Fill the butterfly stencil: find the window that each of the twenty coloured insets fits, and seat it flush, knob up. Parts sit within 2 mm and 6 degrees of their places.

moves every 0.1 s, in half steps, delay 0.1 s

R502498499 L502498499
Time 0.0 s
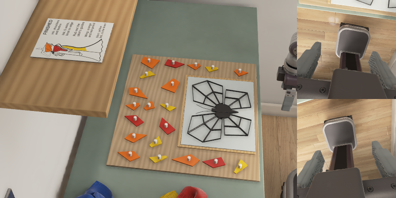C547 R643768580499600500520500598094e679651580 L613783517499600500520500598094e645665505

B503500501
B512500502
R500500500 B524501503
B536502505
B545502507
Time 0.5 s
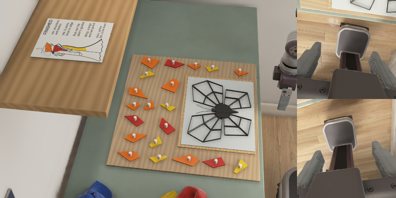C547 R637768580499600500519500598094e674651581 L607782518498600500519500598094e640665506

B552502508
B557503509
B559503509
B558503509
B556503508
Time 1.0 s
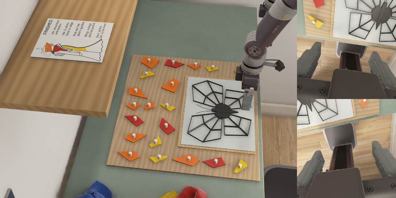C547 R604768582499600500516500599094e644651583 L577783519499600500516500599094e613665508

B551502507
B543502507
B533502506
B523501504
B511500501
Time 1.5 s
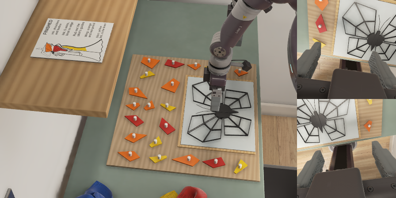C547 R578769583500600500514500599094e618651585 L553783518500600500514500599094e588664508

hold
hold
hold
hold
hold
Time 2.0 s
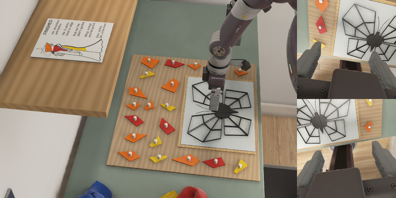C547 R578768583499600500514500599094e615651585 L553782519499600500514500599094e586664509

hold
hold
hold
hold
hold
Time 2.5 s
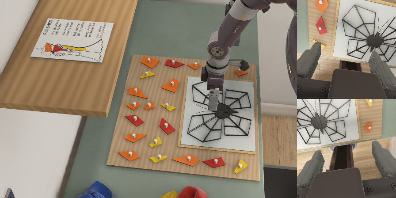C547 R578768583499600500514500599094e614651585 L552783519499600500514500599094e585665509

R500504500 L500504500
R500516500e500518500 L500516500e500518500
R502530499e503534501 L502530499e502534499
R504542499e500544500 L504542499e500544500
R504550499e491546499 L504550499e493548503
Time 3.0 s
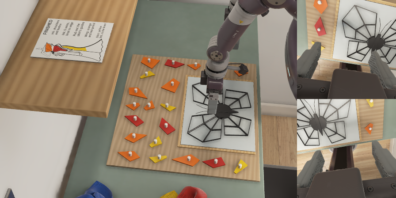C547 R577774583499600500514500599094e614655585 L552788519499600500514500599094e585669509

R503548501e492544501 L502548499e494546502
R501540502e500540500 L502540499e500542500
R502538499e502540499 L503538501e502540499
R504540499e500542500 L503540501e500542500
R502538499e502542499 L502538499e500542500
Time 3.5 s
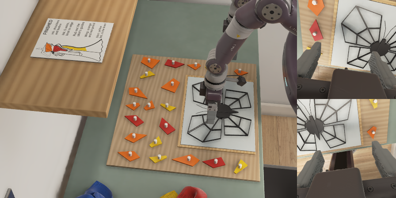C547 R578786583499600500514500599094e613667585 L552801519499600500514500599094e584681509

R502538499e503542501 L502538499e500540500
R502536499e503540501 L502536499e502540499
R502528499e509534501 L502528499e507534497
R503514501e509520501 L502514499e506520498
hold
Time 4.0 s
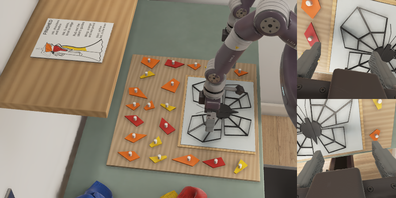C547 R578796583499600500514500599094e614678585 L552810518499600500514500599094e585691509

hold
hold
hold
R504504516500502500500 L488506507500500500460
R505508536500506500500 L471514513500500500460
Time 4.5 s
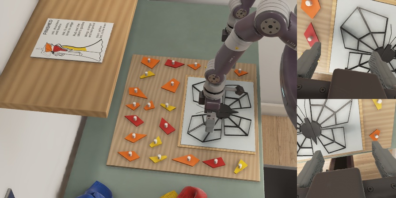C547 R578796583499600500514500599094e614679586 L552810519499600500514500599094e585692509

R505514569500512500500 L443528524500500500460
R505520597500514500500 L419538533500500500460
R505524609500516500500 L408544539
R506524611502518499500 L405544538
R509524612502518499500 L407542538501502502500
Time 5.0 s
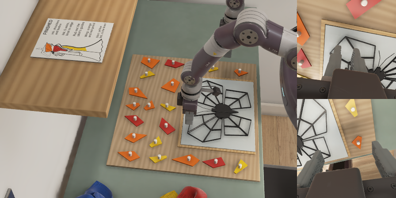C547 R578801606500600499526501597094e611682596 L532820526501600499513501599022e574705513

R509522612502516499500 L413536535
R508522610502516499500 L433530528
R506522605504516500500 L457526516
R505516581504512500500 L481514507
R504508550502508499500 L496502501
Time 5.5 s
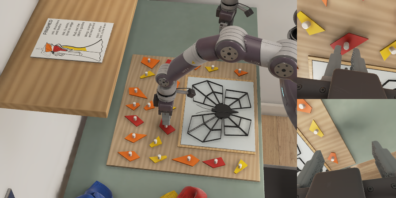C547 R580808636500600499540501592094e608688615 L514829533501600499514501599022e563724517

R504502522 L501498497
R502500506
R500498500503500501500
hold
hold
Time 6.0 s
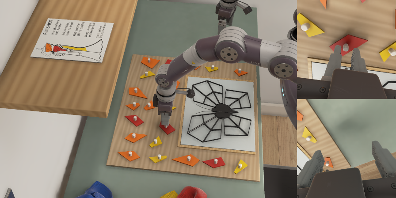C547 R580809640500600500542500591094e607691619 L514829533500600500514500599022e563724518

hold
hold
R503498497
R503496497 L501496497
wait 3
L503516497502500499500
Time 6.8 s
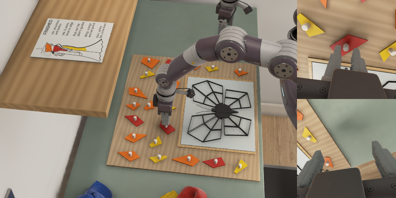C547 R580808640500600500542500591094e607690619 L514829533500600500514501599022e563724518

L505530496
L505528496
R501498497 L501518497
L501510497
hold
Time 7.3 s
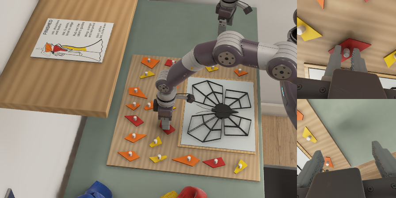C547 R580808640500600500542500591094e607690618 L514835533500600500514500599022e562728517

L502498499
L502498499500500500487
hold
hold
L501500497
L501500497500500500497
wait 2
L502484499
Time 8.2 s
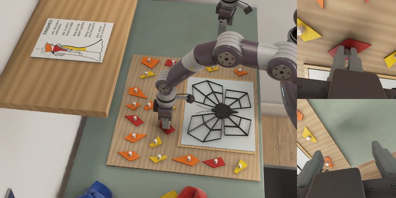C547 R580808640500600500542500591094e607690618 L514835533500600500514500599011e561729518

L504466499500502500500
L514454497500512500500
L532456494500528500500
L555466492500556500500
L576478490500580500500
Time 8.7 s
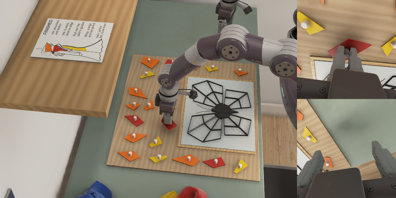C547 R580808640500600500542500591094e607690618 L517827533500600500525500597011e564720517

L586488489500588500500
L589494487502590499500
L587496488502590499500
L585496487500588500500
L587498486499590498500
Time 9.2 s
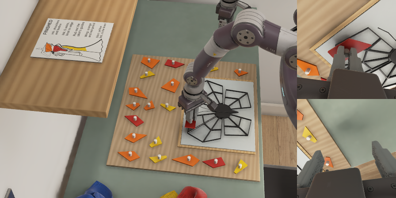C547 R580808640500600500542500591094e607690618 L539824531499600501587500549011e574707517

L587498488499590498500
L587500488499590498500
L587500488500590500500
L586502489500590500500
L583504488499586498500
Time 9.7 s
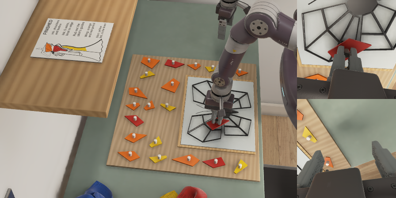C547 R580808640500600500542500591094e607690618 L563824528499600500594501466011e583700518

L562510489501564497500
L538516494502540499500
L518522497500520500500
L507524497
L501514497
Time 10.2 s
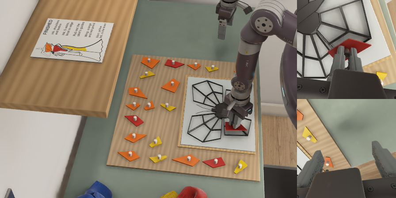C547 R580808640500600500542500591094e607690619 L577828527500600500565500424011e586702521

hold
hold
L502506499
L503514501500498500500
Re498500501 L503514501e502516499
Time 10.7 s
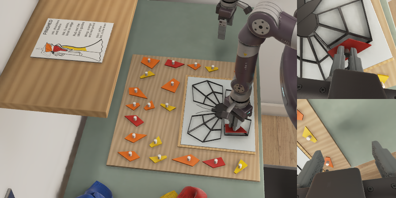C547 R580808640500600500542500591094e607690618 L577830527500600500565500424011e585704522

L502512499e506514498
Re500502500 L501510497e503512497
L501508497
hold
hold
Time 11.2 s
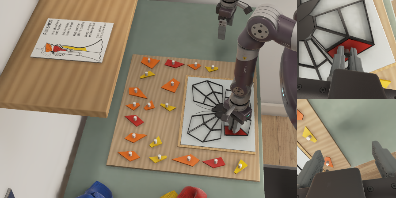C547 R580808640500600500542500591094e607690618 L577834527500600500565500424011e585708522

L502502499500500500511
hold
hold
hold
L501494497
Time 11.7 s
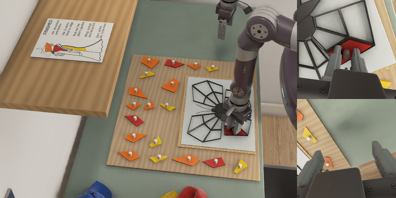C547 R580809640500600500542500591094e607690619 L577834527500600500565500424022e585708522

L501478497
Re500500500 L499462498e500464496
Re502500499 L483460496500502500500e485462495
Re502500499 L463468488500506500500e477472485
L433480481500510500500
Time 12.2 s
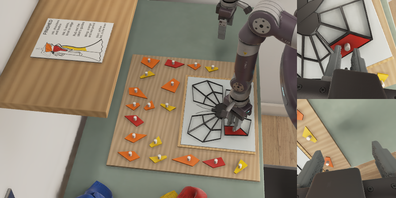C547 R580808640500600500542500591094e607690618 L575828526500600500565500424022e585702521

L405488474502512499500
L392494469502512499500
L389496467501514502500
L390498469499514503500
L390498469499514503500
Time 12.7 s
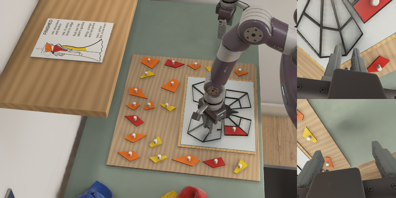C547 R580808640500600500542500591094e608691618 L550825519501600501556500417022e575703511

L387498468498514505500
L385498467495514510500
L387500468494514513500
L385500469495514515500
L385500469495512515500
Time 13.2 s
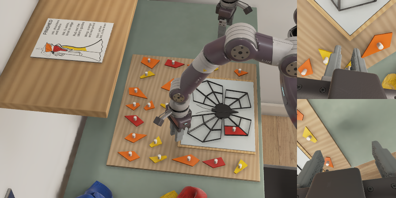C547 R580808640500600500542500591094e608690618 L519825510496600498545500411022e565713505

L385502469495512515500
L385504469495514515500
L390506469495514515500
L417514478496510512500
L446518487497506510500
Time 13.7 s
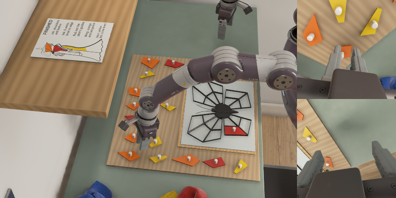C547 R580808640500600500542500591094e608690618 L489826501485599494533500406022e556731500

L474512495
hold
hold
hold
hold
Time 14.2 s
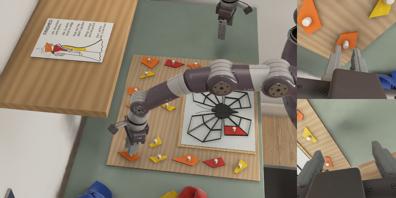C547 R580808640500600500542500591094e608690618 L481828499481598493531500405022e554740499

hold
hold
L504500500
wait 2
L502498499
hold
L502506499
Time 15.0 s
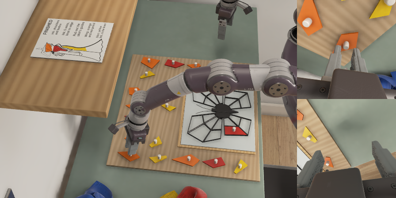C547 R580808640500600500542500591094e608690618 L481829500480598493531500405022e554740499

L502522499
L502528499
L500522500
L502514499501500502486
L502506499
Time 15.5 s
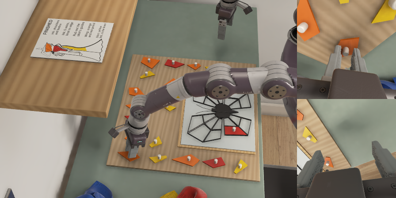C547 R580808640500600500542500591094e608690618 L481834500481598493531500405022e554745500

hold
hold
hold
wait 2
L502484499
L506468500
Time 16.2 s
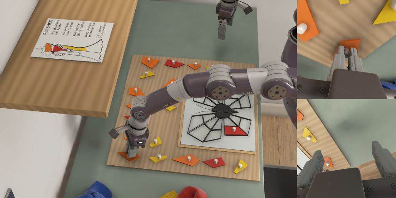C547 R580808640500600500542500591094e608690618 L481835500480598494531500405011e554746499

L521456505500494500500
L545454511500484500500
L580462519499472498500
L611476528499462498500
L625486531499456498500
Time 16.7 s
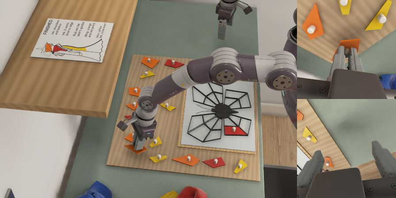C547 R580808640500600500542500591094e608690618 L490825502481598492542500409011e558728502

L627492531499456498500
L627496531499456498500
L628498532499456498500
L628498532499456496500
L630500532499454496500
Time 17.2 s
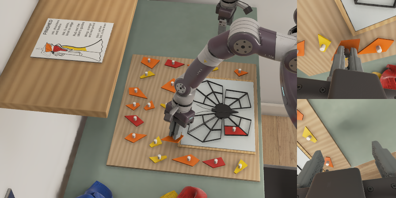C547 R580808640500600500542500591094e608690618 L524823512485598485574501433011e571710511

L627502531499456498500
L623506530499458498500
L594512522501466497500
L559518514501478497500
L530524506
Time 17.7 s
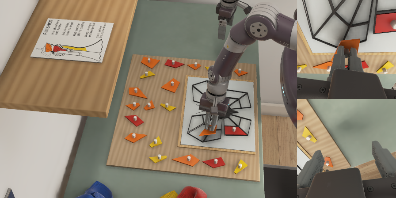C547 R580808640500600500542500591094e607691618 L555825521492598480594501465011e584705520

L511526500
L504516499
hold
hold
L501508497500498500500
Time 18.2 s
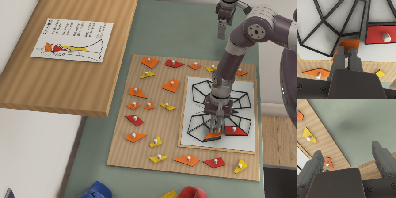C547 R580808640500600500542500591094e608690618 L558830522494598480595500469011e583708522

L501516497
L500518500
L500516500
hold
hold
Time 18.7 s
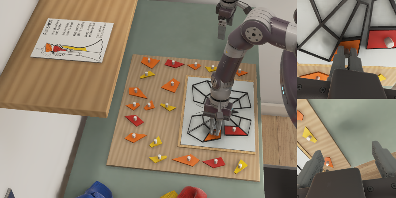C547 R580808640500600500542500591094e607690618 L558834522494598480595499470011e582712523

L501502497
hold
L501502497500500500511
hold
L502496499
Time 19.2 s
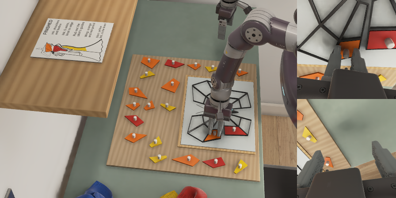C547 R580809640500600500542500591094e607691618 L558834522494598480595499470022e582712523

L502478499
L501462497503500501500
L493460488506500500500
L481468477509502496500
L463482459517502494500
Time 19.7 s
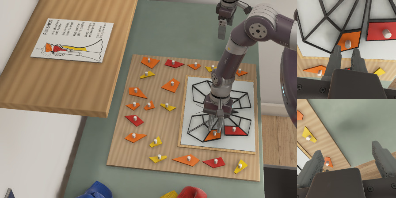C547 R580808640500600500542500591094e608690618 L557827521494598483595500470022e583706520

L448490443522502491500
L440494433521504494500
L438498432516504496500
L439502431510504498500
L442508432
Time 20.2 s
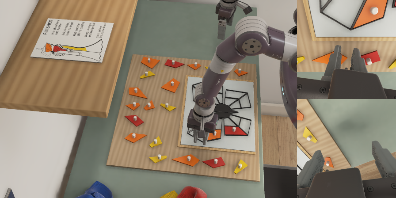C547 R580808640500600500542500591094e608690618 L542825504500600500595500468022e572704503

L457516448498504501500
L471522468
L488514485
hold
hold
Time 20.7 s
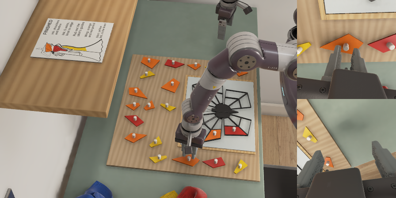C547 R580808640500600500542500591094e608690618 L533829494500600500594500466022e567710494

hold
L501516502
L501530502
L500528500
L502520499500500500486
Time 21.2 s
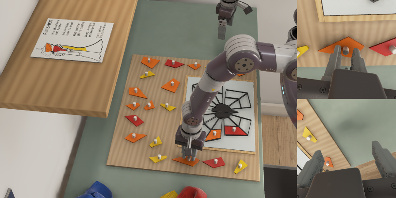C547 R580808640500600500542500591094e608690618 L533833494500600500594500466022e565713494

L502510499
hold
hold
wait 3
L502484499
L503468503
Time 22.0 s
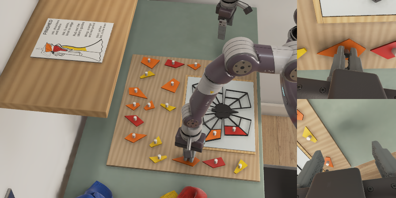C547 R580808640500600500542500591094e608690618 L533835494500600500594500466011e564715494

L505456518501508502500
L511454539501518502500
L518464575500534500500
L524480607499548498500
L525488621502554499500
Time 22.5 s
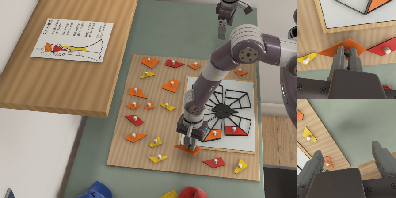C547 R580808640500600500542500591094e608690618 L535825504499600500588500453011e569707501

L525494621502554499500
L527496622502554499500
L527498622502556499500
L527500622502556499500
L527500622502556499500
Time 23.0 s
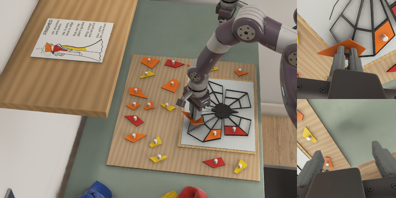C547 R580808640500600500542500591094e608690618 L541824537500600499553499415011e575707522

L525502621504554499500
L525504615504552499500
L519510589503540501500
L513516555503524501500
L507522525502512499500
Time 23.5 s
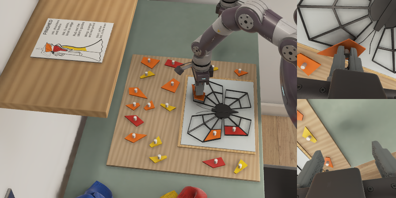C547 R580808640500600500542500591094e608690618 L547825568500600499509499400011e581714540

L502524506
L499516498
hold
hold
hold
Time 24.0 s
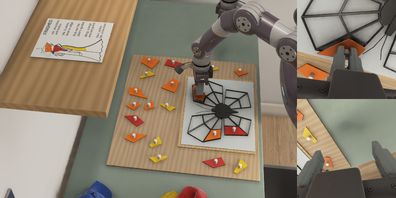C547 R580808640500600500542500591094e608690618 L548830572500600500503500400011e580718542

hold
hold
L501498497
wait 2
L501506497
L501514497
L501516497
L501514497
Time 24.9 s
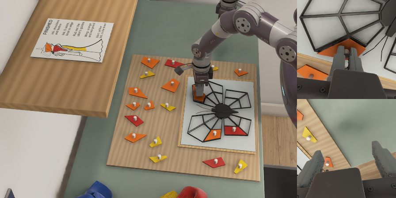C547 R580808640500600500542500591094e608690618 L548832572500600500504500400011e580719543

L503508497
hold
hold
L501500497500500500511
hold
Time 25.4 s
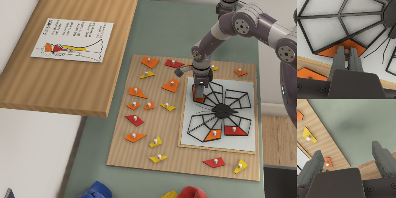C547 R580808640500600500542500591094e608690618 L548834572500600500504500400011e580721543

hold
hold
L502486499
L502468499
L495460493
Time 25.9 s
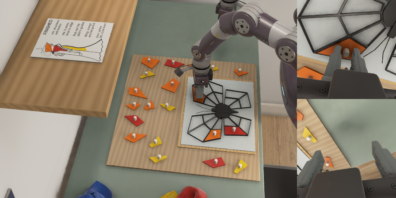C547 R580808640500600500542500591094e608690618 L548832572500600500504500400022e580720543

L480464488
L455474477
L424484465
L408492456502500499500
L403494454
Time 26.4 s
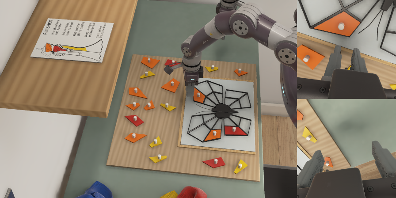C547 R580808640500600500542500591094e608690618 L535825565500600500504500400022e576717538

L403496454500500506500
L401498454499500513500
L399500453498500518500
L399500453500500522500
L399502453500500523500
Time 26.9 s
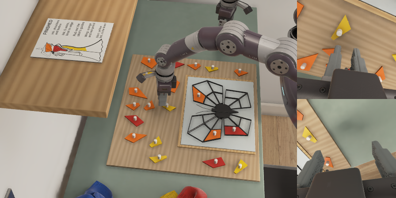C547 R580808640500600500542500591094e608690618 L508824553492600500504500400022e565727528

L397504454500500523500
L412510461500500522500
L440518472500500517500
L466516483500500511500
L487506494
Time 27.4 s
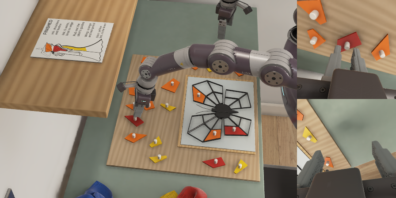C547 R580808640500600500542500591094e608690618 L486828542476597500504500400022e559740522

hold
hold
L504500499
hold
hold
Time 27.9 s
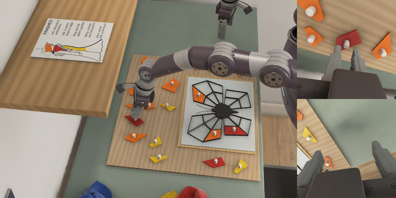C547 R580808640500600500542500591094e608690618 L485828542474597499504500400022e559742521

L502514499
L502530499
L504530499
L502520499501500502486
L502510499
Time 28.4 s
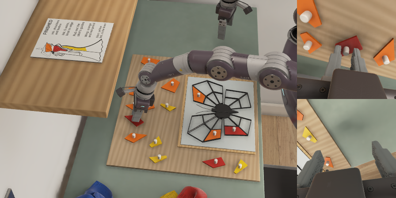C547 R580808640500600500542500591094e608690618 L485834542474597499504500400021e558747521

L503504497500500500500
hold
hold
L503486497
L506470498500498500500
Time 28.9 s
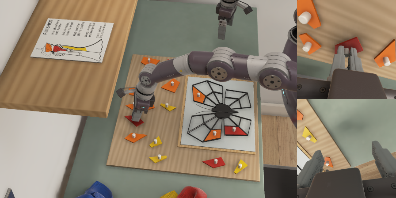C547 R580808640500600500542500591094e608690618 L485834542474597499504500400011e558748521

L520456497500488500500
L542454492500476500500
L579462487499456498500
L609476484497438499500
L623486485497430499500
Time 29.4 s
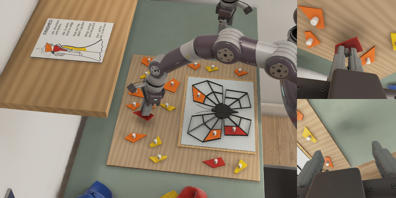C547 R580808640500600500542500591094e608690618 L497825541475597493528501404011e562730523

L625492484499428498500
L626496482499428498500
L626498482497428497500
L627498484499426496500
L627498486499426498500
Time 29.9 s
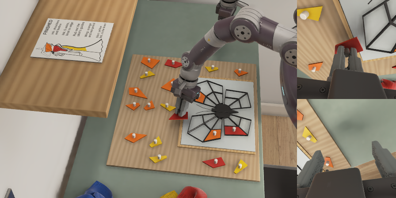C547 R580808640500600500542500591094e608690618 L530823538484597479582501443011e575714528

L627498486499428498500
L627498486499428498500
L625500486499428496500
L626500488499428496500
L624502489499428498500
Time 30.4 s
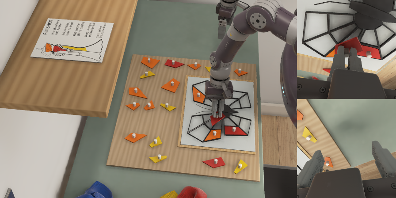C547 R580808640500600500542500591094e607690618 L564824535501597475600501507011e587706531

L620504488499430498500
L591508491499446498500
L558514495499466498500
L531522497501482497500
L510524498501494497500
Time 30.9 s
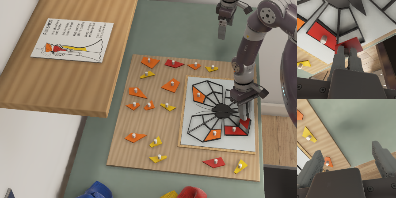C547 R580808640500600500542500591094e607691618 L588826534513597478585501552011e595704533

L501516497
hold
hold
hold
L504506499
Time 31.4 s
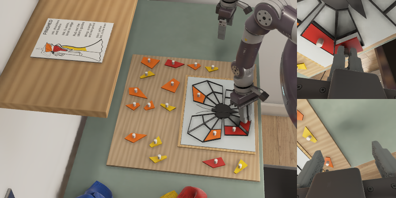C547 R580808640500600500542500591094e607690618 L589829534514597478585500553011e593707534

L502516499
L501518497
L501514497
L502508499
hold
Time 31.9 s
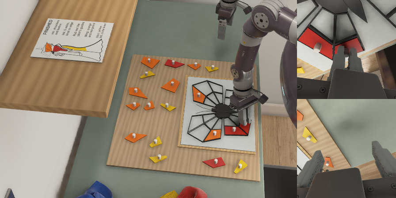C547 R580808640500600500542500591094e607691618 L589833534514597478585500553011e592710536

hold
hold
L502500499500500500511
hold
hold
hold
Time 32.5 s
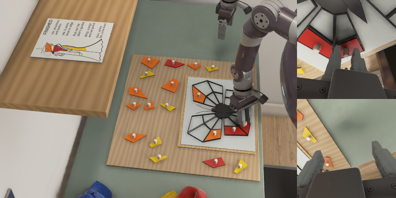C547 R580809640500600500542500591094e607691618 L589834534514596478585500553022e592710536

L501488497
L501468497
L499460487503500503500
L494466472508500505500
L485478444514502508500
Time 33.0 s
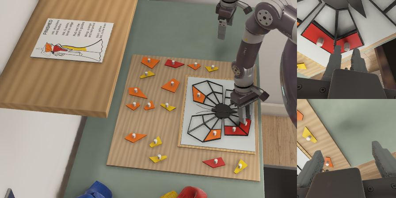C547 R580808640500600500542500591094e607691618 L589828533513597479585500553022e594705533

L474486409523504515500
L472494389525504516500
L475498383522504513500
L475500383514504508500
L473502380504504505500
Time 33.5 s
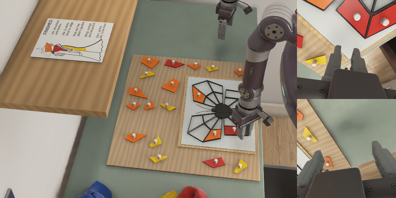C547 R580808640500600500542500591094e607691618 L582825509502600499586499550022e589699507

L475510396499504503500
L484520425496504501500
L490518457
L495506482
hold
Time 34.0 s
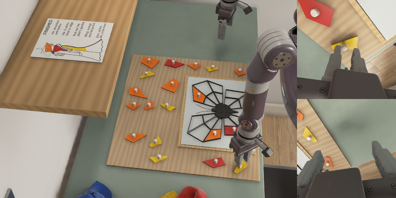C547 R580808640500600500542500591094e607691618 L577829486500600501588500548022e586702486

hold
hold
hold
L502516499
L502532499500498500500
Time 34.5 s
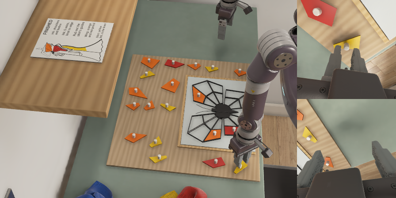C547 R580808640500600500542500591094e607691618 L577829485500600500588500548022e586703487

L500530500
L500518500
L502508499
hold
hold
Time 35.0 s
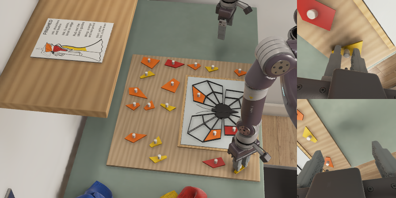C547 R580808640500600500542500591094e607691618 L577835485500600500588500548022e586709487

L502498499500500500487
L502500499
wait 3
L502502499500500500497
hold
hold
L502484499
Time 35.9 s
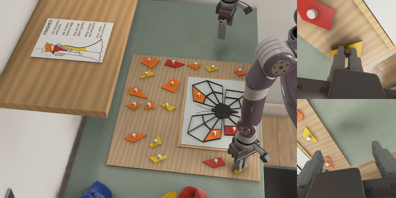C547 R580808640500600500542500591094e607691618 L577835485500600500588500548011e586709487

L500468500500498500500
L498458507500486500500
L496456519500470500500
L489466534500442500500
L486480546500418500500
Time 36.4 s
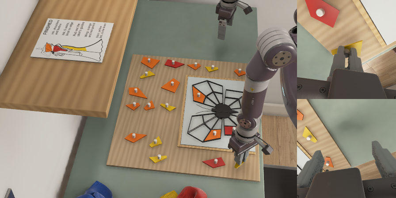C547 R580808640500600500542500591094e607691618 L576827487500600500582500558011e586701488

L484490553500408500500
L483494556500406500500
Re502500499 L485498555500406500500e465496548
L486500553500406500500
L486502553500404500500
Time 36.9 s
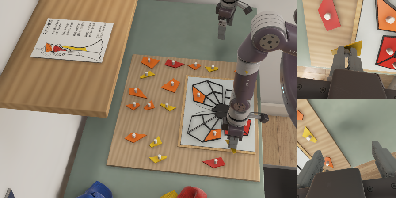C547 R580808640500600500542500591094e608691618 L571824502500600500512500599011e581697501

L484500553499404503500
L480496555499406503500
L478496555500404500500
L478496555500404500500e502504540
L479496557500406500500e512506536
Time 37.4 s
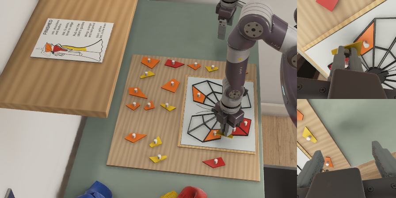C547 R580808640500600500542500591094e608691618 L566824517500600500430500571011e575698514

L477496558498400501500e512508538
L481498557500402500500e507510536
L483502556501406502500e504512533
L483504551501410502500e502514533
L489510538500430500500
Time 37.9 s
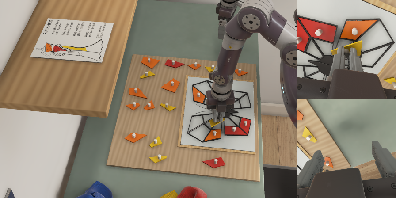C547 R580808640500600500542500591094e608691618 L561824532500600500400500490011e578700523

L494516524501456502500
L497520510503480501500
L500522500
L501514497
L503504497500500500500
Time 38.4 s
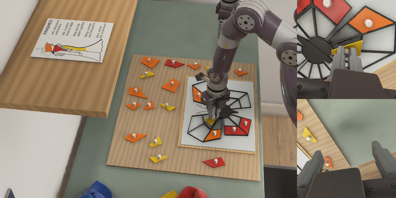C547 R580808640500600500542500591094e608691618 L558829538500600500411500455011e576705528

hold
L502498499
L502500499
L501508497
L501516497
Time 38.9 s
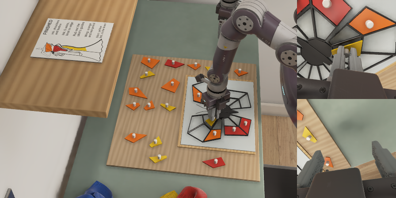C547 R580808640500600500542500591094e608691618 L559830538500600500411500455011e575706528

L501518497
L502516499
L502508499
L501500497501500502500
L501500497
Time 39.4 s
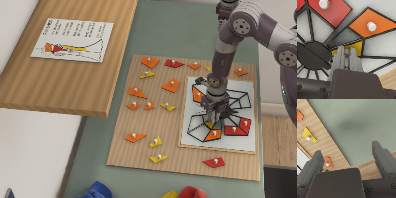C547 R580808640500600500542500591094e608691618 L559834538500600500411500455011e574709529

hold
L501500497500500500511
hold
hold
hold
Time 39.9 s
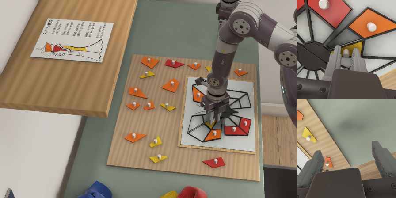C547 R580808640500600500542500591094e608691618 L559834538500600500411500455022e574709529

L502496499
L502478499
L499460498
L486460490500498500500
L468468482500496500500
L435478469500492500500
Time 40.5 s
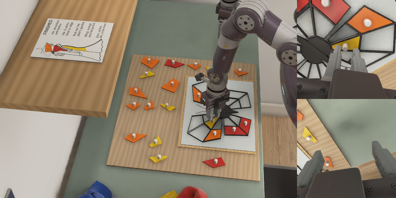C547 R580808640500600500542500591094e608691618 L557828538500600500411500454022e576704527

L405488459500488500500
L397494454500486500500
L394496453500486500500
L394498453500486500500
L394502453501486502500
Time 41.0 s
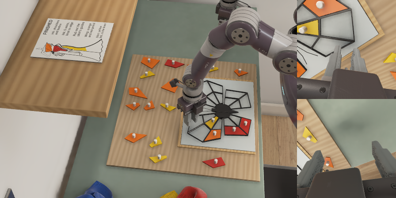C547 R580808640500600500542500591094e608691618 L533824527501600500417501445022e568707516

L394506453499486503500
L397508454499488503500
L422516464499490503500
L453524477501494502500
L477516490
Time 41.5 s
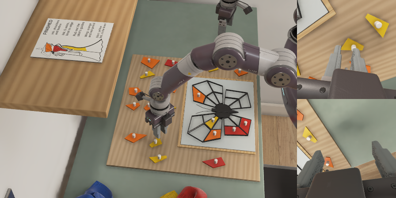C547 R580808640500600500542500591094e608691618 L507826515501600500424501435022e558723506

hold
L502500499
hold
hold
hold
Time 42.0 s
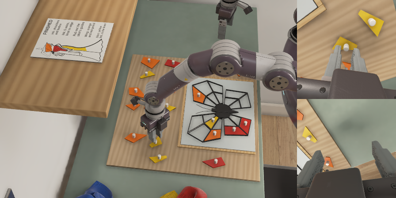C547 R580808640500600500542500591094e608691618 L504829513500600500424500435022e557727505

hold
L501498502
hold
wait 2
L502516499500498500500
L502530499
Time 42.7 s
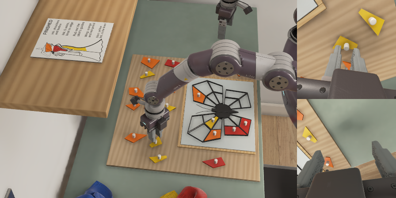C547 R580808640500600500542500591094e608691618 L504829514500600500424500435022e557727506

L504528499
L501520497500500500487
L501510497
L502504499
hold
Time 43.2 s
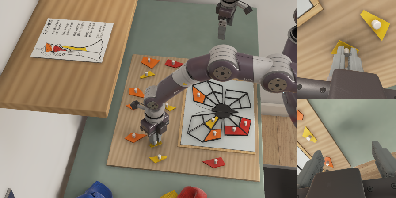C547 R580808640500600500542500591094e608691618 L504835514500600500425500434011e556732506

L504504499500500500497
hold
hold
L504488499
L504470499500502500500
L508456503501514502500
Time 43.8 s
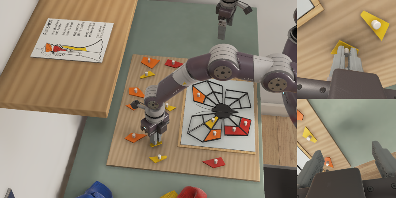C547 R580808640500600500542500591094e608691618 L504833514500600500425500434011e556731506

L518452508501530502500
L534462517500556500500
L545478523500580500500
L550488526500590500500
L550492526500592500500
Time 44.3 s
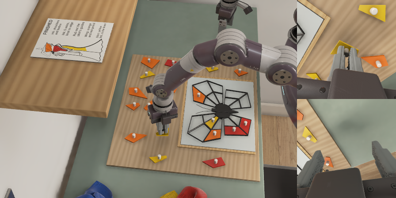C547 R580808640500600500542500591094e608691618 L511824518499600500402499478011e560719508

L551496528499592498500
L551498528501590497500
L552498525502592499500
L550496526502592499500
L550496526500592500500
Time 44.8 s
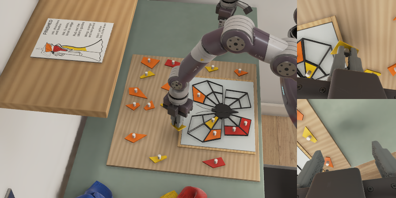C547 R580808640500600500542500591094e608691618 L525824526499600500421499561011e565711514

L550498526500592500500
L550500526502590499500
L550500526501590497500
L550498526500592500500
L552498525500592500500
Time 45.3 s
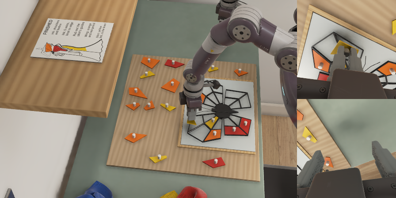C547 R580808640500600500542500591094e608691618 L538824534500600500496500600011e571707520

L550498526502592499500
L550500526502592499500
L550502526500592500500
L548504524500588500500
L537510518499568498500
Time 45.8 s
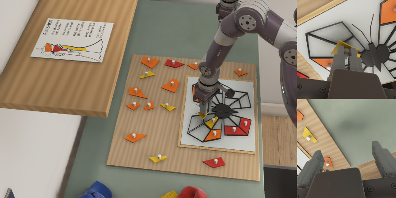C547 R580808640500600500542500591094e608691618 L552824542499600500574501567011e577703527

L523514510499542498500
L511520502502520499500
L504524499
L501516497
hold
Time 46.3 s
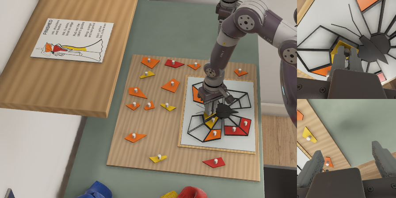C547 R580808640500600500542500591094e608691618 L556830544500600500590500543011e577707531

hold
hold
hold
L502506499
L502514499
L501516497
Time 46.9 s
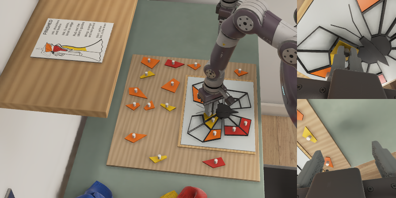C547 R580808640500600500542500591094e608691618 L556831545500600500590500544011e577708531

L501514497
L501508497
hold
hold
L501500497500500500511
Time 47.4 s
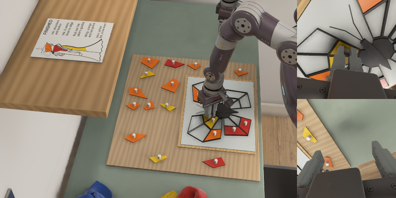C547 R580808640500600500542500591094e608691618 L556833545500600500590500544011e576710532

hold
hold
hold
L502488499
L502468499
L495460493
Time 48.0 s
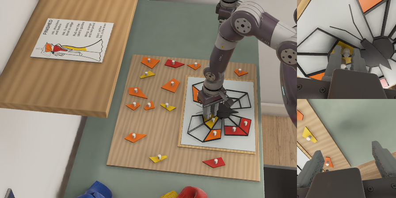C547 R580808640500600500542500591094e608691618 L556833545500600500590500544022e576710532

L484466480500504500500
L464476462500508500500
L441484441500510500500
L425490428500512500500
L421496423500514500500
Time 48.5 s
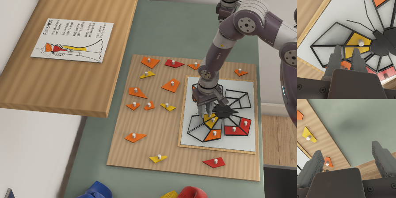C547 R580808640500600500542500591094e608691618 L548825537500600500592500539022e575704523

L421498421500514500500
L424498424499514503500
L421498423499514503500
L419500424501514502500
L421504423500514500500
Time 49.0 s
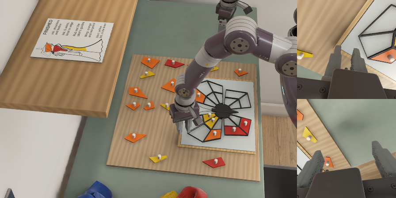C547 R580808640500600500542500591094e608691618 L527824516500600500596500527022e565709508

L421506423499514503500
L432512434499510503500
L452522454499508503500
L475520475
L492510490
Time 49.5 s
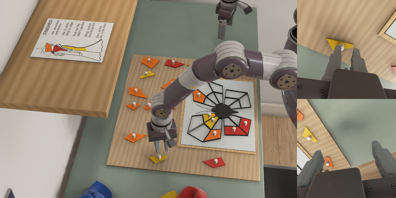C547 R580808640500600500542500591094e608691618 L508827497501600501599499516022e558722496

hold
hold
L500514500
L500530500
L502530499
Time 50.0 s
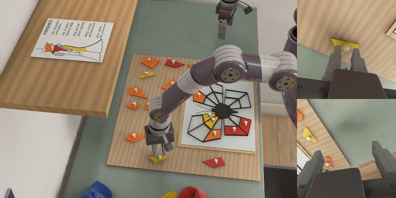C547 R580808640500600500542500591094e608691618 L507830496500600500599500515022e557724495

L502520499500500500487
L502510499
L502504499
hold
L502504499500500500497
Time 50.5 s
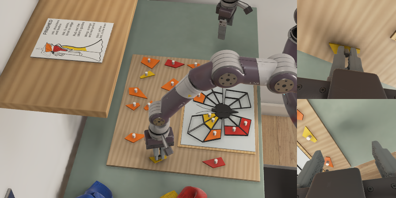C547 R580808640500600500542500591094e608691618 L507835496500600500599500515011e556728495

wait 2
L502488499
L504470500500498500500
L516456509500492500500
L535452519500486500500
L561464537500476500500
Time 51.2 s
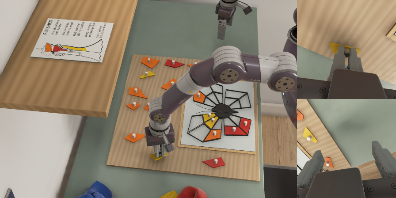C547 R580808640500600500542500591094e608691618 L508830497500600500598500518010e558723496

L583476554500464500500
L591486559499458498500
L594492560499458498500
L596496560501460497500
L595498558501460497500
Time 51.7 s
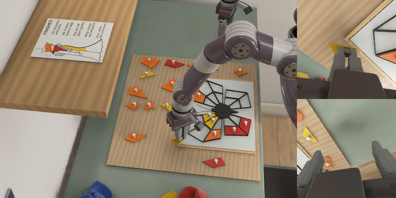C547 R580808640500600500542500591094e608691618 L529824511499600499588501548010e566708505

L595498558499458498500
L593500559500458500500
L594502560502458499500
L591504557501460497500
L570510544501470497500
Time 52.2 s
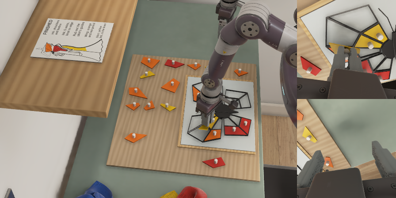C547 R580808640500600500542500591094e608691618 L554824528499600500563501578010e576701519

L544516526500480500500
L521522511
L507524502
L502516499
L502504499502500499500
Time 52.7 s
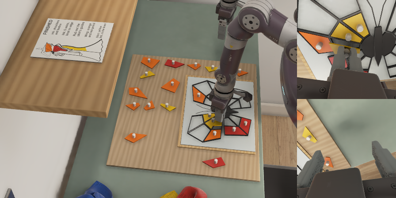C547 R580808640500600500542500591094e608691618 L564829535499600499549501587010e579704527

hold
hold
L502506499
L502516499
L501518497
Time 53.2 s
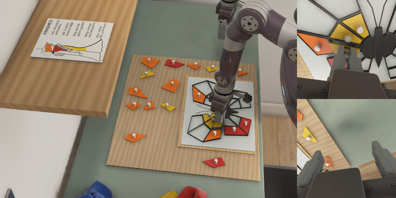C547 R580808640500600500542500591094e608691618 L564830536500600500549500587010e578705527

L501516497
hold
hold
L502500499500500500511
hold
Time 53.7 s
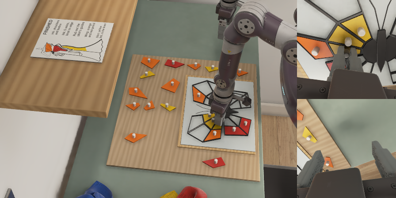C547 R580808640500600500542500591094e608691618 L564834536500600500549500587011e577708528

hold
hold
L501496497
L501478497
L500460496
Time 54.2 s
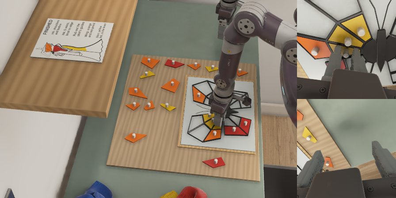C547 R580808640500600500542500591094e608691618 L564833536500600500549500587022e577708528

L500462483
L496470463500504500500
L488480430500508500500
L483488404500508500500
L482496391500510500500
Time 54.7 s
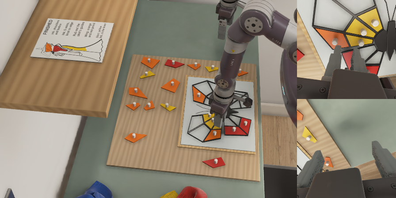C547 R580808640500600500542500591094e608691618 L562825525500600500552500585022e578700520

Re502500499 L481500388500510500500e470498417
L483504389500510500500
L483508395500510500500
L488518419498508501500
L494524446498506501500
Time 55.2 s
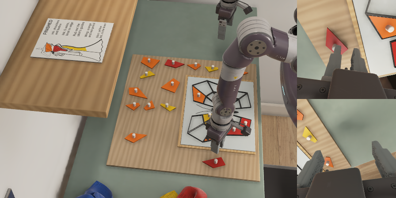C547 R580808640500600500542500591094e608691618 L557826496500600501560499580022e573700497

L497518475
L501506491
hold
hold
Re506506493 L502514499e499516503
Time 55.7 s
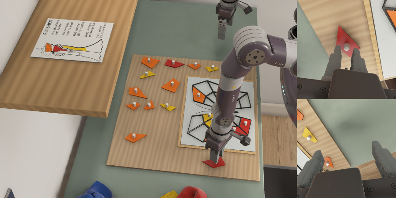C547 R580808640500600500542500591094e608691618 L557829491500600500561500579022e570703491

L502530499500498500500
L502528499
L502518499500500500487
L502510499
L502504499
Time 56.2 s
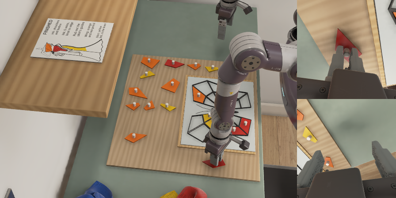C547 R580808640500600500542500591094e609692617 L557835491500600500561500579011e568709491

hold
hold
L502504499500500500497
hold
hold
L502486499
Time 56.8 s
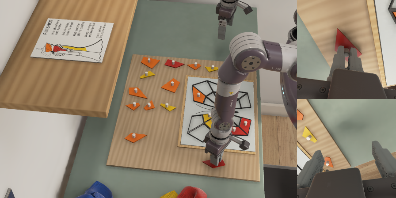C547 R580808640500600500542500591094e609692617 L557835491500600500561500579011e568709491

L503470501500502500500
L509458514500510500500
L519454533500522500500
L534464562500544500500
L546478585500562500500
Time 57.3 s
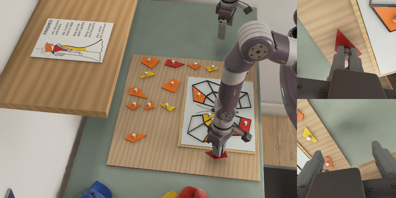C547 R580808640500600500542500591094e609692617 L559826496500600500570500571011e573701494

L552488596500570500500
L554494595502570499506
L554498595502570499505
L556502596502570499500
L556504596502572499500
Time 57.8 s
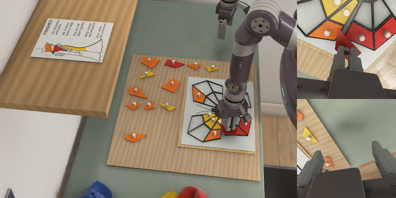C547 R580808640500600500542500591094e609692617 L572823523500600500599500514011e582697516

L555504594500572500500
L555504594502570499500
L557506594502570499500
L555508594501572497500
L552510591501568497500
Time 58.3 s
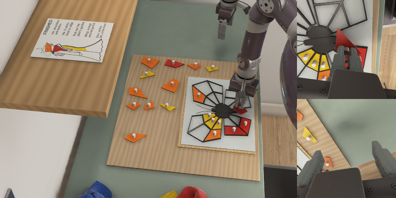C547 R580808640500600500542500591094e609692617 L586824550499600499586500449011e594698538

L540512570504550499500
L525516544504532499500
L514522520502516499500
L504524505
L500516500
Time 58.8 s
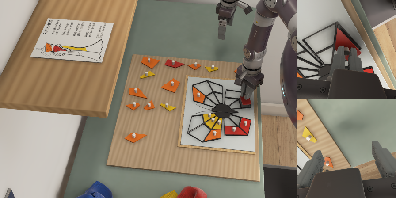C547 R580808640500600500542500591094e609692617 L593829564500600500564500423011e602703549

hold
hold
L503498497
hold
hold
hold
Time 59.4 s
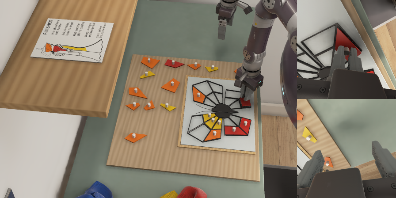C547 R580808640500600500542500591094e609692617 L593830564500600500564500423011e601705550

L500498496
hold
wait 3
Re498500501 Le506502493
hold
L502498499
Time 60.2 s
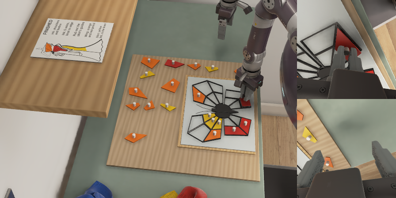C547 R580809640500600500542500591094e609691617 L593830564500600500564500423011e601705550

L502498499501502497500
L502500499504504494500
L503502501508504493500
L502508499506502493500
L501510497
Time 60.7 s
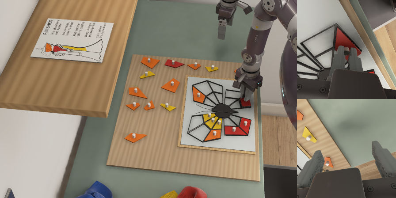C547 R580808640500600500542500591094e609691617 L593830564504600503563500422011e600705548

L501510497
L502510499
L502506499
hold
hold
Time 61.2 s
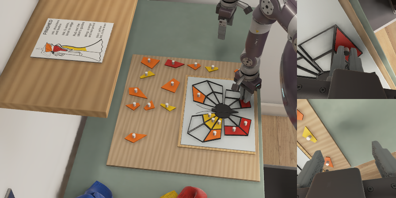C547 R580808640500600500542500591094e609691617 L593832564505600504562500422011e599707547

L502504499500500500511
hold
hold
hold
L501492497
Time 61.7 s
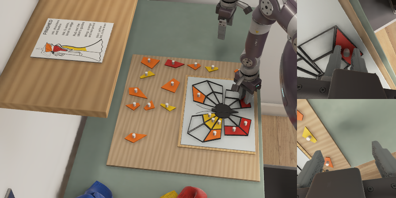C547 R580809640500600500542500591094e609692617 L593833564505600503562499422022e599708548

L501474497
L497460497
L481464490501502502500
L459476482499504503500
L426486468498506501500
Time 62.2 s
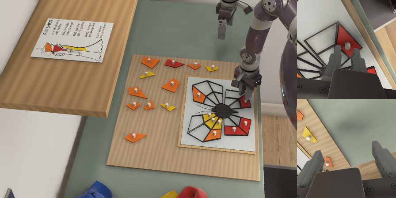C547 R580808640500600500542500591094e609691617 L591827563504600504562500421022e600702545

L399494459499508503500
L389496455497510503500
L389496455497510503500
L389498455498510505500
L387500456498510507500
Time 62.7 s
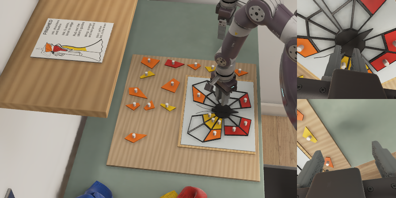C547 R580808640500600500542500591094e609691617 L565824553503600502556499417022e585703534

L387500456497510508500
L386500454495510508500
L386500454495510510500
L384500454496512512500
L385498456494510513500
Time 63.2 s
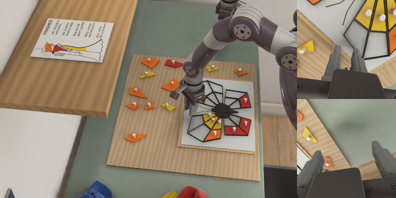C547 R580808640500600500542500591094e609691617 L534824540498600498548500412022e572710524

L385500456494510513500
L385500456496510512500
L382502455497510514500
L383504457497510514500
L394508459496510512500
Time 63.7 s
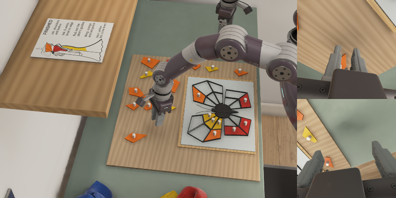C547 R580808640500600500542500591094e609691617 L502825528488599495539500408022e561724516

L422518470497508510500
L452520482498504507500
L478512493
L496504500500502504500
hold
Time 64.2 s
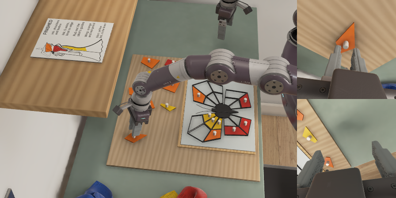C547 R580808640500600500542500591094e609691617 L484828520482598493534500406022e556741511

hold
hold
L502514499
L502528499500498500500
L502530499
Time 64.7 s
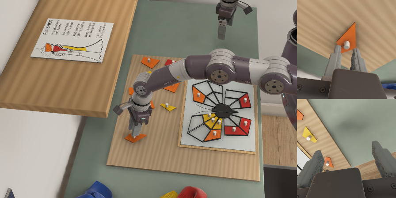C547 R580808640500600500542500591094e609691617 L484830521480598493533500406022e556741512

L502520499500500500486
L502510499
hold
hold
hold
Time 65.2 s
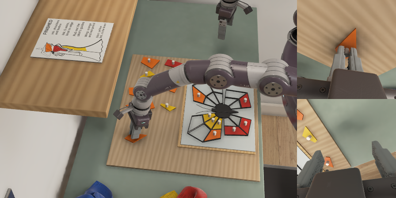C547 R580808640500600500542500591094e609691617 L484834521481598493534500406011e555746512

hold
hold
L504486499
L506470500500498500500
L516456509501490502500
L536454522500478500500
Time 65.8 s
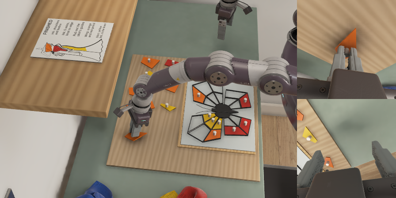C547 R580808640500600500542500591094e609691617 L484831521480598492536500407011e556743512

L565462541499456498500
L589476558499440498500
L601486568499432498500
L602492570499430498500
L604496570499430498500
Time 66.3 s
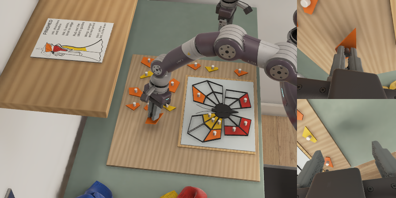C547 R580808640500600500542500591094e609691617 L505824536486598485575501434011e563726522

L604498570499430498500
L604498570499430498500
L602498570499432498500
L604498570499430498500
L602498570499430498500
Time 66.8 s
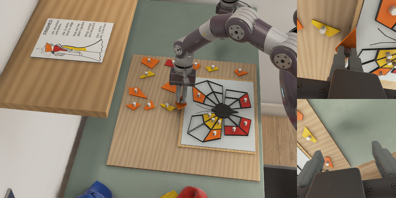C547 R580808640500600500542500591094e609691617 L532823556497598479600501493011e573720536

L603500572499432498500
L603500574501430497500
L603502572501430497500
L597504570499432498500
L576508554499448498500
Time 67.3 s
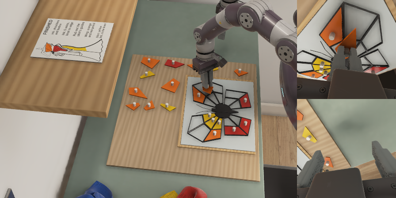C547 R580808640500600500542500591094e609691617 L559824576511598482584501555011e584719548

L548514535502468499500
L524522517502484499500
L510524503
L503516497
L501504497502500499500
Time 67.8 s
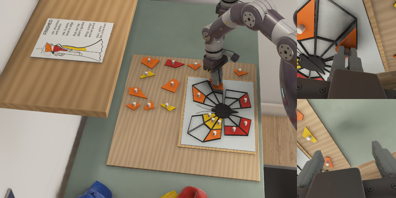C547 R580808640500600500542500591094e609691617 L568829583515598485570501571011e589723553

hold
hold
L500506500
L500516500
L499518498
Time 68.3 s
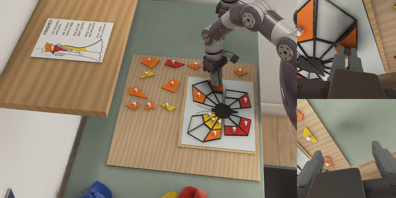C547 R580808640500600500542500591094e609691617 L567830583515598485570500571011e588724553

L499514498
L501508497
hold
hold
L501502497500498500511
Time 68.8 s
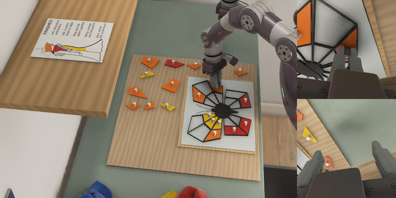C547 R580808640500600500542500591094e609691617 L567833583515598485570500571011e588727554

hold
hold
hold
R500504494500494500460 L504494499
R493538475500466500460 L504476499
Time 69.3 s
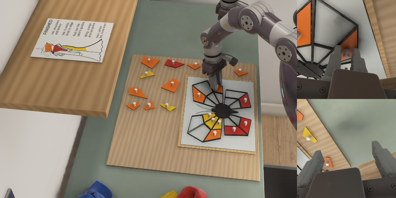C547 R580809640500600500542500591094e609691617 L567834583515598485570500572022e587727554

R483574455500434500460 L500460496
R476590447501420502463 L499462481501498502500
R476586449501422502500 L496470461503492503500
R487552466501452502500 L494480427504484505500
R499516485501484502500 L491486398505478507500
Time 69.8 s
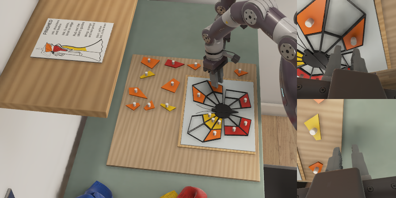C547 R575829629501600500484500599022e596704617 L566826578514598488566500575022e588718550

L491488386505474509500
L490488384506474510500
L489484387506474510500
R499498498 L487482387504474509500
L486480385502474510500
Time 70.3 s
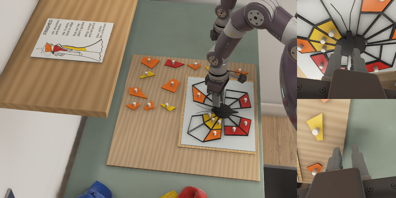C547 R575829628500600500481500598022e595706617 L563822548507600497547499588022e585704532

L488480385502474510500
L488480385501476508500
L490480384500476506500
L490480384500474504500
L491480386498474501500
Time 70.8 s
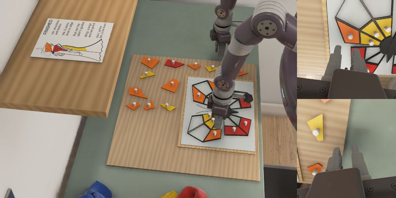C547 R575829628500600500481500598022e595706617 L560817516500600501525499597022e584695511

L488480385498474501500
L488480385498474501540
L490480384497474499540
L489482387497474499540
L489482387497476499540
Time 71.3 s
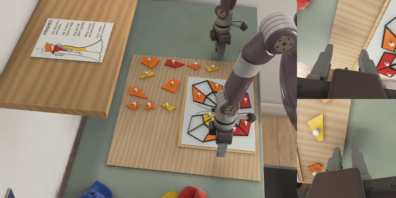C547 R575829628500600500481500598022e595706617 L558812485500600501501499600062e586691490

L489482388497476499532
L492484413498480501500
L494488446498488501500
L496494474
L499498492
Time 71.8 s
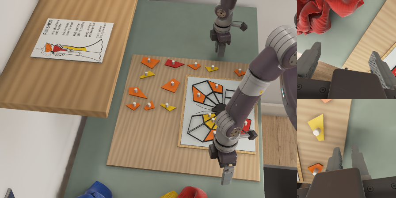C547 R575829628500600500481500598022e595706617 L556808463500600501484499599094e589691476

hold
hold
hold
hold
R503498501
R501498504 L501498502
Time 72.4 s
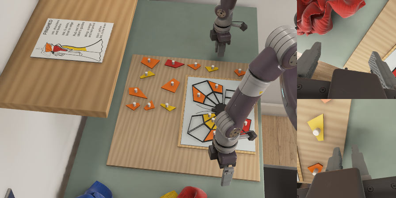C547 R575829628500600500481500598022e595706617 L555808462500600500484500599094e589691476

hold
hold
R502500499
hold
R474492488500482500500
R427478472498452501500
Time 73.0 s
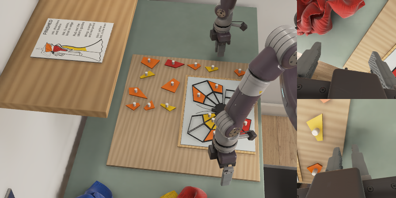C547 R574829628500600500480500598022e595706617 L555808462500600500484500599094e589691476

R393484460498434501500 L502500499
R381508453500428500500
R409518464501442502500
R459510483499472503500
R494500496
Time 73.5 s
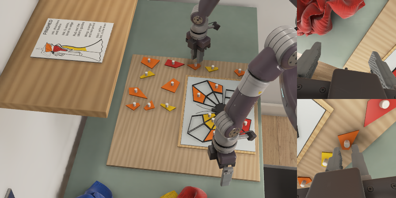C547 R549829618501600501432500574022e584712607 L555808462500600500484500599094e589691476

hold
hold
R500516500
R503530501
R504528500
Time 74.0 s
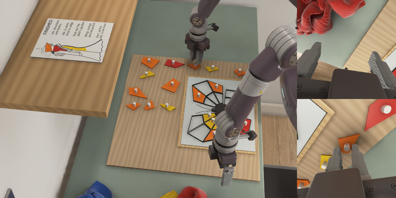C547 R549832618500600500432500573022e583713607 L555808462500600500484500599094e589691476

R503518501
R502510499
hold
hold
R503498501500500500487
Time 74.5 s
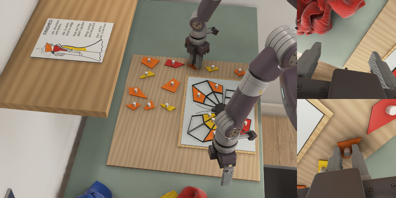C547 R549836618500600500432500573022e581717608 L555808462500600500484500599094e589691476

hold
R503500501
R502500499
hold
R502500499500500500497
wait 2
R502484499
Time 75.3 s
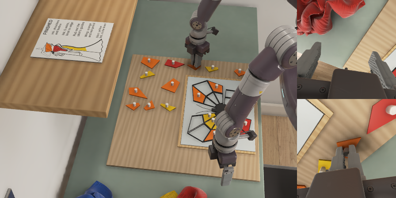C547 R549836618500600500432500573011e581717608 L555808462500600500484500599094e589691476

R504466499500502500500
R507456491501514502500
R513456478500528500500
R521466460500554500500
R531478445500576500500
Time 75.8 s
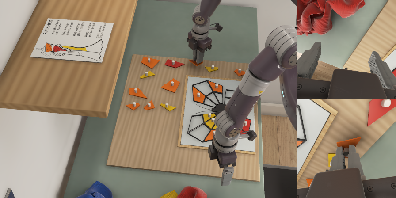C547 R551826615500600500444500583011e585710606 L555808462500600500484500599094e589691476

R534488438499586498500
R535494435499588498500
R535496435500588500500
R535498435500588500500
R536498437500588500500
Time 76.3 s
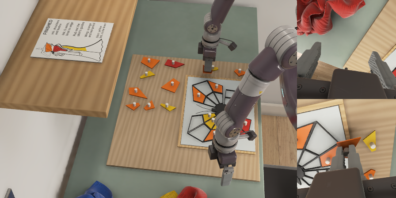C547 R560824597500600501523500597011e589703595 L555808462500600500484500599094e589691476

R534498438500588500500
R535500435497588499500
R535500435498588501500
R534500438500588500500
R535502435500588500500
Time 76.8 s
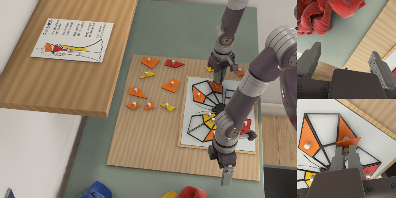C547 R569824580499600501587500549011e592701583 L555808462500600500484500599094e589691476

R535502435498588501500
R533504440498584501500
R525510454500564500500
R516516470500540500500
R510522486497520499500
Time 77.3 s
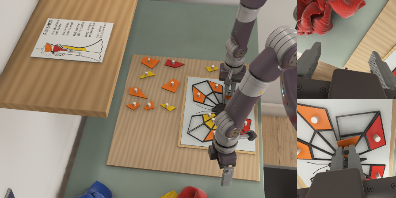C547 R577826565500600501598501480011e595701571 L555808462500600500484500599094e589691476

R504524499
R501514502
hold
R503500501
R503500501
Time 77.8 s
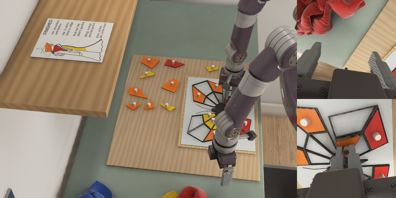C547 R577830564500600500597500475011e593705569 L555808462500600500484500599094e589691476

hold
hold
R501498504501502502500
R501500504501506502500
R503504501
R503510501
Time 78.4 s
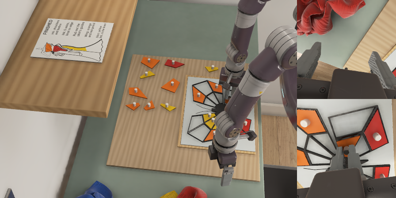C547 R577830564499600500596500473011e593705569 L555808462500600500484500599094e589691476

R501512502
R501510502
R503506501
hold
hold
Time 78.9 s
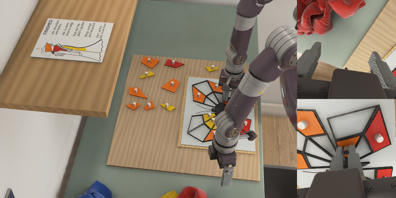C547 R577833564499600500596501472011e591707568 L555808462500600500484500599094e589691476

R503504501500500500511
hold
hold
hold
R503494501
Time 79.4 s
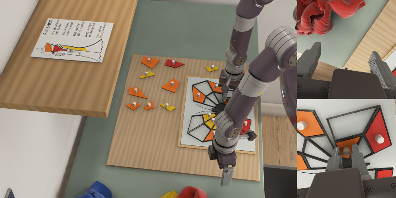C547 R577833564500600500596500472022e591708568 L555808462500600500484500599094e589691476

R503478501
R500462504
R491462516
R474470532
R449482558499500498500
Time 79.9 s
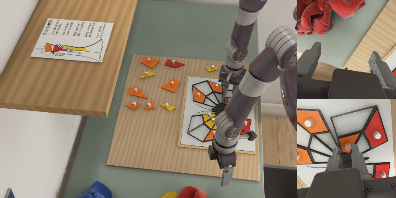C547 R576827565499600500596501472022e594702571 L555808462500600500484500599094e589691476

R429490583
R421494595
R419496595501498502500
R421498595
R420500593
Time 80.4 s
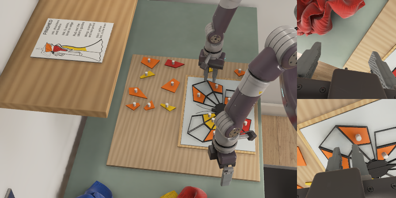C547 R557824586500600499596500473022e588704587 L555808462500600500484500599094e589691476

R418500593
R419502595
R419504595
R421508590501498502500
R440518568
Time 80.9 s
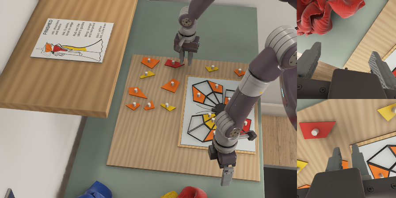C547 R535825612500600499596500473022e579715602 L555808462500600500484500599094e589691476

R463526544
R483518522
hold
hold
hold
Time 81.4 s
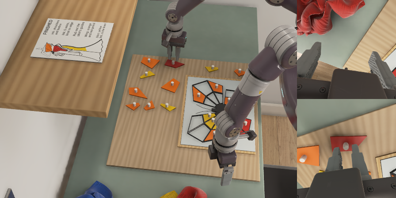C547 R525829622500600499596500474022e575725608 L555808462500600500484500599094e589691476

R500514500
R498530501
R500530500
R502520499500500500486
R500510500
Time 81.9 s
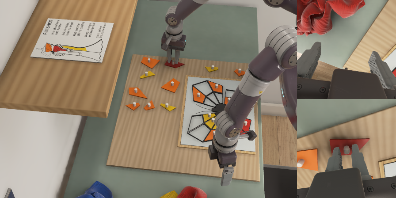C547 R525834622500600500596500474022e574729608 L555808462500600500484500599094e589691476

hold
R503502501
hold
hold
hold
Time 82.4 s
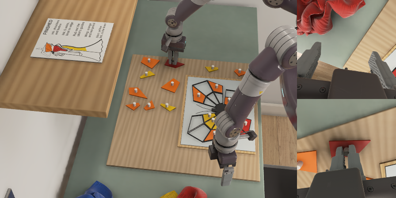C547 R525835622500600500596500474011e574730608 L555808462500600500484500599094e589691476

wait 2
R503486501
R504470499
R515456488
R535452474500498500500
R562462450500494500500
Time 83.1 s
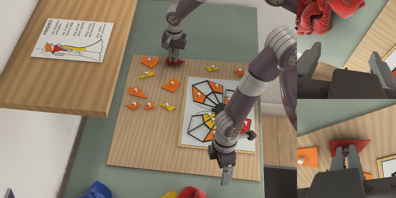C547 R526830621500600500596500474011e575724607 L555808463500600500484500599094e589691476

R585476431500490500500
R595488423501490497500
R597494422499492498500
R597496422499492498500
R598498422499490498500
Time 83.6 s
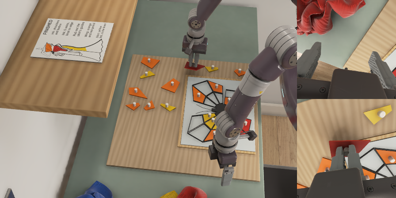C547 R547824604499600500598501481011e585708598 L555808462500600500484500599094e589691476

R598500420499490498500
R597502422499490498500
R598502422499490498500
R594504426499492498500
R571510445497494499500
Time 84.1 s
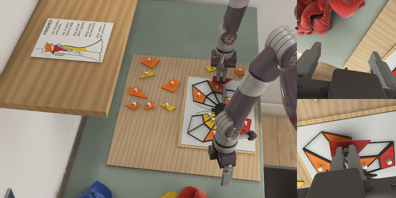C547 R573824582499600501600501490011e594700583 L555808462500600500484500599094e589691476

R547516465497496499500
R524522484e498520484 Le498500501
R509524496e500524494 Le498500501
R502516499e499516496
Re499506498
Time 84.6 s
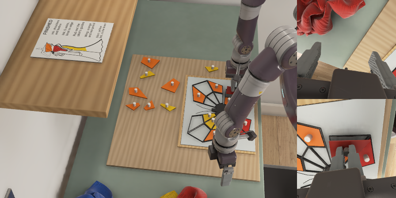C547 R584829573500600500600500493011e595703576 L555808462500600500484500599094e588691476

hold
R503498501
hold
hold
R503506501
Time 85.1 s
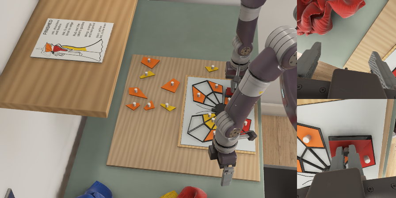C547 R584830573500600500600500493011e595704576 L555808462500600500484500599094e588691476

R503514501500498500500
R501518502e479516495
R501516502e472514494 Le501500502
Re481508495
hold
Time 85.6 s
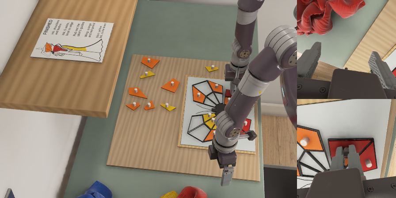C547 R584834573500600500600500494011e591707575 L555808462500600500484500599094e588691476

hold
R503500501
hold
hold
R501500502500500500511
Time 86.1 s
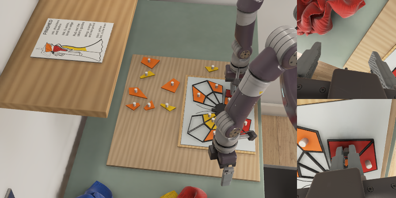C547 R584834573500600500600500494011e591707575 L555808462500600500484500599094e589691476

hold
hold
hold
R502494499
R502478499
R501462504
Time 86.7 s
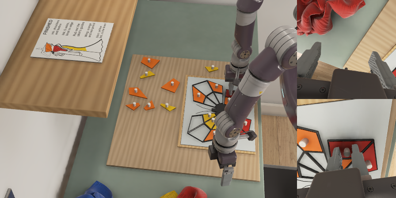C547 R584834573500600500600500494022e591707575 L555808462500600500484500599094e589691476

R498460518
R488470535500498500500
R475480563500494500500
R463488587500492500500
R460494597500492500500
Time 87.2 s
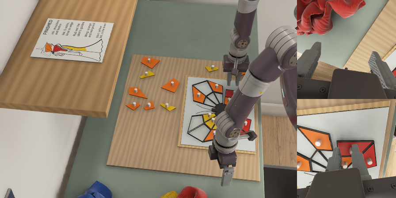C547 R581825581500600500600500496022e594699582 L555808462500600501484499599094e589691476

R459500599500494500500
R459504601500494500500
R464508595502492499500
R472518573503494501500
R481526546503496501500
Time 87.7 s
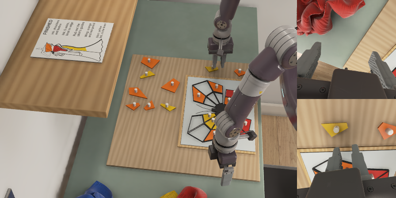C547 R569826607500600499600500503022e591702602 L555808462500600500484500599094e589691476

R491518523
R498506507
hold
hold
R503514501
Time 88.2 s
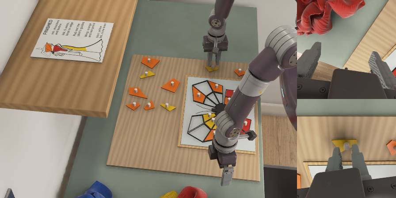C547 R566829613500600500600500505022e589706606 L555808462500600500484500599094e589691476

R501530502
R501530502
R502520499
R502508499
hold
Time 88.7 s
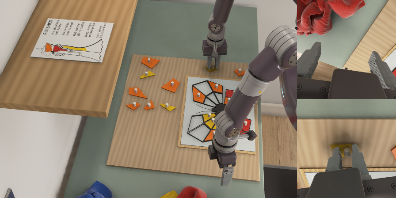C547 R566835614500600500600500505022e586711607 L555808462500600500484500599094e589691476

hold
R503498501500500500486
R503500501
hold
hold
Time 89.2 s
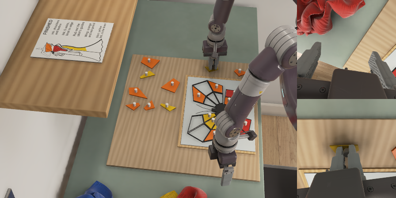C547 R566836614500600500600500505011e586712607 L555808462500600500484500599094e589691476

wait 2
R502484499
R501468497500502500500
R497456482500508500500
R495456459500518500500
R490466423500534500500
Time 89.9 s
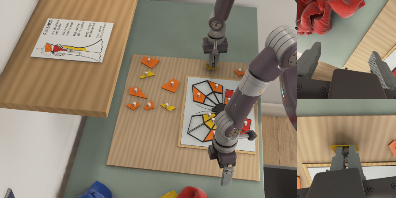C547 R566830612500600500600500502011e589707605 L555808463500600500484500599094e589691476

R486480390500548500500
R483490376500552500500
R482494374500554500500
R482498374498556501500
R484504380498554501500
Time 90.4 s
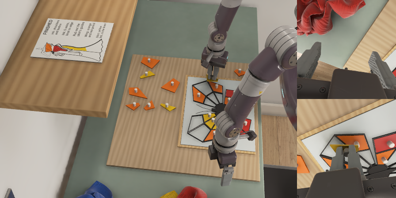C547 R562825584500600501592501461011e589703584 L555808462500600500484500599094e589691476

R487510409498540501500
R493516443498526501500
R496522474
R500524494
R502516499
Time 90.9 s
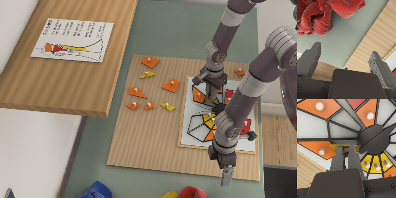C547 R559828562500600501575501434011e587707570 L555808462500600500484500599094e589691476

R503504501498500501500
R503500501
hold
hold
hold
hold
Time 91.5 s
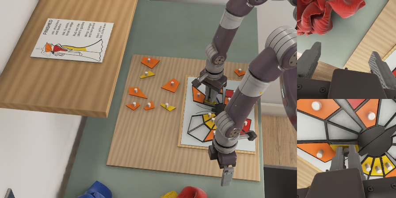C547 R559831562500600500575500434011e586709570 L555808462500600500484500599094e589691476

R501498504
hold
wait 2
R503504501500496500500
R503510501500490500500
R503512501
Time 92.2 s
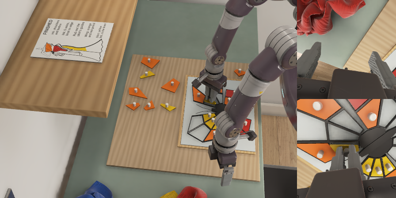C547 R559831563500600500576500435011e586710570 L555808462500600500484500599094e589691476

R503512501
R501510502
R501508502
R503504501
hold
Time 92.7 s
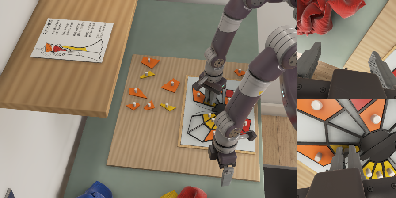C547 R559834563500600500578500437011e585712570 L555808462500600500484500599094e589691476

hold
R503502501500500500511
hold
hold
hold
R503488501
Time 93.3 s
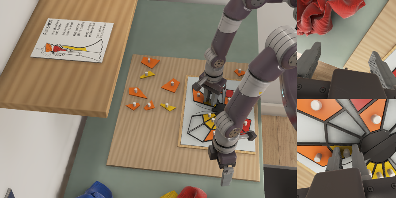C547 R559835563500600500578500437022e585713570 L555808462500600500484500599094e589691476

R503468501
R497458508498502501500
R484462521498506501500
R465472543500514500500
R440482568500524500500
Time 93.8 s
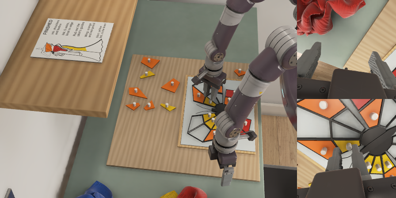C547 R557827564500600500576500435022e587707572 L555808462500600501484500599094e589691476

R427490584500530500500
R422494588500530500500
R422496588501530502500
R422496588501532504500
R422498588498532507500
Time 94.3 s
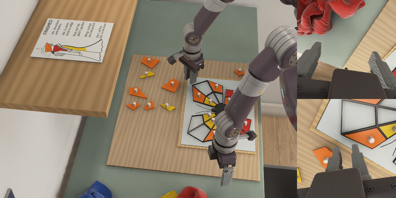C547 R538825586500600499557499418022e580711587 L555808462500600500484500599094e589691476

R420500586496530512500
R418500587495530515500
R418500589495532515500
R418504587498532516500
R418506587498532518500
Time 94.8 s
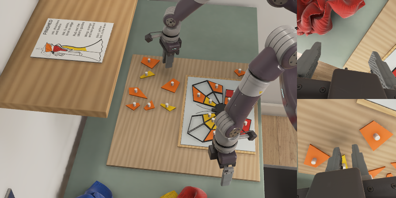C547 R516824609491599496531499405022e574723601 L555808462500600500484500599094e589691476

R431512576499526515500
R452522553500518511500
R473522530501510508500
hold
R500500500501502502500
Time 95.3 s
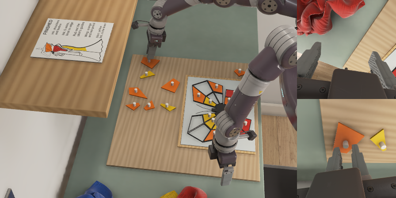C547 R500829626480598497511500401022e570740610 L555808463500600500484500599094e589691476

hold
hold
R500516500
R500530500
R502528499
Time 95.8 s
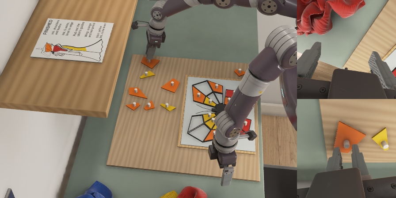C547 R499830626479598498510500400022e570742610 L555808462500600500484500599094e589691476

R502518499501500502486
R502510499
hold
hold
R504504499
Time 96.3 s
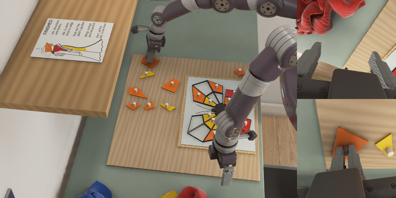C547 R499835626479598498510500400011e570746610 L555808462500600500484500599094e589691476

hold
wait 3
R504488499
R506470498499496498500
R512454491500486500500
R525452482500472500500
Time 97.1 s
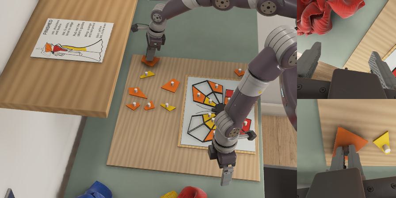C547 R499831626479598498513500401011e570743610 L555808462500600500484500599094e589691476

R543462466500446500500
R559476452498422501500
R565486447498414501500
R567492446499412498500
R569496446499412498500
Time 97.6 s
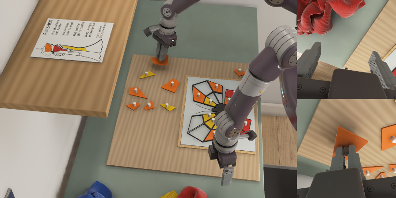C547 R513824615484598487568501426011e575726608 L555808462500600500484500599094e589691476

R569498446497412499500
R570498448497412499500
R571498449500410500500
R571498449500410500500
R571498449499410498500
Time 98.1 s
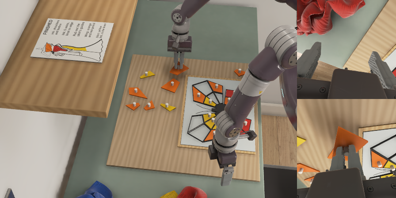C547 R531824601499598480600501501011e578718603 L555808462500600500484500599094e589691476

R571500449499412498500
R571500451499412498500
R569502452499412498500
R566504455499414498500
R550510468499436498500
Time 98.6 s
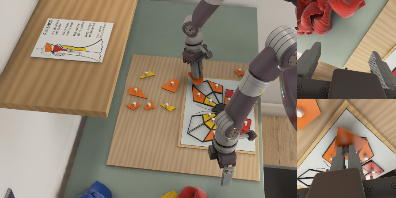C547 R550824587515598487567500575011e582712593 L555808462500600500484500599094e589691476

R531514480499460498500
R516522492499480498500
R506524498
R503516501
hold
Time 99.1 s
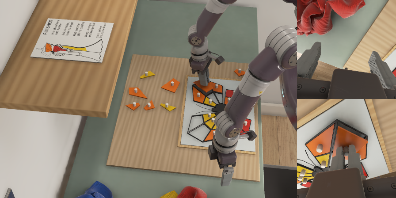C547 R555830583519598491544499590011e581714588 L555808462500600500484500599094e589691476

hold
hold
R503508501
R500516500
R500518500
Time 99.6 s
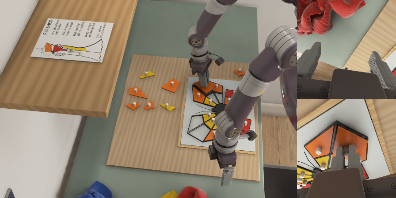C547 R555831583519598491545500590011e581715588 L555808462500600500484500599094e589691476

R503514501
R503508501
hold
hold
R503502501
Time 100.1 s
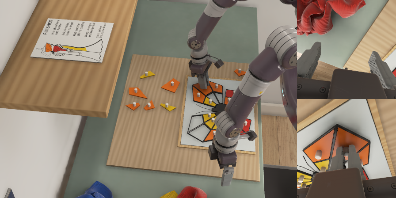C547 R555834583519598491545500589011e580718588 L555808462500600500484500599094e589691476

R503502501499500503511
hold
R503500501500500500500
hold
R503494501
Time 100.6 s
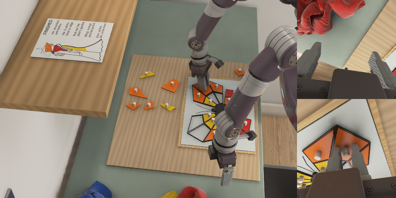C547 R555834583519598491545500590022e580718588 L555808462500600500484500599094e589691476

R503478501
R499462503
R484460508501502504500
R465468515505504507500
R429478527507506512500
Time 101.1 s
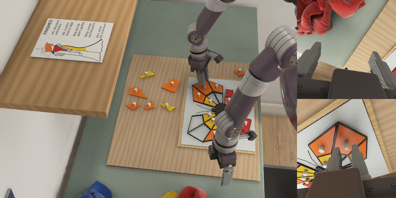C547 R553827584516598491546500589022e582713589 L555808462500600500484500599094e589691476

R399488539509508518500
R386494544513508523500
R386496544514510525500
R386498544513510523500
R389500545514508520500
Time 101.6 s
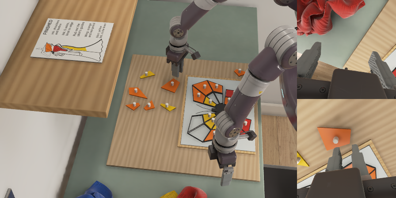C547 R525825595499600501552500585022e577718591 L555808462500600500484500599094e589691476

R387504545514508520500
R390508542512510519500
R418518531510508515500
R448524522507504512500
R476516511
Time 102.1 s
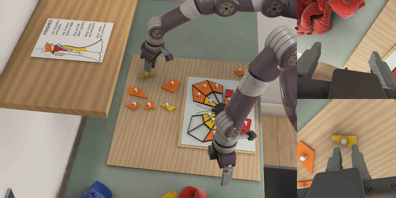C547 R498828604485598511559499581022e569737593 L555808462500600500484500599094e589691476

hold
R500498500
hold
hold
hold
hold
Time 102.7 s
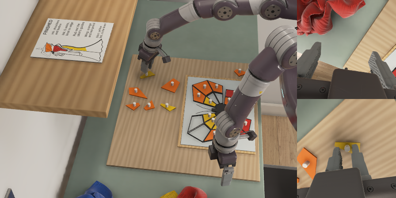C547 R496829605483598512559500581022e568742593 L555808462500600500484500599094e589691476

R504498500
hold
hold
hold
R502514499
R504530499
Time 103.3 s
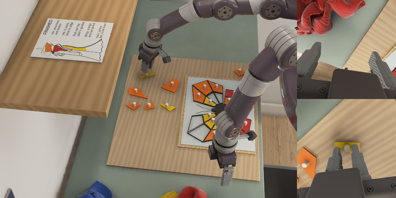C547 R496829605483598512559500581022e568742593 L555808462500600500484500599094e589691476

R504530500
R503520501500500500487
R503510501
R503502501
hold
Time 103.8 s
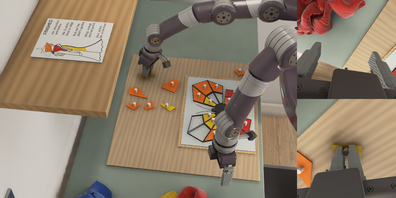C547 R496835605483598512559500581011e567747593 L555808462500600500484500599094e589691476

hold
R503502501500500500497
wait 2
R503484501
R506468500500498500500
R518456491500490500500
R538452481500478500500
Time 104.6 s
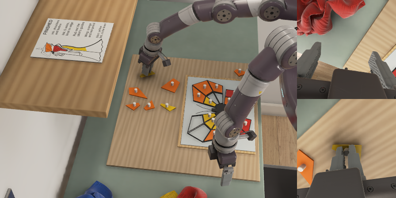C547 R496832605483598512558500581011e568744593 L555808462500600500484500599094e589691476

R567462464500456500500
R596476448500438500500
R608488441500432500500
R609492439499430498500
R610496441499430498500
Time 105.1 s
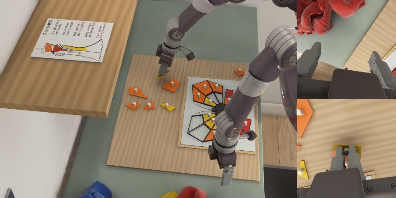C547 R515824594478598504519500598011e577719590 L555808462500600500484500599094e589691476

R610498441497430499500
R610500441497430499500
R609500439499430498500
R610502441499430498500
R606504442499432498500
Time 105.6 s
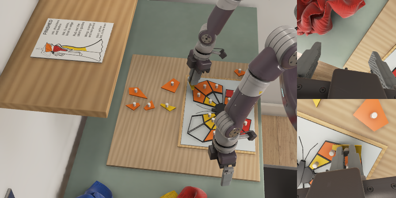C547 R545824578480598491455499589011e591707585 L555808462500600500484500599094e589691476

R582510456497448499500
R552516474497466499500
R525522488499482498500
R509524496
R502516499
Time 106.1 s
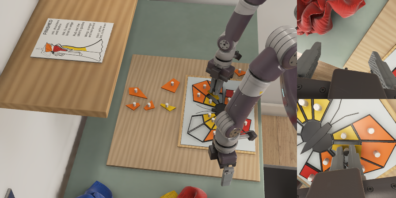C547 R563828568486598484423499563011e602709582 L555808462500600500484500599094e588691476

hold
R503498501
hold
hold
R503506501
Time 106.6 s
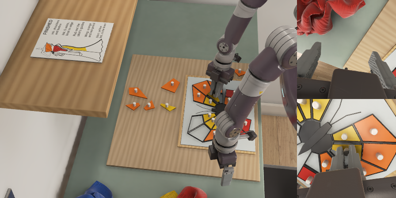C547 R563830568487598484423500563011e601711581 L555808462500600500484500599094e589691476

R503514501498502501500
R503516501
R503514501500500500500
R503508501
hold
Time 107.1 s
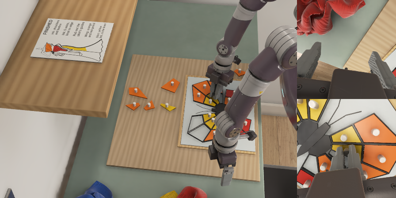C547 R563834568487598484423500564011e601714582 L555808462500600500484500599094e589691476

hold
R503500501500500500511
hold
hold
hold
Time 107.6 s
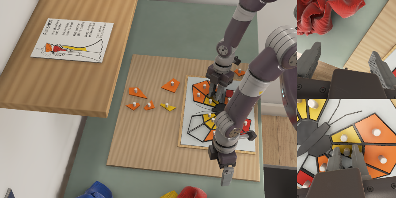C547 R563834568487598484423500564022e601715582 L555808462500600500484500599094e589691476

R503488501
R503468501
R493460503502504499500
R474464506503508497500
R445474513506518493500
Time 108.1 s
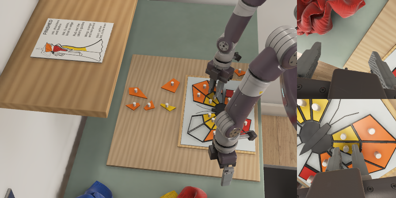C547 R562828568487598485424500565022e601710581 L556808462500600500484500599094e589691476

R409484520511528489500
R389492523512536487500
R381496524511538485500
R379494525508538493500
R378494523501540504500
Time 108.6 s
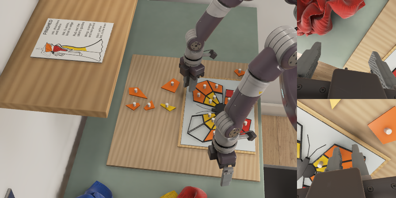C547 R535825573496600496446501584022e583712580 L555808462500600500484500599094e589691476

R377496519495540515500
R372498517490538525500
R368500518491538531500
R369502520494538534500
R388506519494534530500
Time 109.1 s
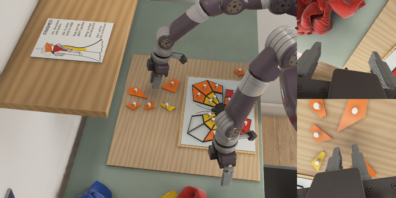C547 R500825579478597496480500598022e572729584 L555808462500600500484500599094e589691476

R423516512496524523500
R457516506499512515500
hold
R496496500500502504500
hold
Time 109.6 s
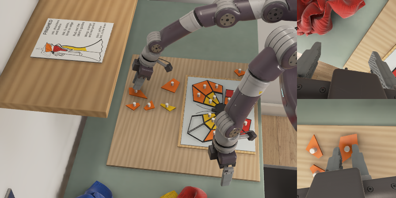C547 R485829581465594498495500600022e568743584 L555808462500600500484500599094e589691476

hold
R500514500
R500528500
R501528502
R503518501
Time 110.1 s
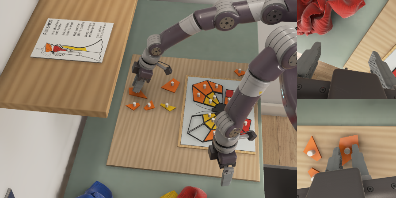C547 R485833581464593498495500600022e568746584 L555808462500600500484500599094e589691476

R503508501
hold
hold
R503496501500498500486
R503498501
hold
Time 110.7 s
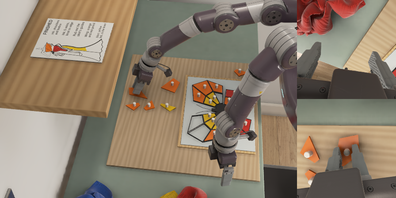C547 R485835581464593498495500600012e567748584 L555808462500600500484500599094e589691476

hold
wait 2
R503482501
R504466499500502500500
R516456492500512500500
R533456481500524500500
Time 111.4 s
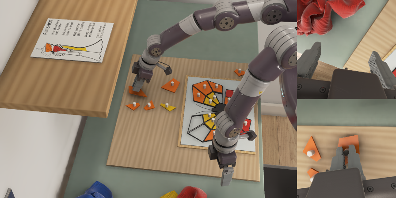C547 R485831580464593498495500600011e568745584 L555808462500600500484500599094e589691476

R558464461500542500500
R581478443502560499500
R593488436502568499500
R595492436500572500500
R595496436500570500500
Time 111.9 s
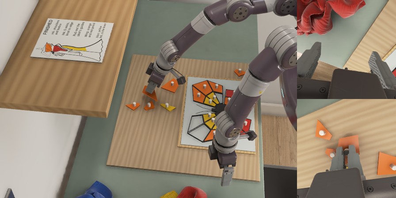C547 R502824568466593513537500593011e575728572 L555808462500600500484500599094e589691476

R595498436501570497500
R597500435501570497500
R596500433500570500500
R598502432500570500500
R596504433499568498500
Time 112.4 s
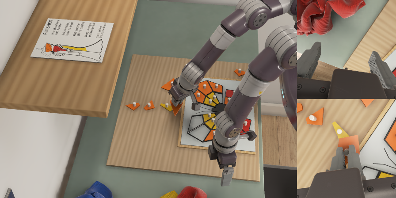C547 R527823550481593531586501551011e585724556 L555808462500600500484500599094e589691476

R575512450499552498500e510510460 Le502500499
R548518469501534497500e500512472
R524524484499516498500e495518482
R507524497e495520493
R503514501e496514500
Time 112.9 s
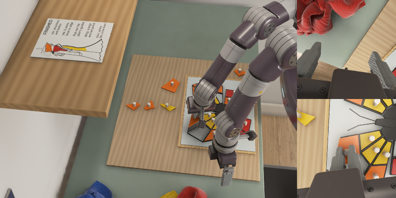C547 R543828539495593536599500512011e588727547 L555808462500600500484500599094e588691476

Re497506499
hold
hold
R503508501500502500500
R503516501
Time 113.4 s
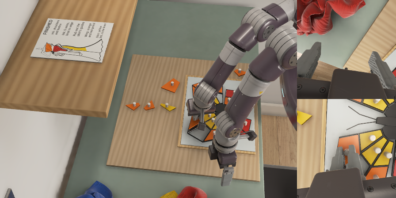C547 R543830538495593535599500512011e588728547 L555808462500600500484500599094e589691476

R501518502
R501514502
R503508501
hold
hold
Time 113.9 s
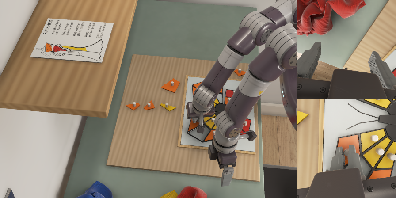C547 R543833539496593536599500511011e587731546 L555808462500600500484500599094e589691476

R503500501500500500511
hold
hold
hold
R503488501
R503468501
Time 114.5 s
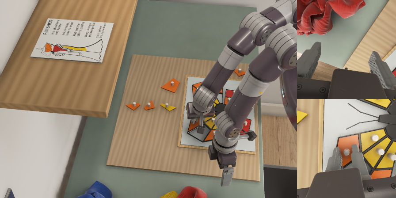C547 R543834538496593536599500511022e587732546 L555808462500600500484500599094e589691476

R494458507496504500500
R483462517491512499500
R460474537483528500500
R434484557473544502500
R415496569467554504500
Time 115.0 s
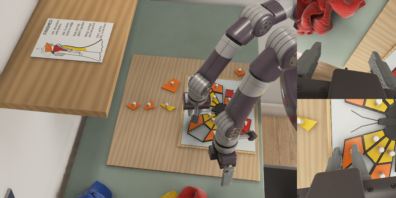C547 R539825542499596529600501501022e585725552 L555808462500600501484499599094e589691476

R409504571466556507500
R423512562471550509500
R448522543480534510500
R471522524490518508500
R490510508497508503500
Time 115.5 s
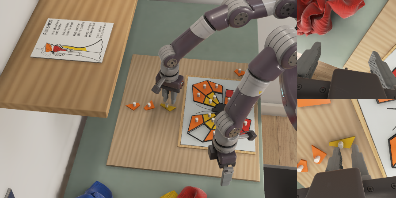C547 R517828559502600501590499457022e574732571 L555808462500600500484500599094e589691476

hold
R503500501
hold
R503508501
R503522501
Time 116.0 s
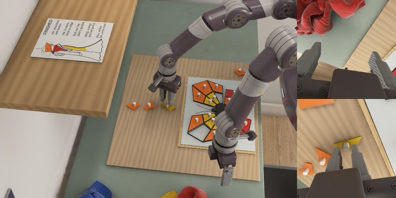C547 R516830560500600500588500453022e573734572 L555808462500600500484500599094e589691476

R503528501
R503524501
R503516501499498503487
hold
R503500501500500500500
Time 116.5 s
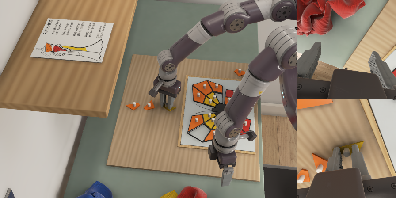C547 R516836560500600500589500454022e572738572 L555808462500600500484500599094e589691476

hold
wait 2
R501500502500500500497
hold
hold
R503482501
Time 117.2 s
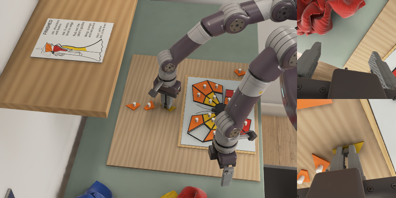C547 R516836560500600500589500454011e572739572 L555808462500600500484500599094e589691476

R503466503500498500500
R514456503500488500500
R527454504498472501500
R549464509498446501500
R565478514500424500500
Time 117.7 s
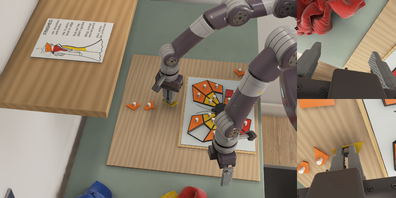C547 R518828560500600500593500463011e574730572 L555808462500600500484500599094e589691476

R574488514500414500500
R576492514500412500500
R576496514499412498500
R574498514499412498500
R574498514500412500500
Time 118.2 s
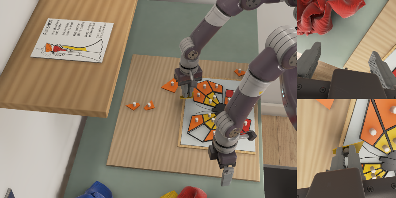C547 R537825563499600500592501539011e583715574 L555808462500600500484500599094e589691476

R574498514502412499500
R576500514501412497500
R575502512499414498500
R575502512499414498500
R570504514500418500500
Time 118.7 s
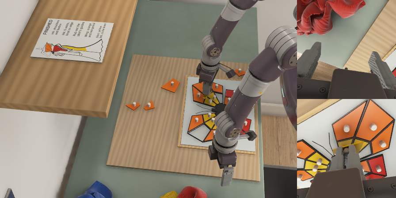C547 R557825567499600500532500595011e592707575 L555808462500600500484500599094e589691476

R554510512500436500500
R534516506499460498500
R517522504499480498500
R508524503
R503514501
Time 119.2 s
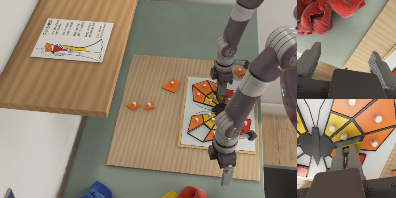C547 R569829569500600500482500598011e595707575 L555808462500600500484500599094e589691476

hold
hold
R502506499
R500516500
R501518502
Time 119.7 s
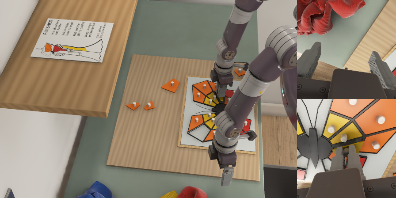C547 R569831569500600500482500598011e594709575 L555808462500600500484500599094e589691476

R501516502
hold
R503502501
hold
hold
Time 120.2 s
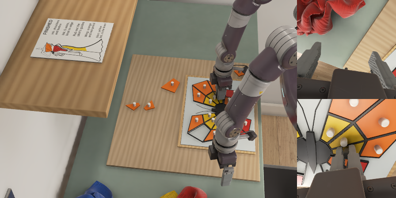C547 R569834569500600500482500598011e592711575 L555808462500600500484500599094e589691476

R503502501500500500511
hold
hold
hold
R503486501
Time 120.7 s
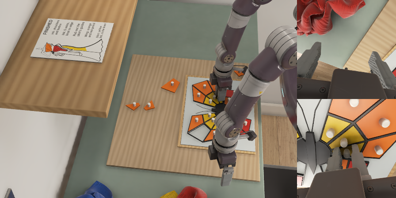C547 R569835569500600500482500598022e592712575 L555808462500600500484500599094e589691476

R503468501
R493458505
R477460513
R446470527
R412482540
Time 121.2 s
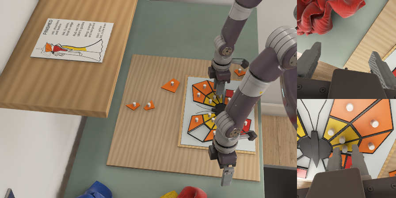C547 R565826571500600500482500598022e595706576 L556808462500600500484500599094e589691476

R395490549500502500500
R388494554
R388500554
R390506553
R406514545
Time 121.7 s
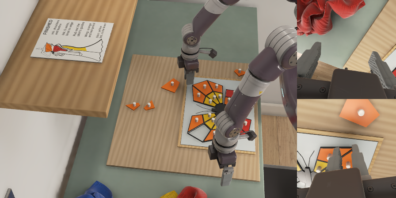C547 R535825584501600499483501599022e583714585 L555808462500600500484500599094e589691476

R435524531
R464522518
R486510508
hold
hold
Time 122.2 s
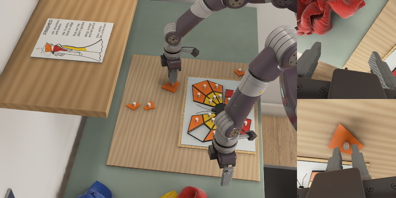C547 R522829590500600500483500599022e575726589 L555808462500600500484500599094e589691476

hold
R503516501
R503530501
R503528501
R502520499
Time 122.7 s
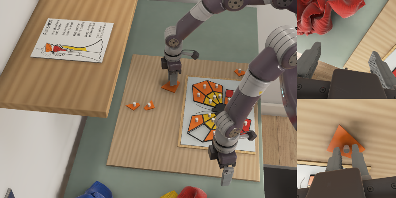C547 R523834590500600500483500599022e574728589 L555808462500600500484500599094e589691476

R502510499
hold
hold
R501498502500500500487
hold
R503500501
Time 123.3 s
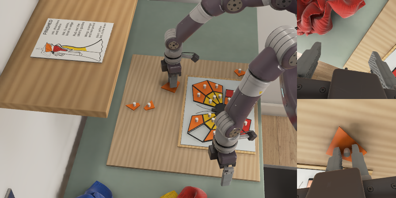C547 R523836590500600500483500599015e574731589 L555808462500600500484500599094e589691476

hold
hold
R503500501500500500497
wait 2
R503484501
R504466499
R507454485
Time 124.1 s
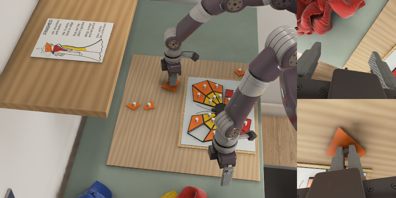C547 R523834590500600500483500599011e574730589 L555808462500600500484500599094e589691476

R515454466500502500500
R526466439500506500500
R535478412500508500500
R539488400500508500500
R540494397500508500500
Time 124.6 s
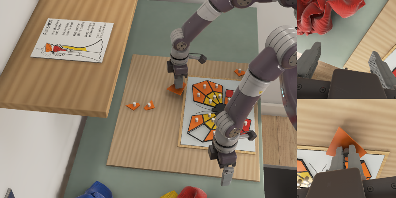C547 R529825574499600500488499599011e578720581 L555808462500600500484500599094e589691476

R541498399499508498500
R539496400497508499500
R541498399498508501500
R541500399500508500500
R540502397499508498500
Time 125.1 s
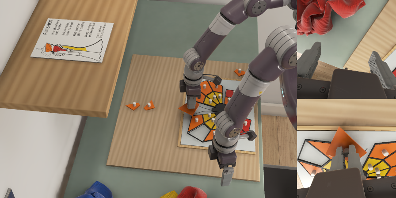C547 R539825546499600501495499600011e584717565 L555808462500600500484500599094e589691476

R538504402497506499500
R528510427498504501500
R519516454498504501500
R509522479
R504524494
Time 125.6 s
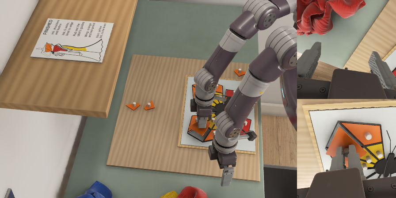C547 R547828526500600501500499600011e589720552 L555808462500600500484500599094e589691476

R503514501
hold
R501498502
hold
hold
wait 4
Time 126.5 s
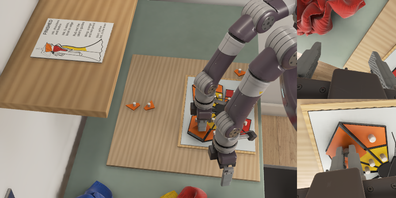C547 R547831526500600500500500600011e588723551 L555808462500600500484500599094e589691476

R501506502
R501514502
R503518501
R503516501
R503508501
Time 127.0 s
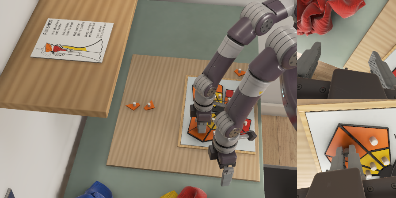C547 R547834526500600500500500600011e587725551 L555808462500600500484500599094e589691476

hold
hold
R503500501500500500511
hold
hold
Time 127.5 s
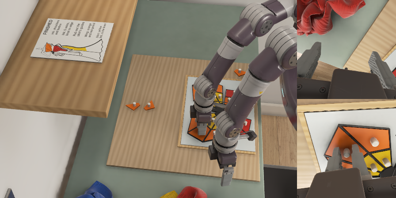C547 R547835526500600500500500600022e587726551 L555808462500600500484500599094e589691476

R501498502
R501488502
R503468501
R494458507501500502500
R480460514500498504500
R454468531499492509500
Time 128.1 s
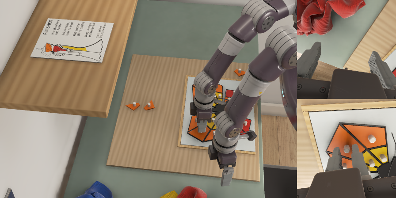C547 R546829526499600500500500600022e588722552 L555808462500600500484500599094e589691476

R426480548499488515500
R406488557498486518500
R401492559499484520500
R401494559500484522500
R401496559497484520500
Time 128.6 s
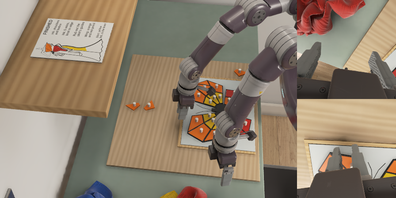C547 R525824538487599498489500599022e582722560 L555808462500600500484500599094e589691476

R403498559497484520500
R403498559495484521500
R401500559495484521500
R401504559495484521500
R416510549495488519500
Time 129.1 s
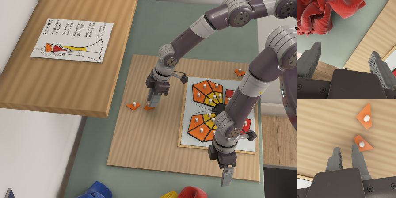C547 R498824554470595492474500597022e573733571 L555808462500600500484500599094e589691476

R443518535497492514500
R469518518499494509500
R490510506
R501502502499500503500
hold
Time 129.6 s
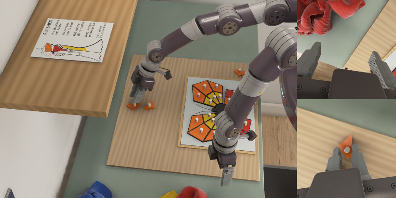C547 R484828562462592487467500594022e569746577 L555808462500600500484500599094e589691476

hold
R501514502
R500528500
R503528501
R503520501
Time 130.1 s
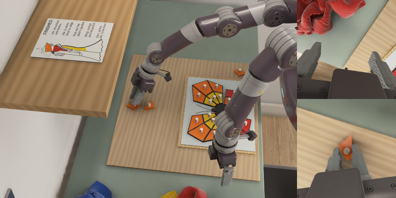C547 R484831562462591487467500594022e568749578 L555808462500600500484500599094e589691476

hold
hold
R503498501
R503498501500500500486
R503498501
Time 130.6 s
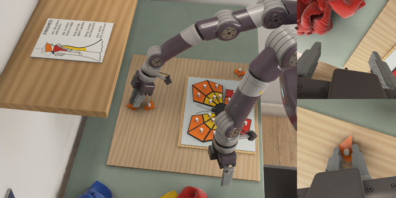C547 R484834562462591487467500594022e568752578 L555808462500600500484500599094e589691476

R503500501
hold
hold
hold
R503484501
R506466500500498500500
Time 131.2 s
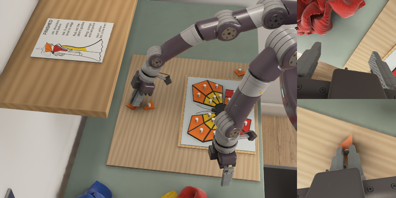C547 R484834562462591487467500594011e568752577 L555808462500600500484500599094e589691476

R522454496500488500500
R546454491498474501500
R583464481498452501500
R616476473500434500500
R632486469500426500500
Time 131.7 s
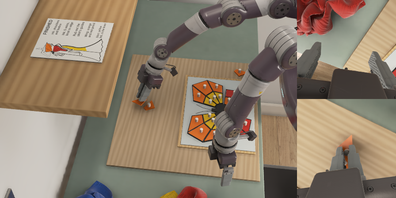C547 R493825559464591479448500586011e572735579 L555808462500600500484500599094e589691476

R634492470499424498500
R634496470499422498500
R634498470499422498500
R635500472499424498500
R637500473499424498500
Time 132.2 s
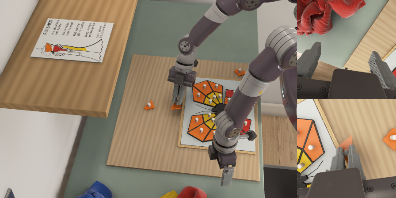C547 R529823551486591462405498532011e585721580 L555808462500600500484500599094e589691476

R637500473499422498500
R636500476499422496500
R637502478499422496500
R631504480499426498500
R599510486499444498500
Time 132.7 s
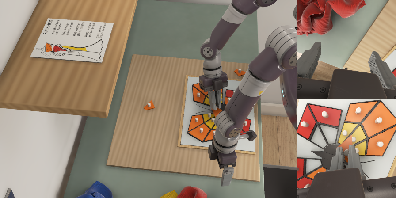C547 R565824544515592463408499462011e596715576 L555808462500600500484500599094e589691476

R565516492499464498500
R533522496499482498500
R511524500
R503516501
hold
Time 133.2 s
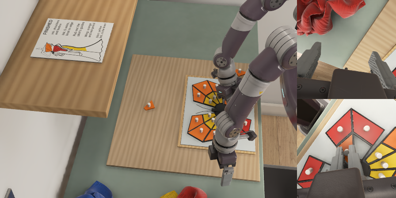C547 R580829542526592469423500436011e599716572 L555808462500600500484500599094e589691476

hold
hold
R503506501500498500500
R503514501
R503518503
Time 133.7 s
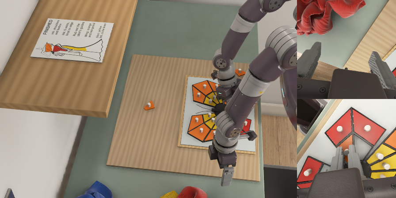C547 R580830542526591469423500436011e598718571 L555808462500600500484500599094e589691476

R503516503
R501508502
hold
hold
hold
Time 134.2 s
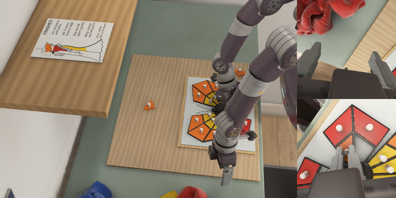C547 R580833542526591469424500435011e597720571 L555808462500600500484500599094e589691476

R501500502501500502511
hold
hold
hold
R503494501
R503478501
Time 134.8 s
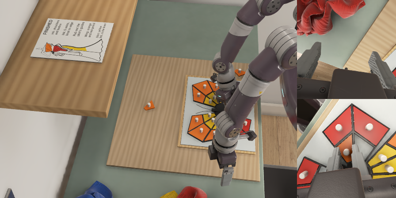C547 R580834542526592469424500435022e597720571 L555808462500600500484500599094e589691476

R499462503
R485460506503498503500
R466468511507494506500
R434480519514486514500
R406490528522480519500
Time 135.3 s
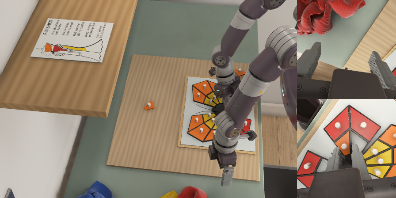C547 R576826543524593472425499434022e599714572 L555808462500600500484500599094e589691476

R392496531524480523500
R387498530523480526500
R389498530523478527500
R389498530522478530500
R389498528516480526500
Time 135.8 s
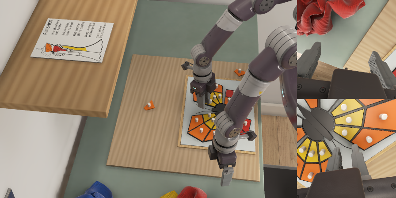C547 R548824550507600495439500421022e591718569 L555808462500600500484500599094e589691476

R390500525512480519500
R388502526508478516500
R388502526508478516500
R390504525506478517500
R396508525506480515500e458564508
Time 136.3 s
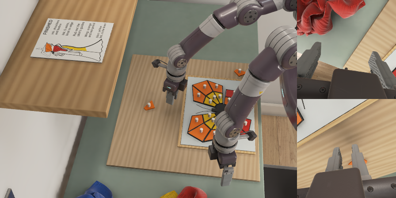C547 R517824557490599505456500410022e579730569 L555808462500600500484500599094e589691476

R422516519505484513500e463556504
R450524510502490510500e475546503
R476516505e489528500
R494506502e497510499
Re500502500
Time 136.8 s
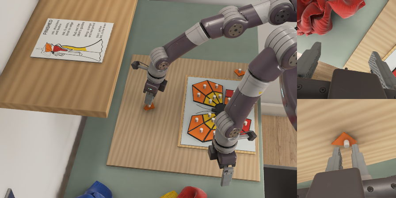C547 R498829560481598507467500406022e571743570 L555808462500600500484500599094e589691476

hold
hold
hold
R501514502
R503528501
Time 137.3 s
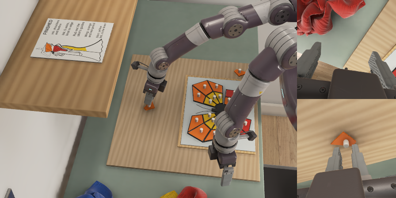C547 R498829560480598507467500406022e571743570 L555808462500600500484500599094e589691476

R503530501
R503520501501500502486
R503510501
hold
hold
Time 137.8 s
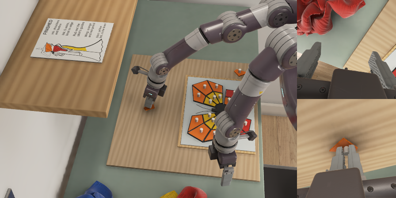C547 R498835560480598507467500406011e571748570 L555808462500600500484500599094e589691476

R503504503
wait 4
R503488503
R507470502
R522454500
R542450499500502500500
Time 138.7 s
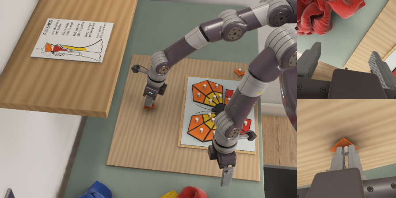C547 R498832561480598507467500406011e571745570 L555808462500600500484500599094e589691476

R575460499500506500500
R603476499499508498500
R617486498499508498500
R618492500501510497500
R618496500501510497500
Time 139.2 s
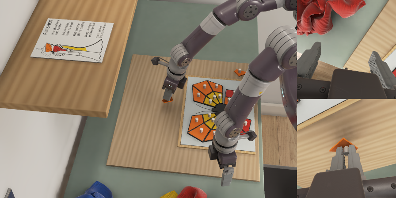C547 R519824560479598507462499407011e582722570 L555808462500600501484500599094e589691476

R617498498501510497500
R617500498501510497500
R617500498499508498500
R618500500499508498500
R618500500502510499500
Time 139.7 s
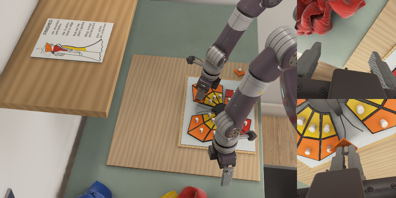C547 R550823559480598509455499411011e598710568 L555808462500600501484500599094e589691476

R617504498502510499500
R613506498499508498500
R588510501499506498500
R556516502499504498500
R528524500
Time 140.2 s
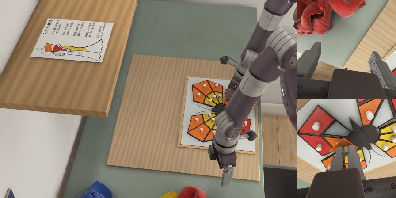C547 R579825558481598511448499415011e616706568 L555808462500600500484500599094e589691476

R509526501
R503516501
hold
hold
R501508502500502500500
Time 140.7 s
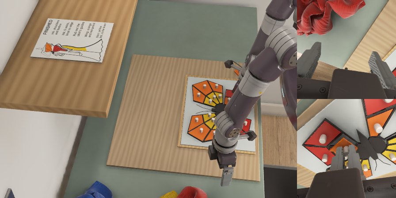C547 R582830558482598511447500415011e617710568 L555808462500600500484500599094e589691476

R501516502
R503518501
R500516500e493512494
Re494506496
hold
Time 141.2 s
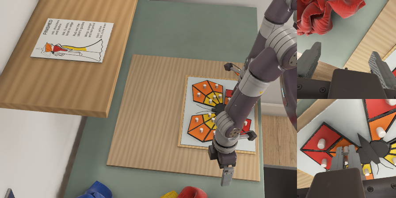C547 R582833558482598511446500416012e615713567 L555808462500600500484500599094e589691476

hold
R501502502500500500511
hold
hold
hold
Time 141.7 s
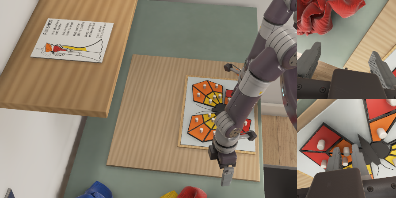C547 R582834558482598511447500415022e615713566 L555808462500600500484500599094e589691476

R503486501
R503468501
R506460510497506499500
R511464528496516495500
R518474557491534488500
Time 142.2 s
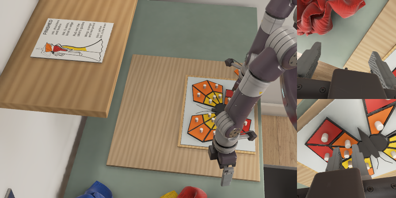C547 R583827560483598510444499417022e616708568 L555808462500600500484500599094e589691476

R529486592485554482500
R533494614483566483500
R533498620485572489500
R531502621489572494500
R529504622497572497500
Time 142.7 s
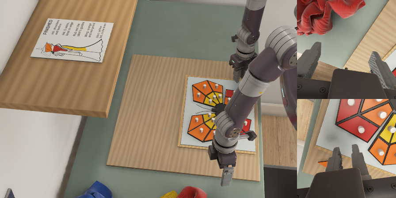C547 R590825587499600500409499459022e603699584 L555808462500600500484500599094e589691476

R526512606502562499500
R517520573502542499500
R509518541502524499500
R501508519
R498500505
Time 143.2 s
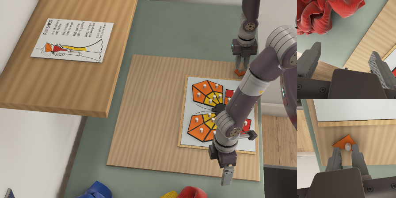C547 R595830607500600499400500500022e601702605 L555808463500600500484500599094e589691476

hold
hold
hold
R500514500500502500500
R500530500
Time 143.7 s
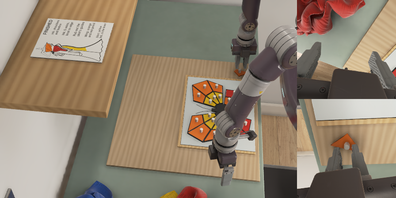C547 R594830607500600500400500500022e602703605 L555808462500600500484500599094e589691476

R503528501
R503518501
R502508499
R502502499
hold
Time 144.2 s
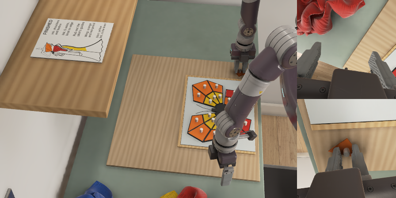C547 R594836607500600500400500500022e602709605 L555808462500600500484500599094e589691476

R503498501500500500486
R503500501
hold
hold
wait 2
R502484499
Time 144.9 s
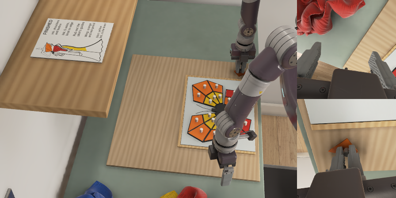C547 R594836607500600500400500500011e602709605 L555808462500600500484500599094e589691476

R501468497
R496458484500504500500
R490456463500508500500
R480466431500514500500
R474480403500522500500
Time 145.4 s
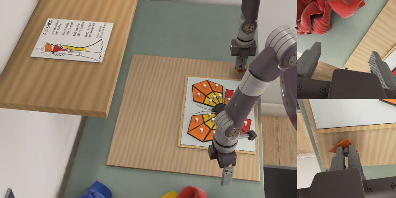C547 R592826601500600500400500505011e601701601 L555808463500600500484500599094e589691476

R471490391500524500500
R470498389500524500500
R471502391499526503500
R473502390498526501500
R470500389498524501500
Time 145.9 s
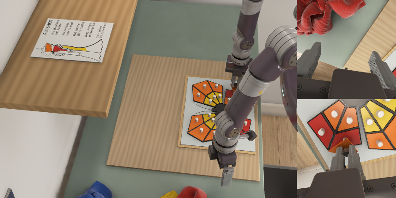C547 R584824572500600501404500528011e597698577 L555808462500600500484500599094e589691476

R469500386498524501500
R469502386498526501500
R469504392498524501500
R477508419498518501500
R486514447498512501500
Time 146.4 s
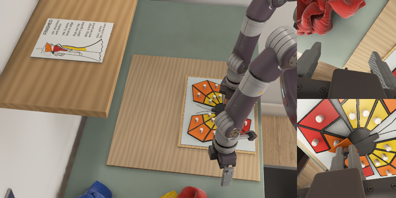C547 R575825542500600501412499548011e597703557 L555808462500600500484500599094e589691476

R495522476
R499524492
R500516500
R501504502498500501500
hold
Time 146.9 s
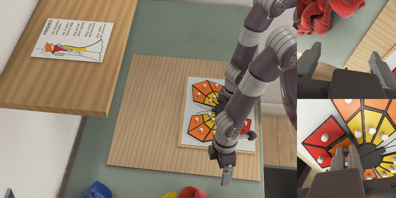C547 R574831538500600501414500552011e596708552 L555808462500600500484500599094e589691476

R503498501
R503500501
R503506501
R503512501
R503516501
R503516501
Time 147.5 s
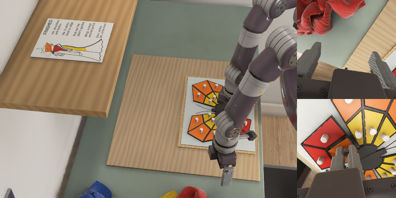C547 R574832538500600500414500552011e595710552 L555808462500600500484500599094e589691476

hold
R503502501
hold
hold
R503500501500500500511
hold
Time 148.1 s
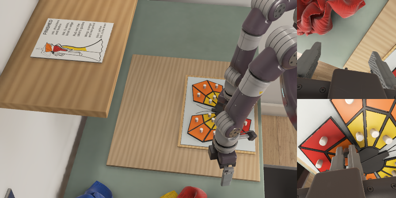C547 R574834537500600500414500552011e594711551 L555808462500600500484500599094e589691476

hold
hold
R501488502
R501468502
R502458512500504500500
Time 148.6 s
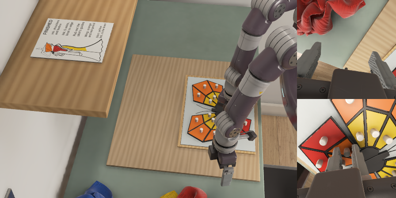C547 R574834537500600500414500551022e594711551 L555808462500600500484500599094e589691476

R504462528500512500500
R507472557500524500500
R509482595500538500500
R508486617500546500500
R510484622500550500500
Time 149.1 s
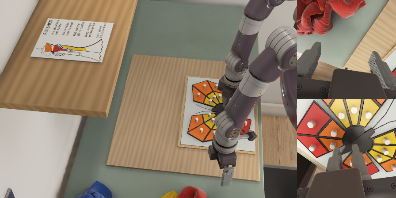C547 R575825550500600500425500566022e596702561 L555808462500600501484499599094e589691476

R512480622502550499500
R510476622502550499500
R510476622502550499500
R510476622502552499500
R511474624502552499500
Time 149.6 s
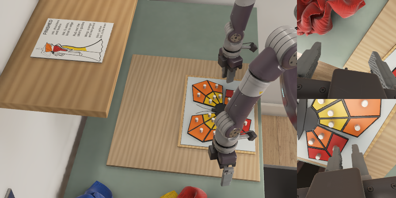C547 R576820583500600499463501593022e597695585 L555808462500600501484499599094e589691476

R510474622502550499500
R509474623504550500540
R509474623504550499540
R510476622502550499540
R509476623502550499532
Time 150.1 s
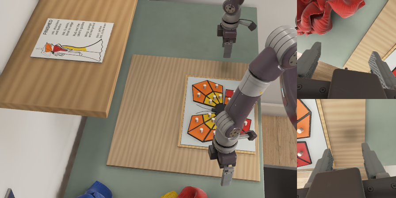C547 R579813616500600499510501599062e604691606 L555808462500600501484500599094e589691476

R508478606504542499500
R507484574504530499500
R503490542502518499500
R502494516
R501498504
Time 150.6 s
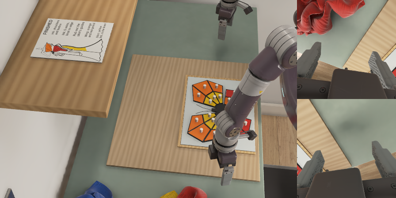C547 R580808640500600499542501591094e609691617 L555808463500600500484500599094e589691476

hold
hold
hold
hold
R501498497
hold
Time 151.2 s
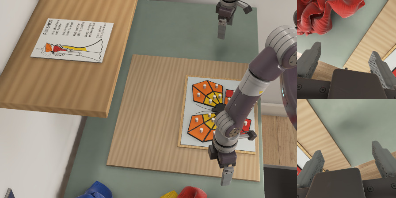C547 R580808640500600500543500590094e609691618 L555808462500600500484500599094e589691476

hold
hold
hold
hold
hold
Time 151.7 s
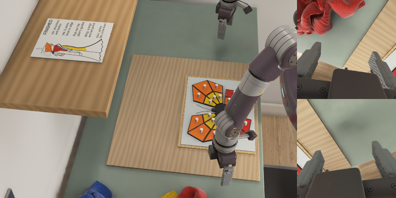C547 R580808640500600500542500591094e609691617 L555808462500600500484500599094e589691476

hold
hold
hold
hold
hold
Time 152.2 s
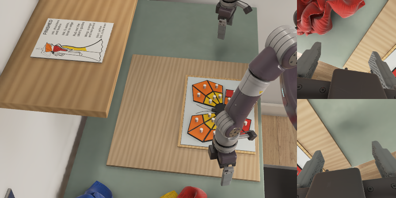C547 R580808640500600500543500591094e609691617 L555808462500600500484500599094e589691476

done
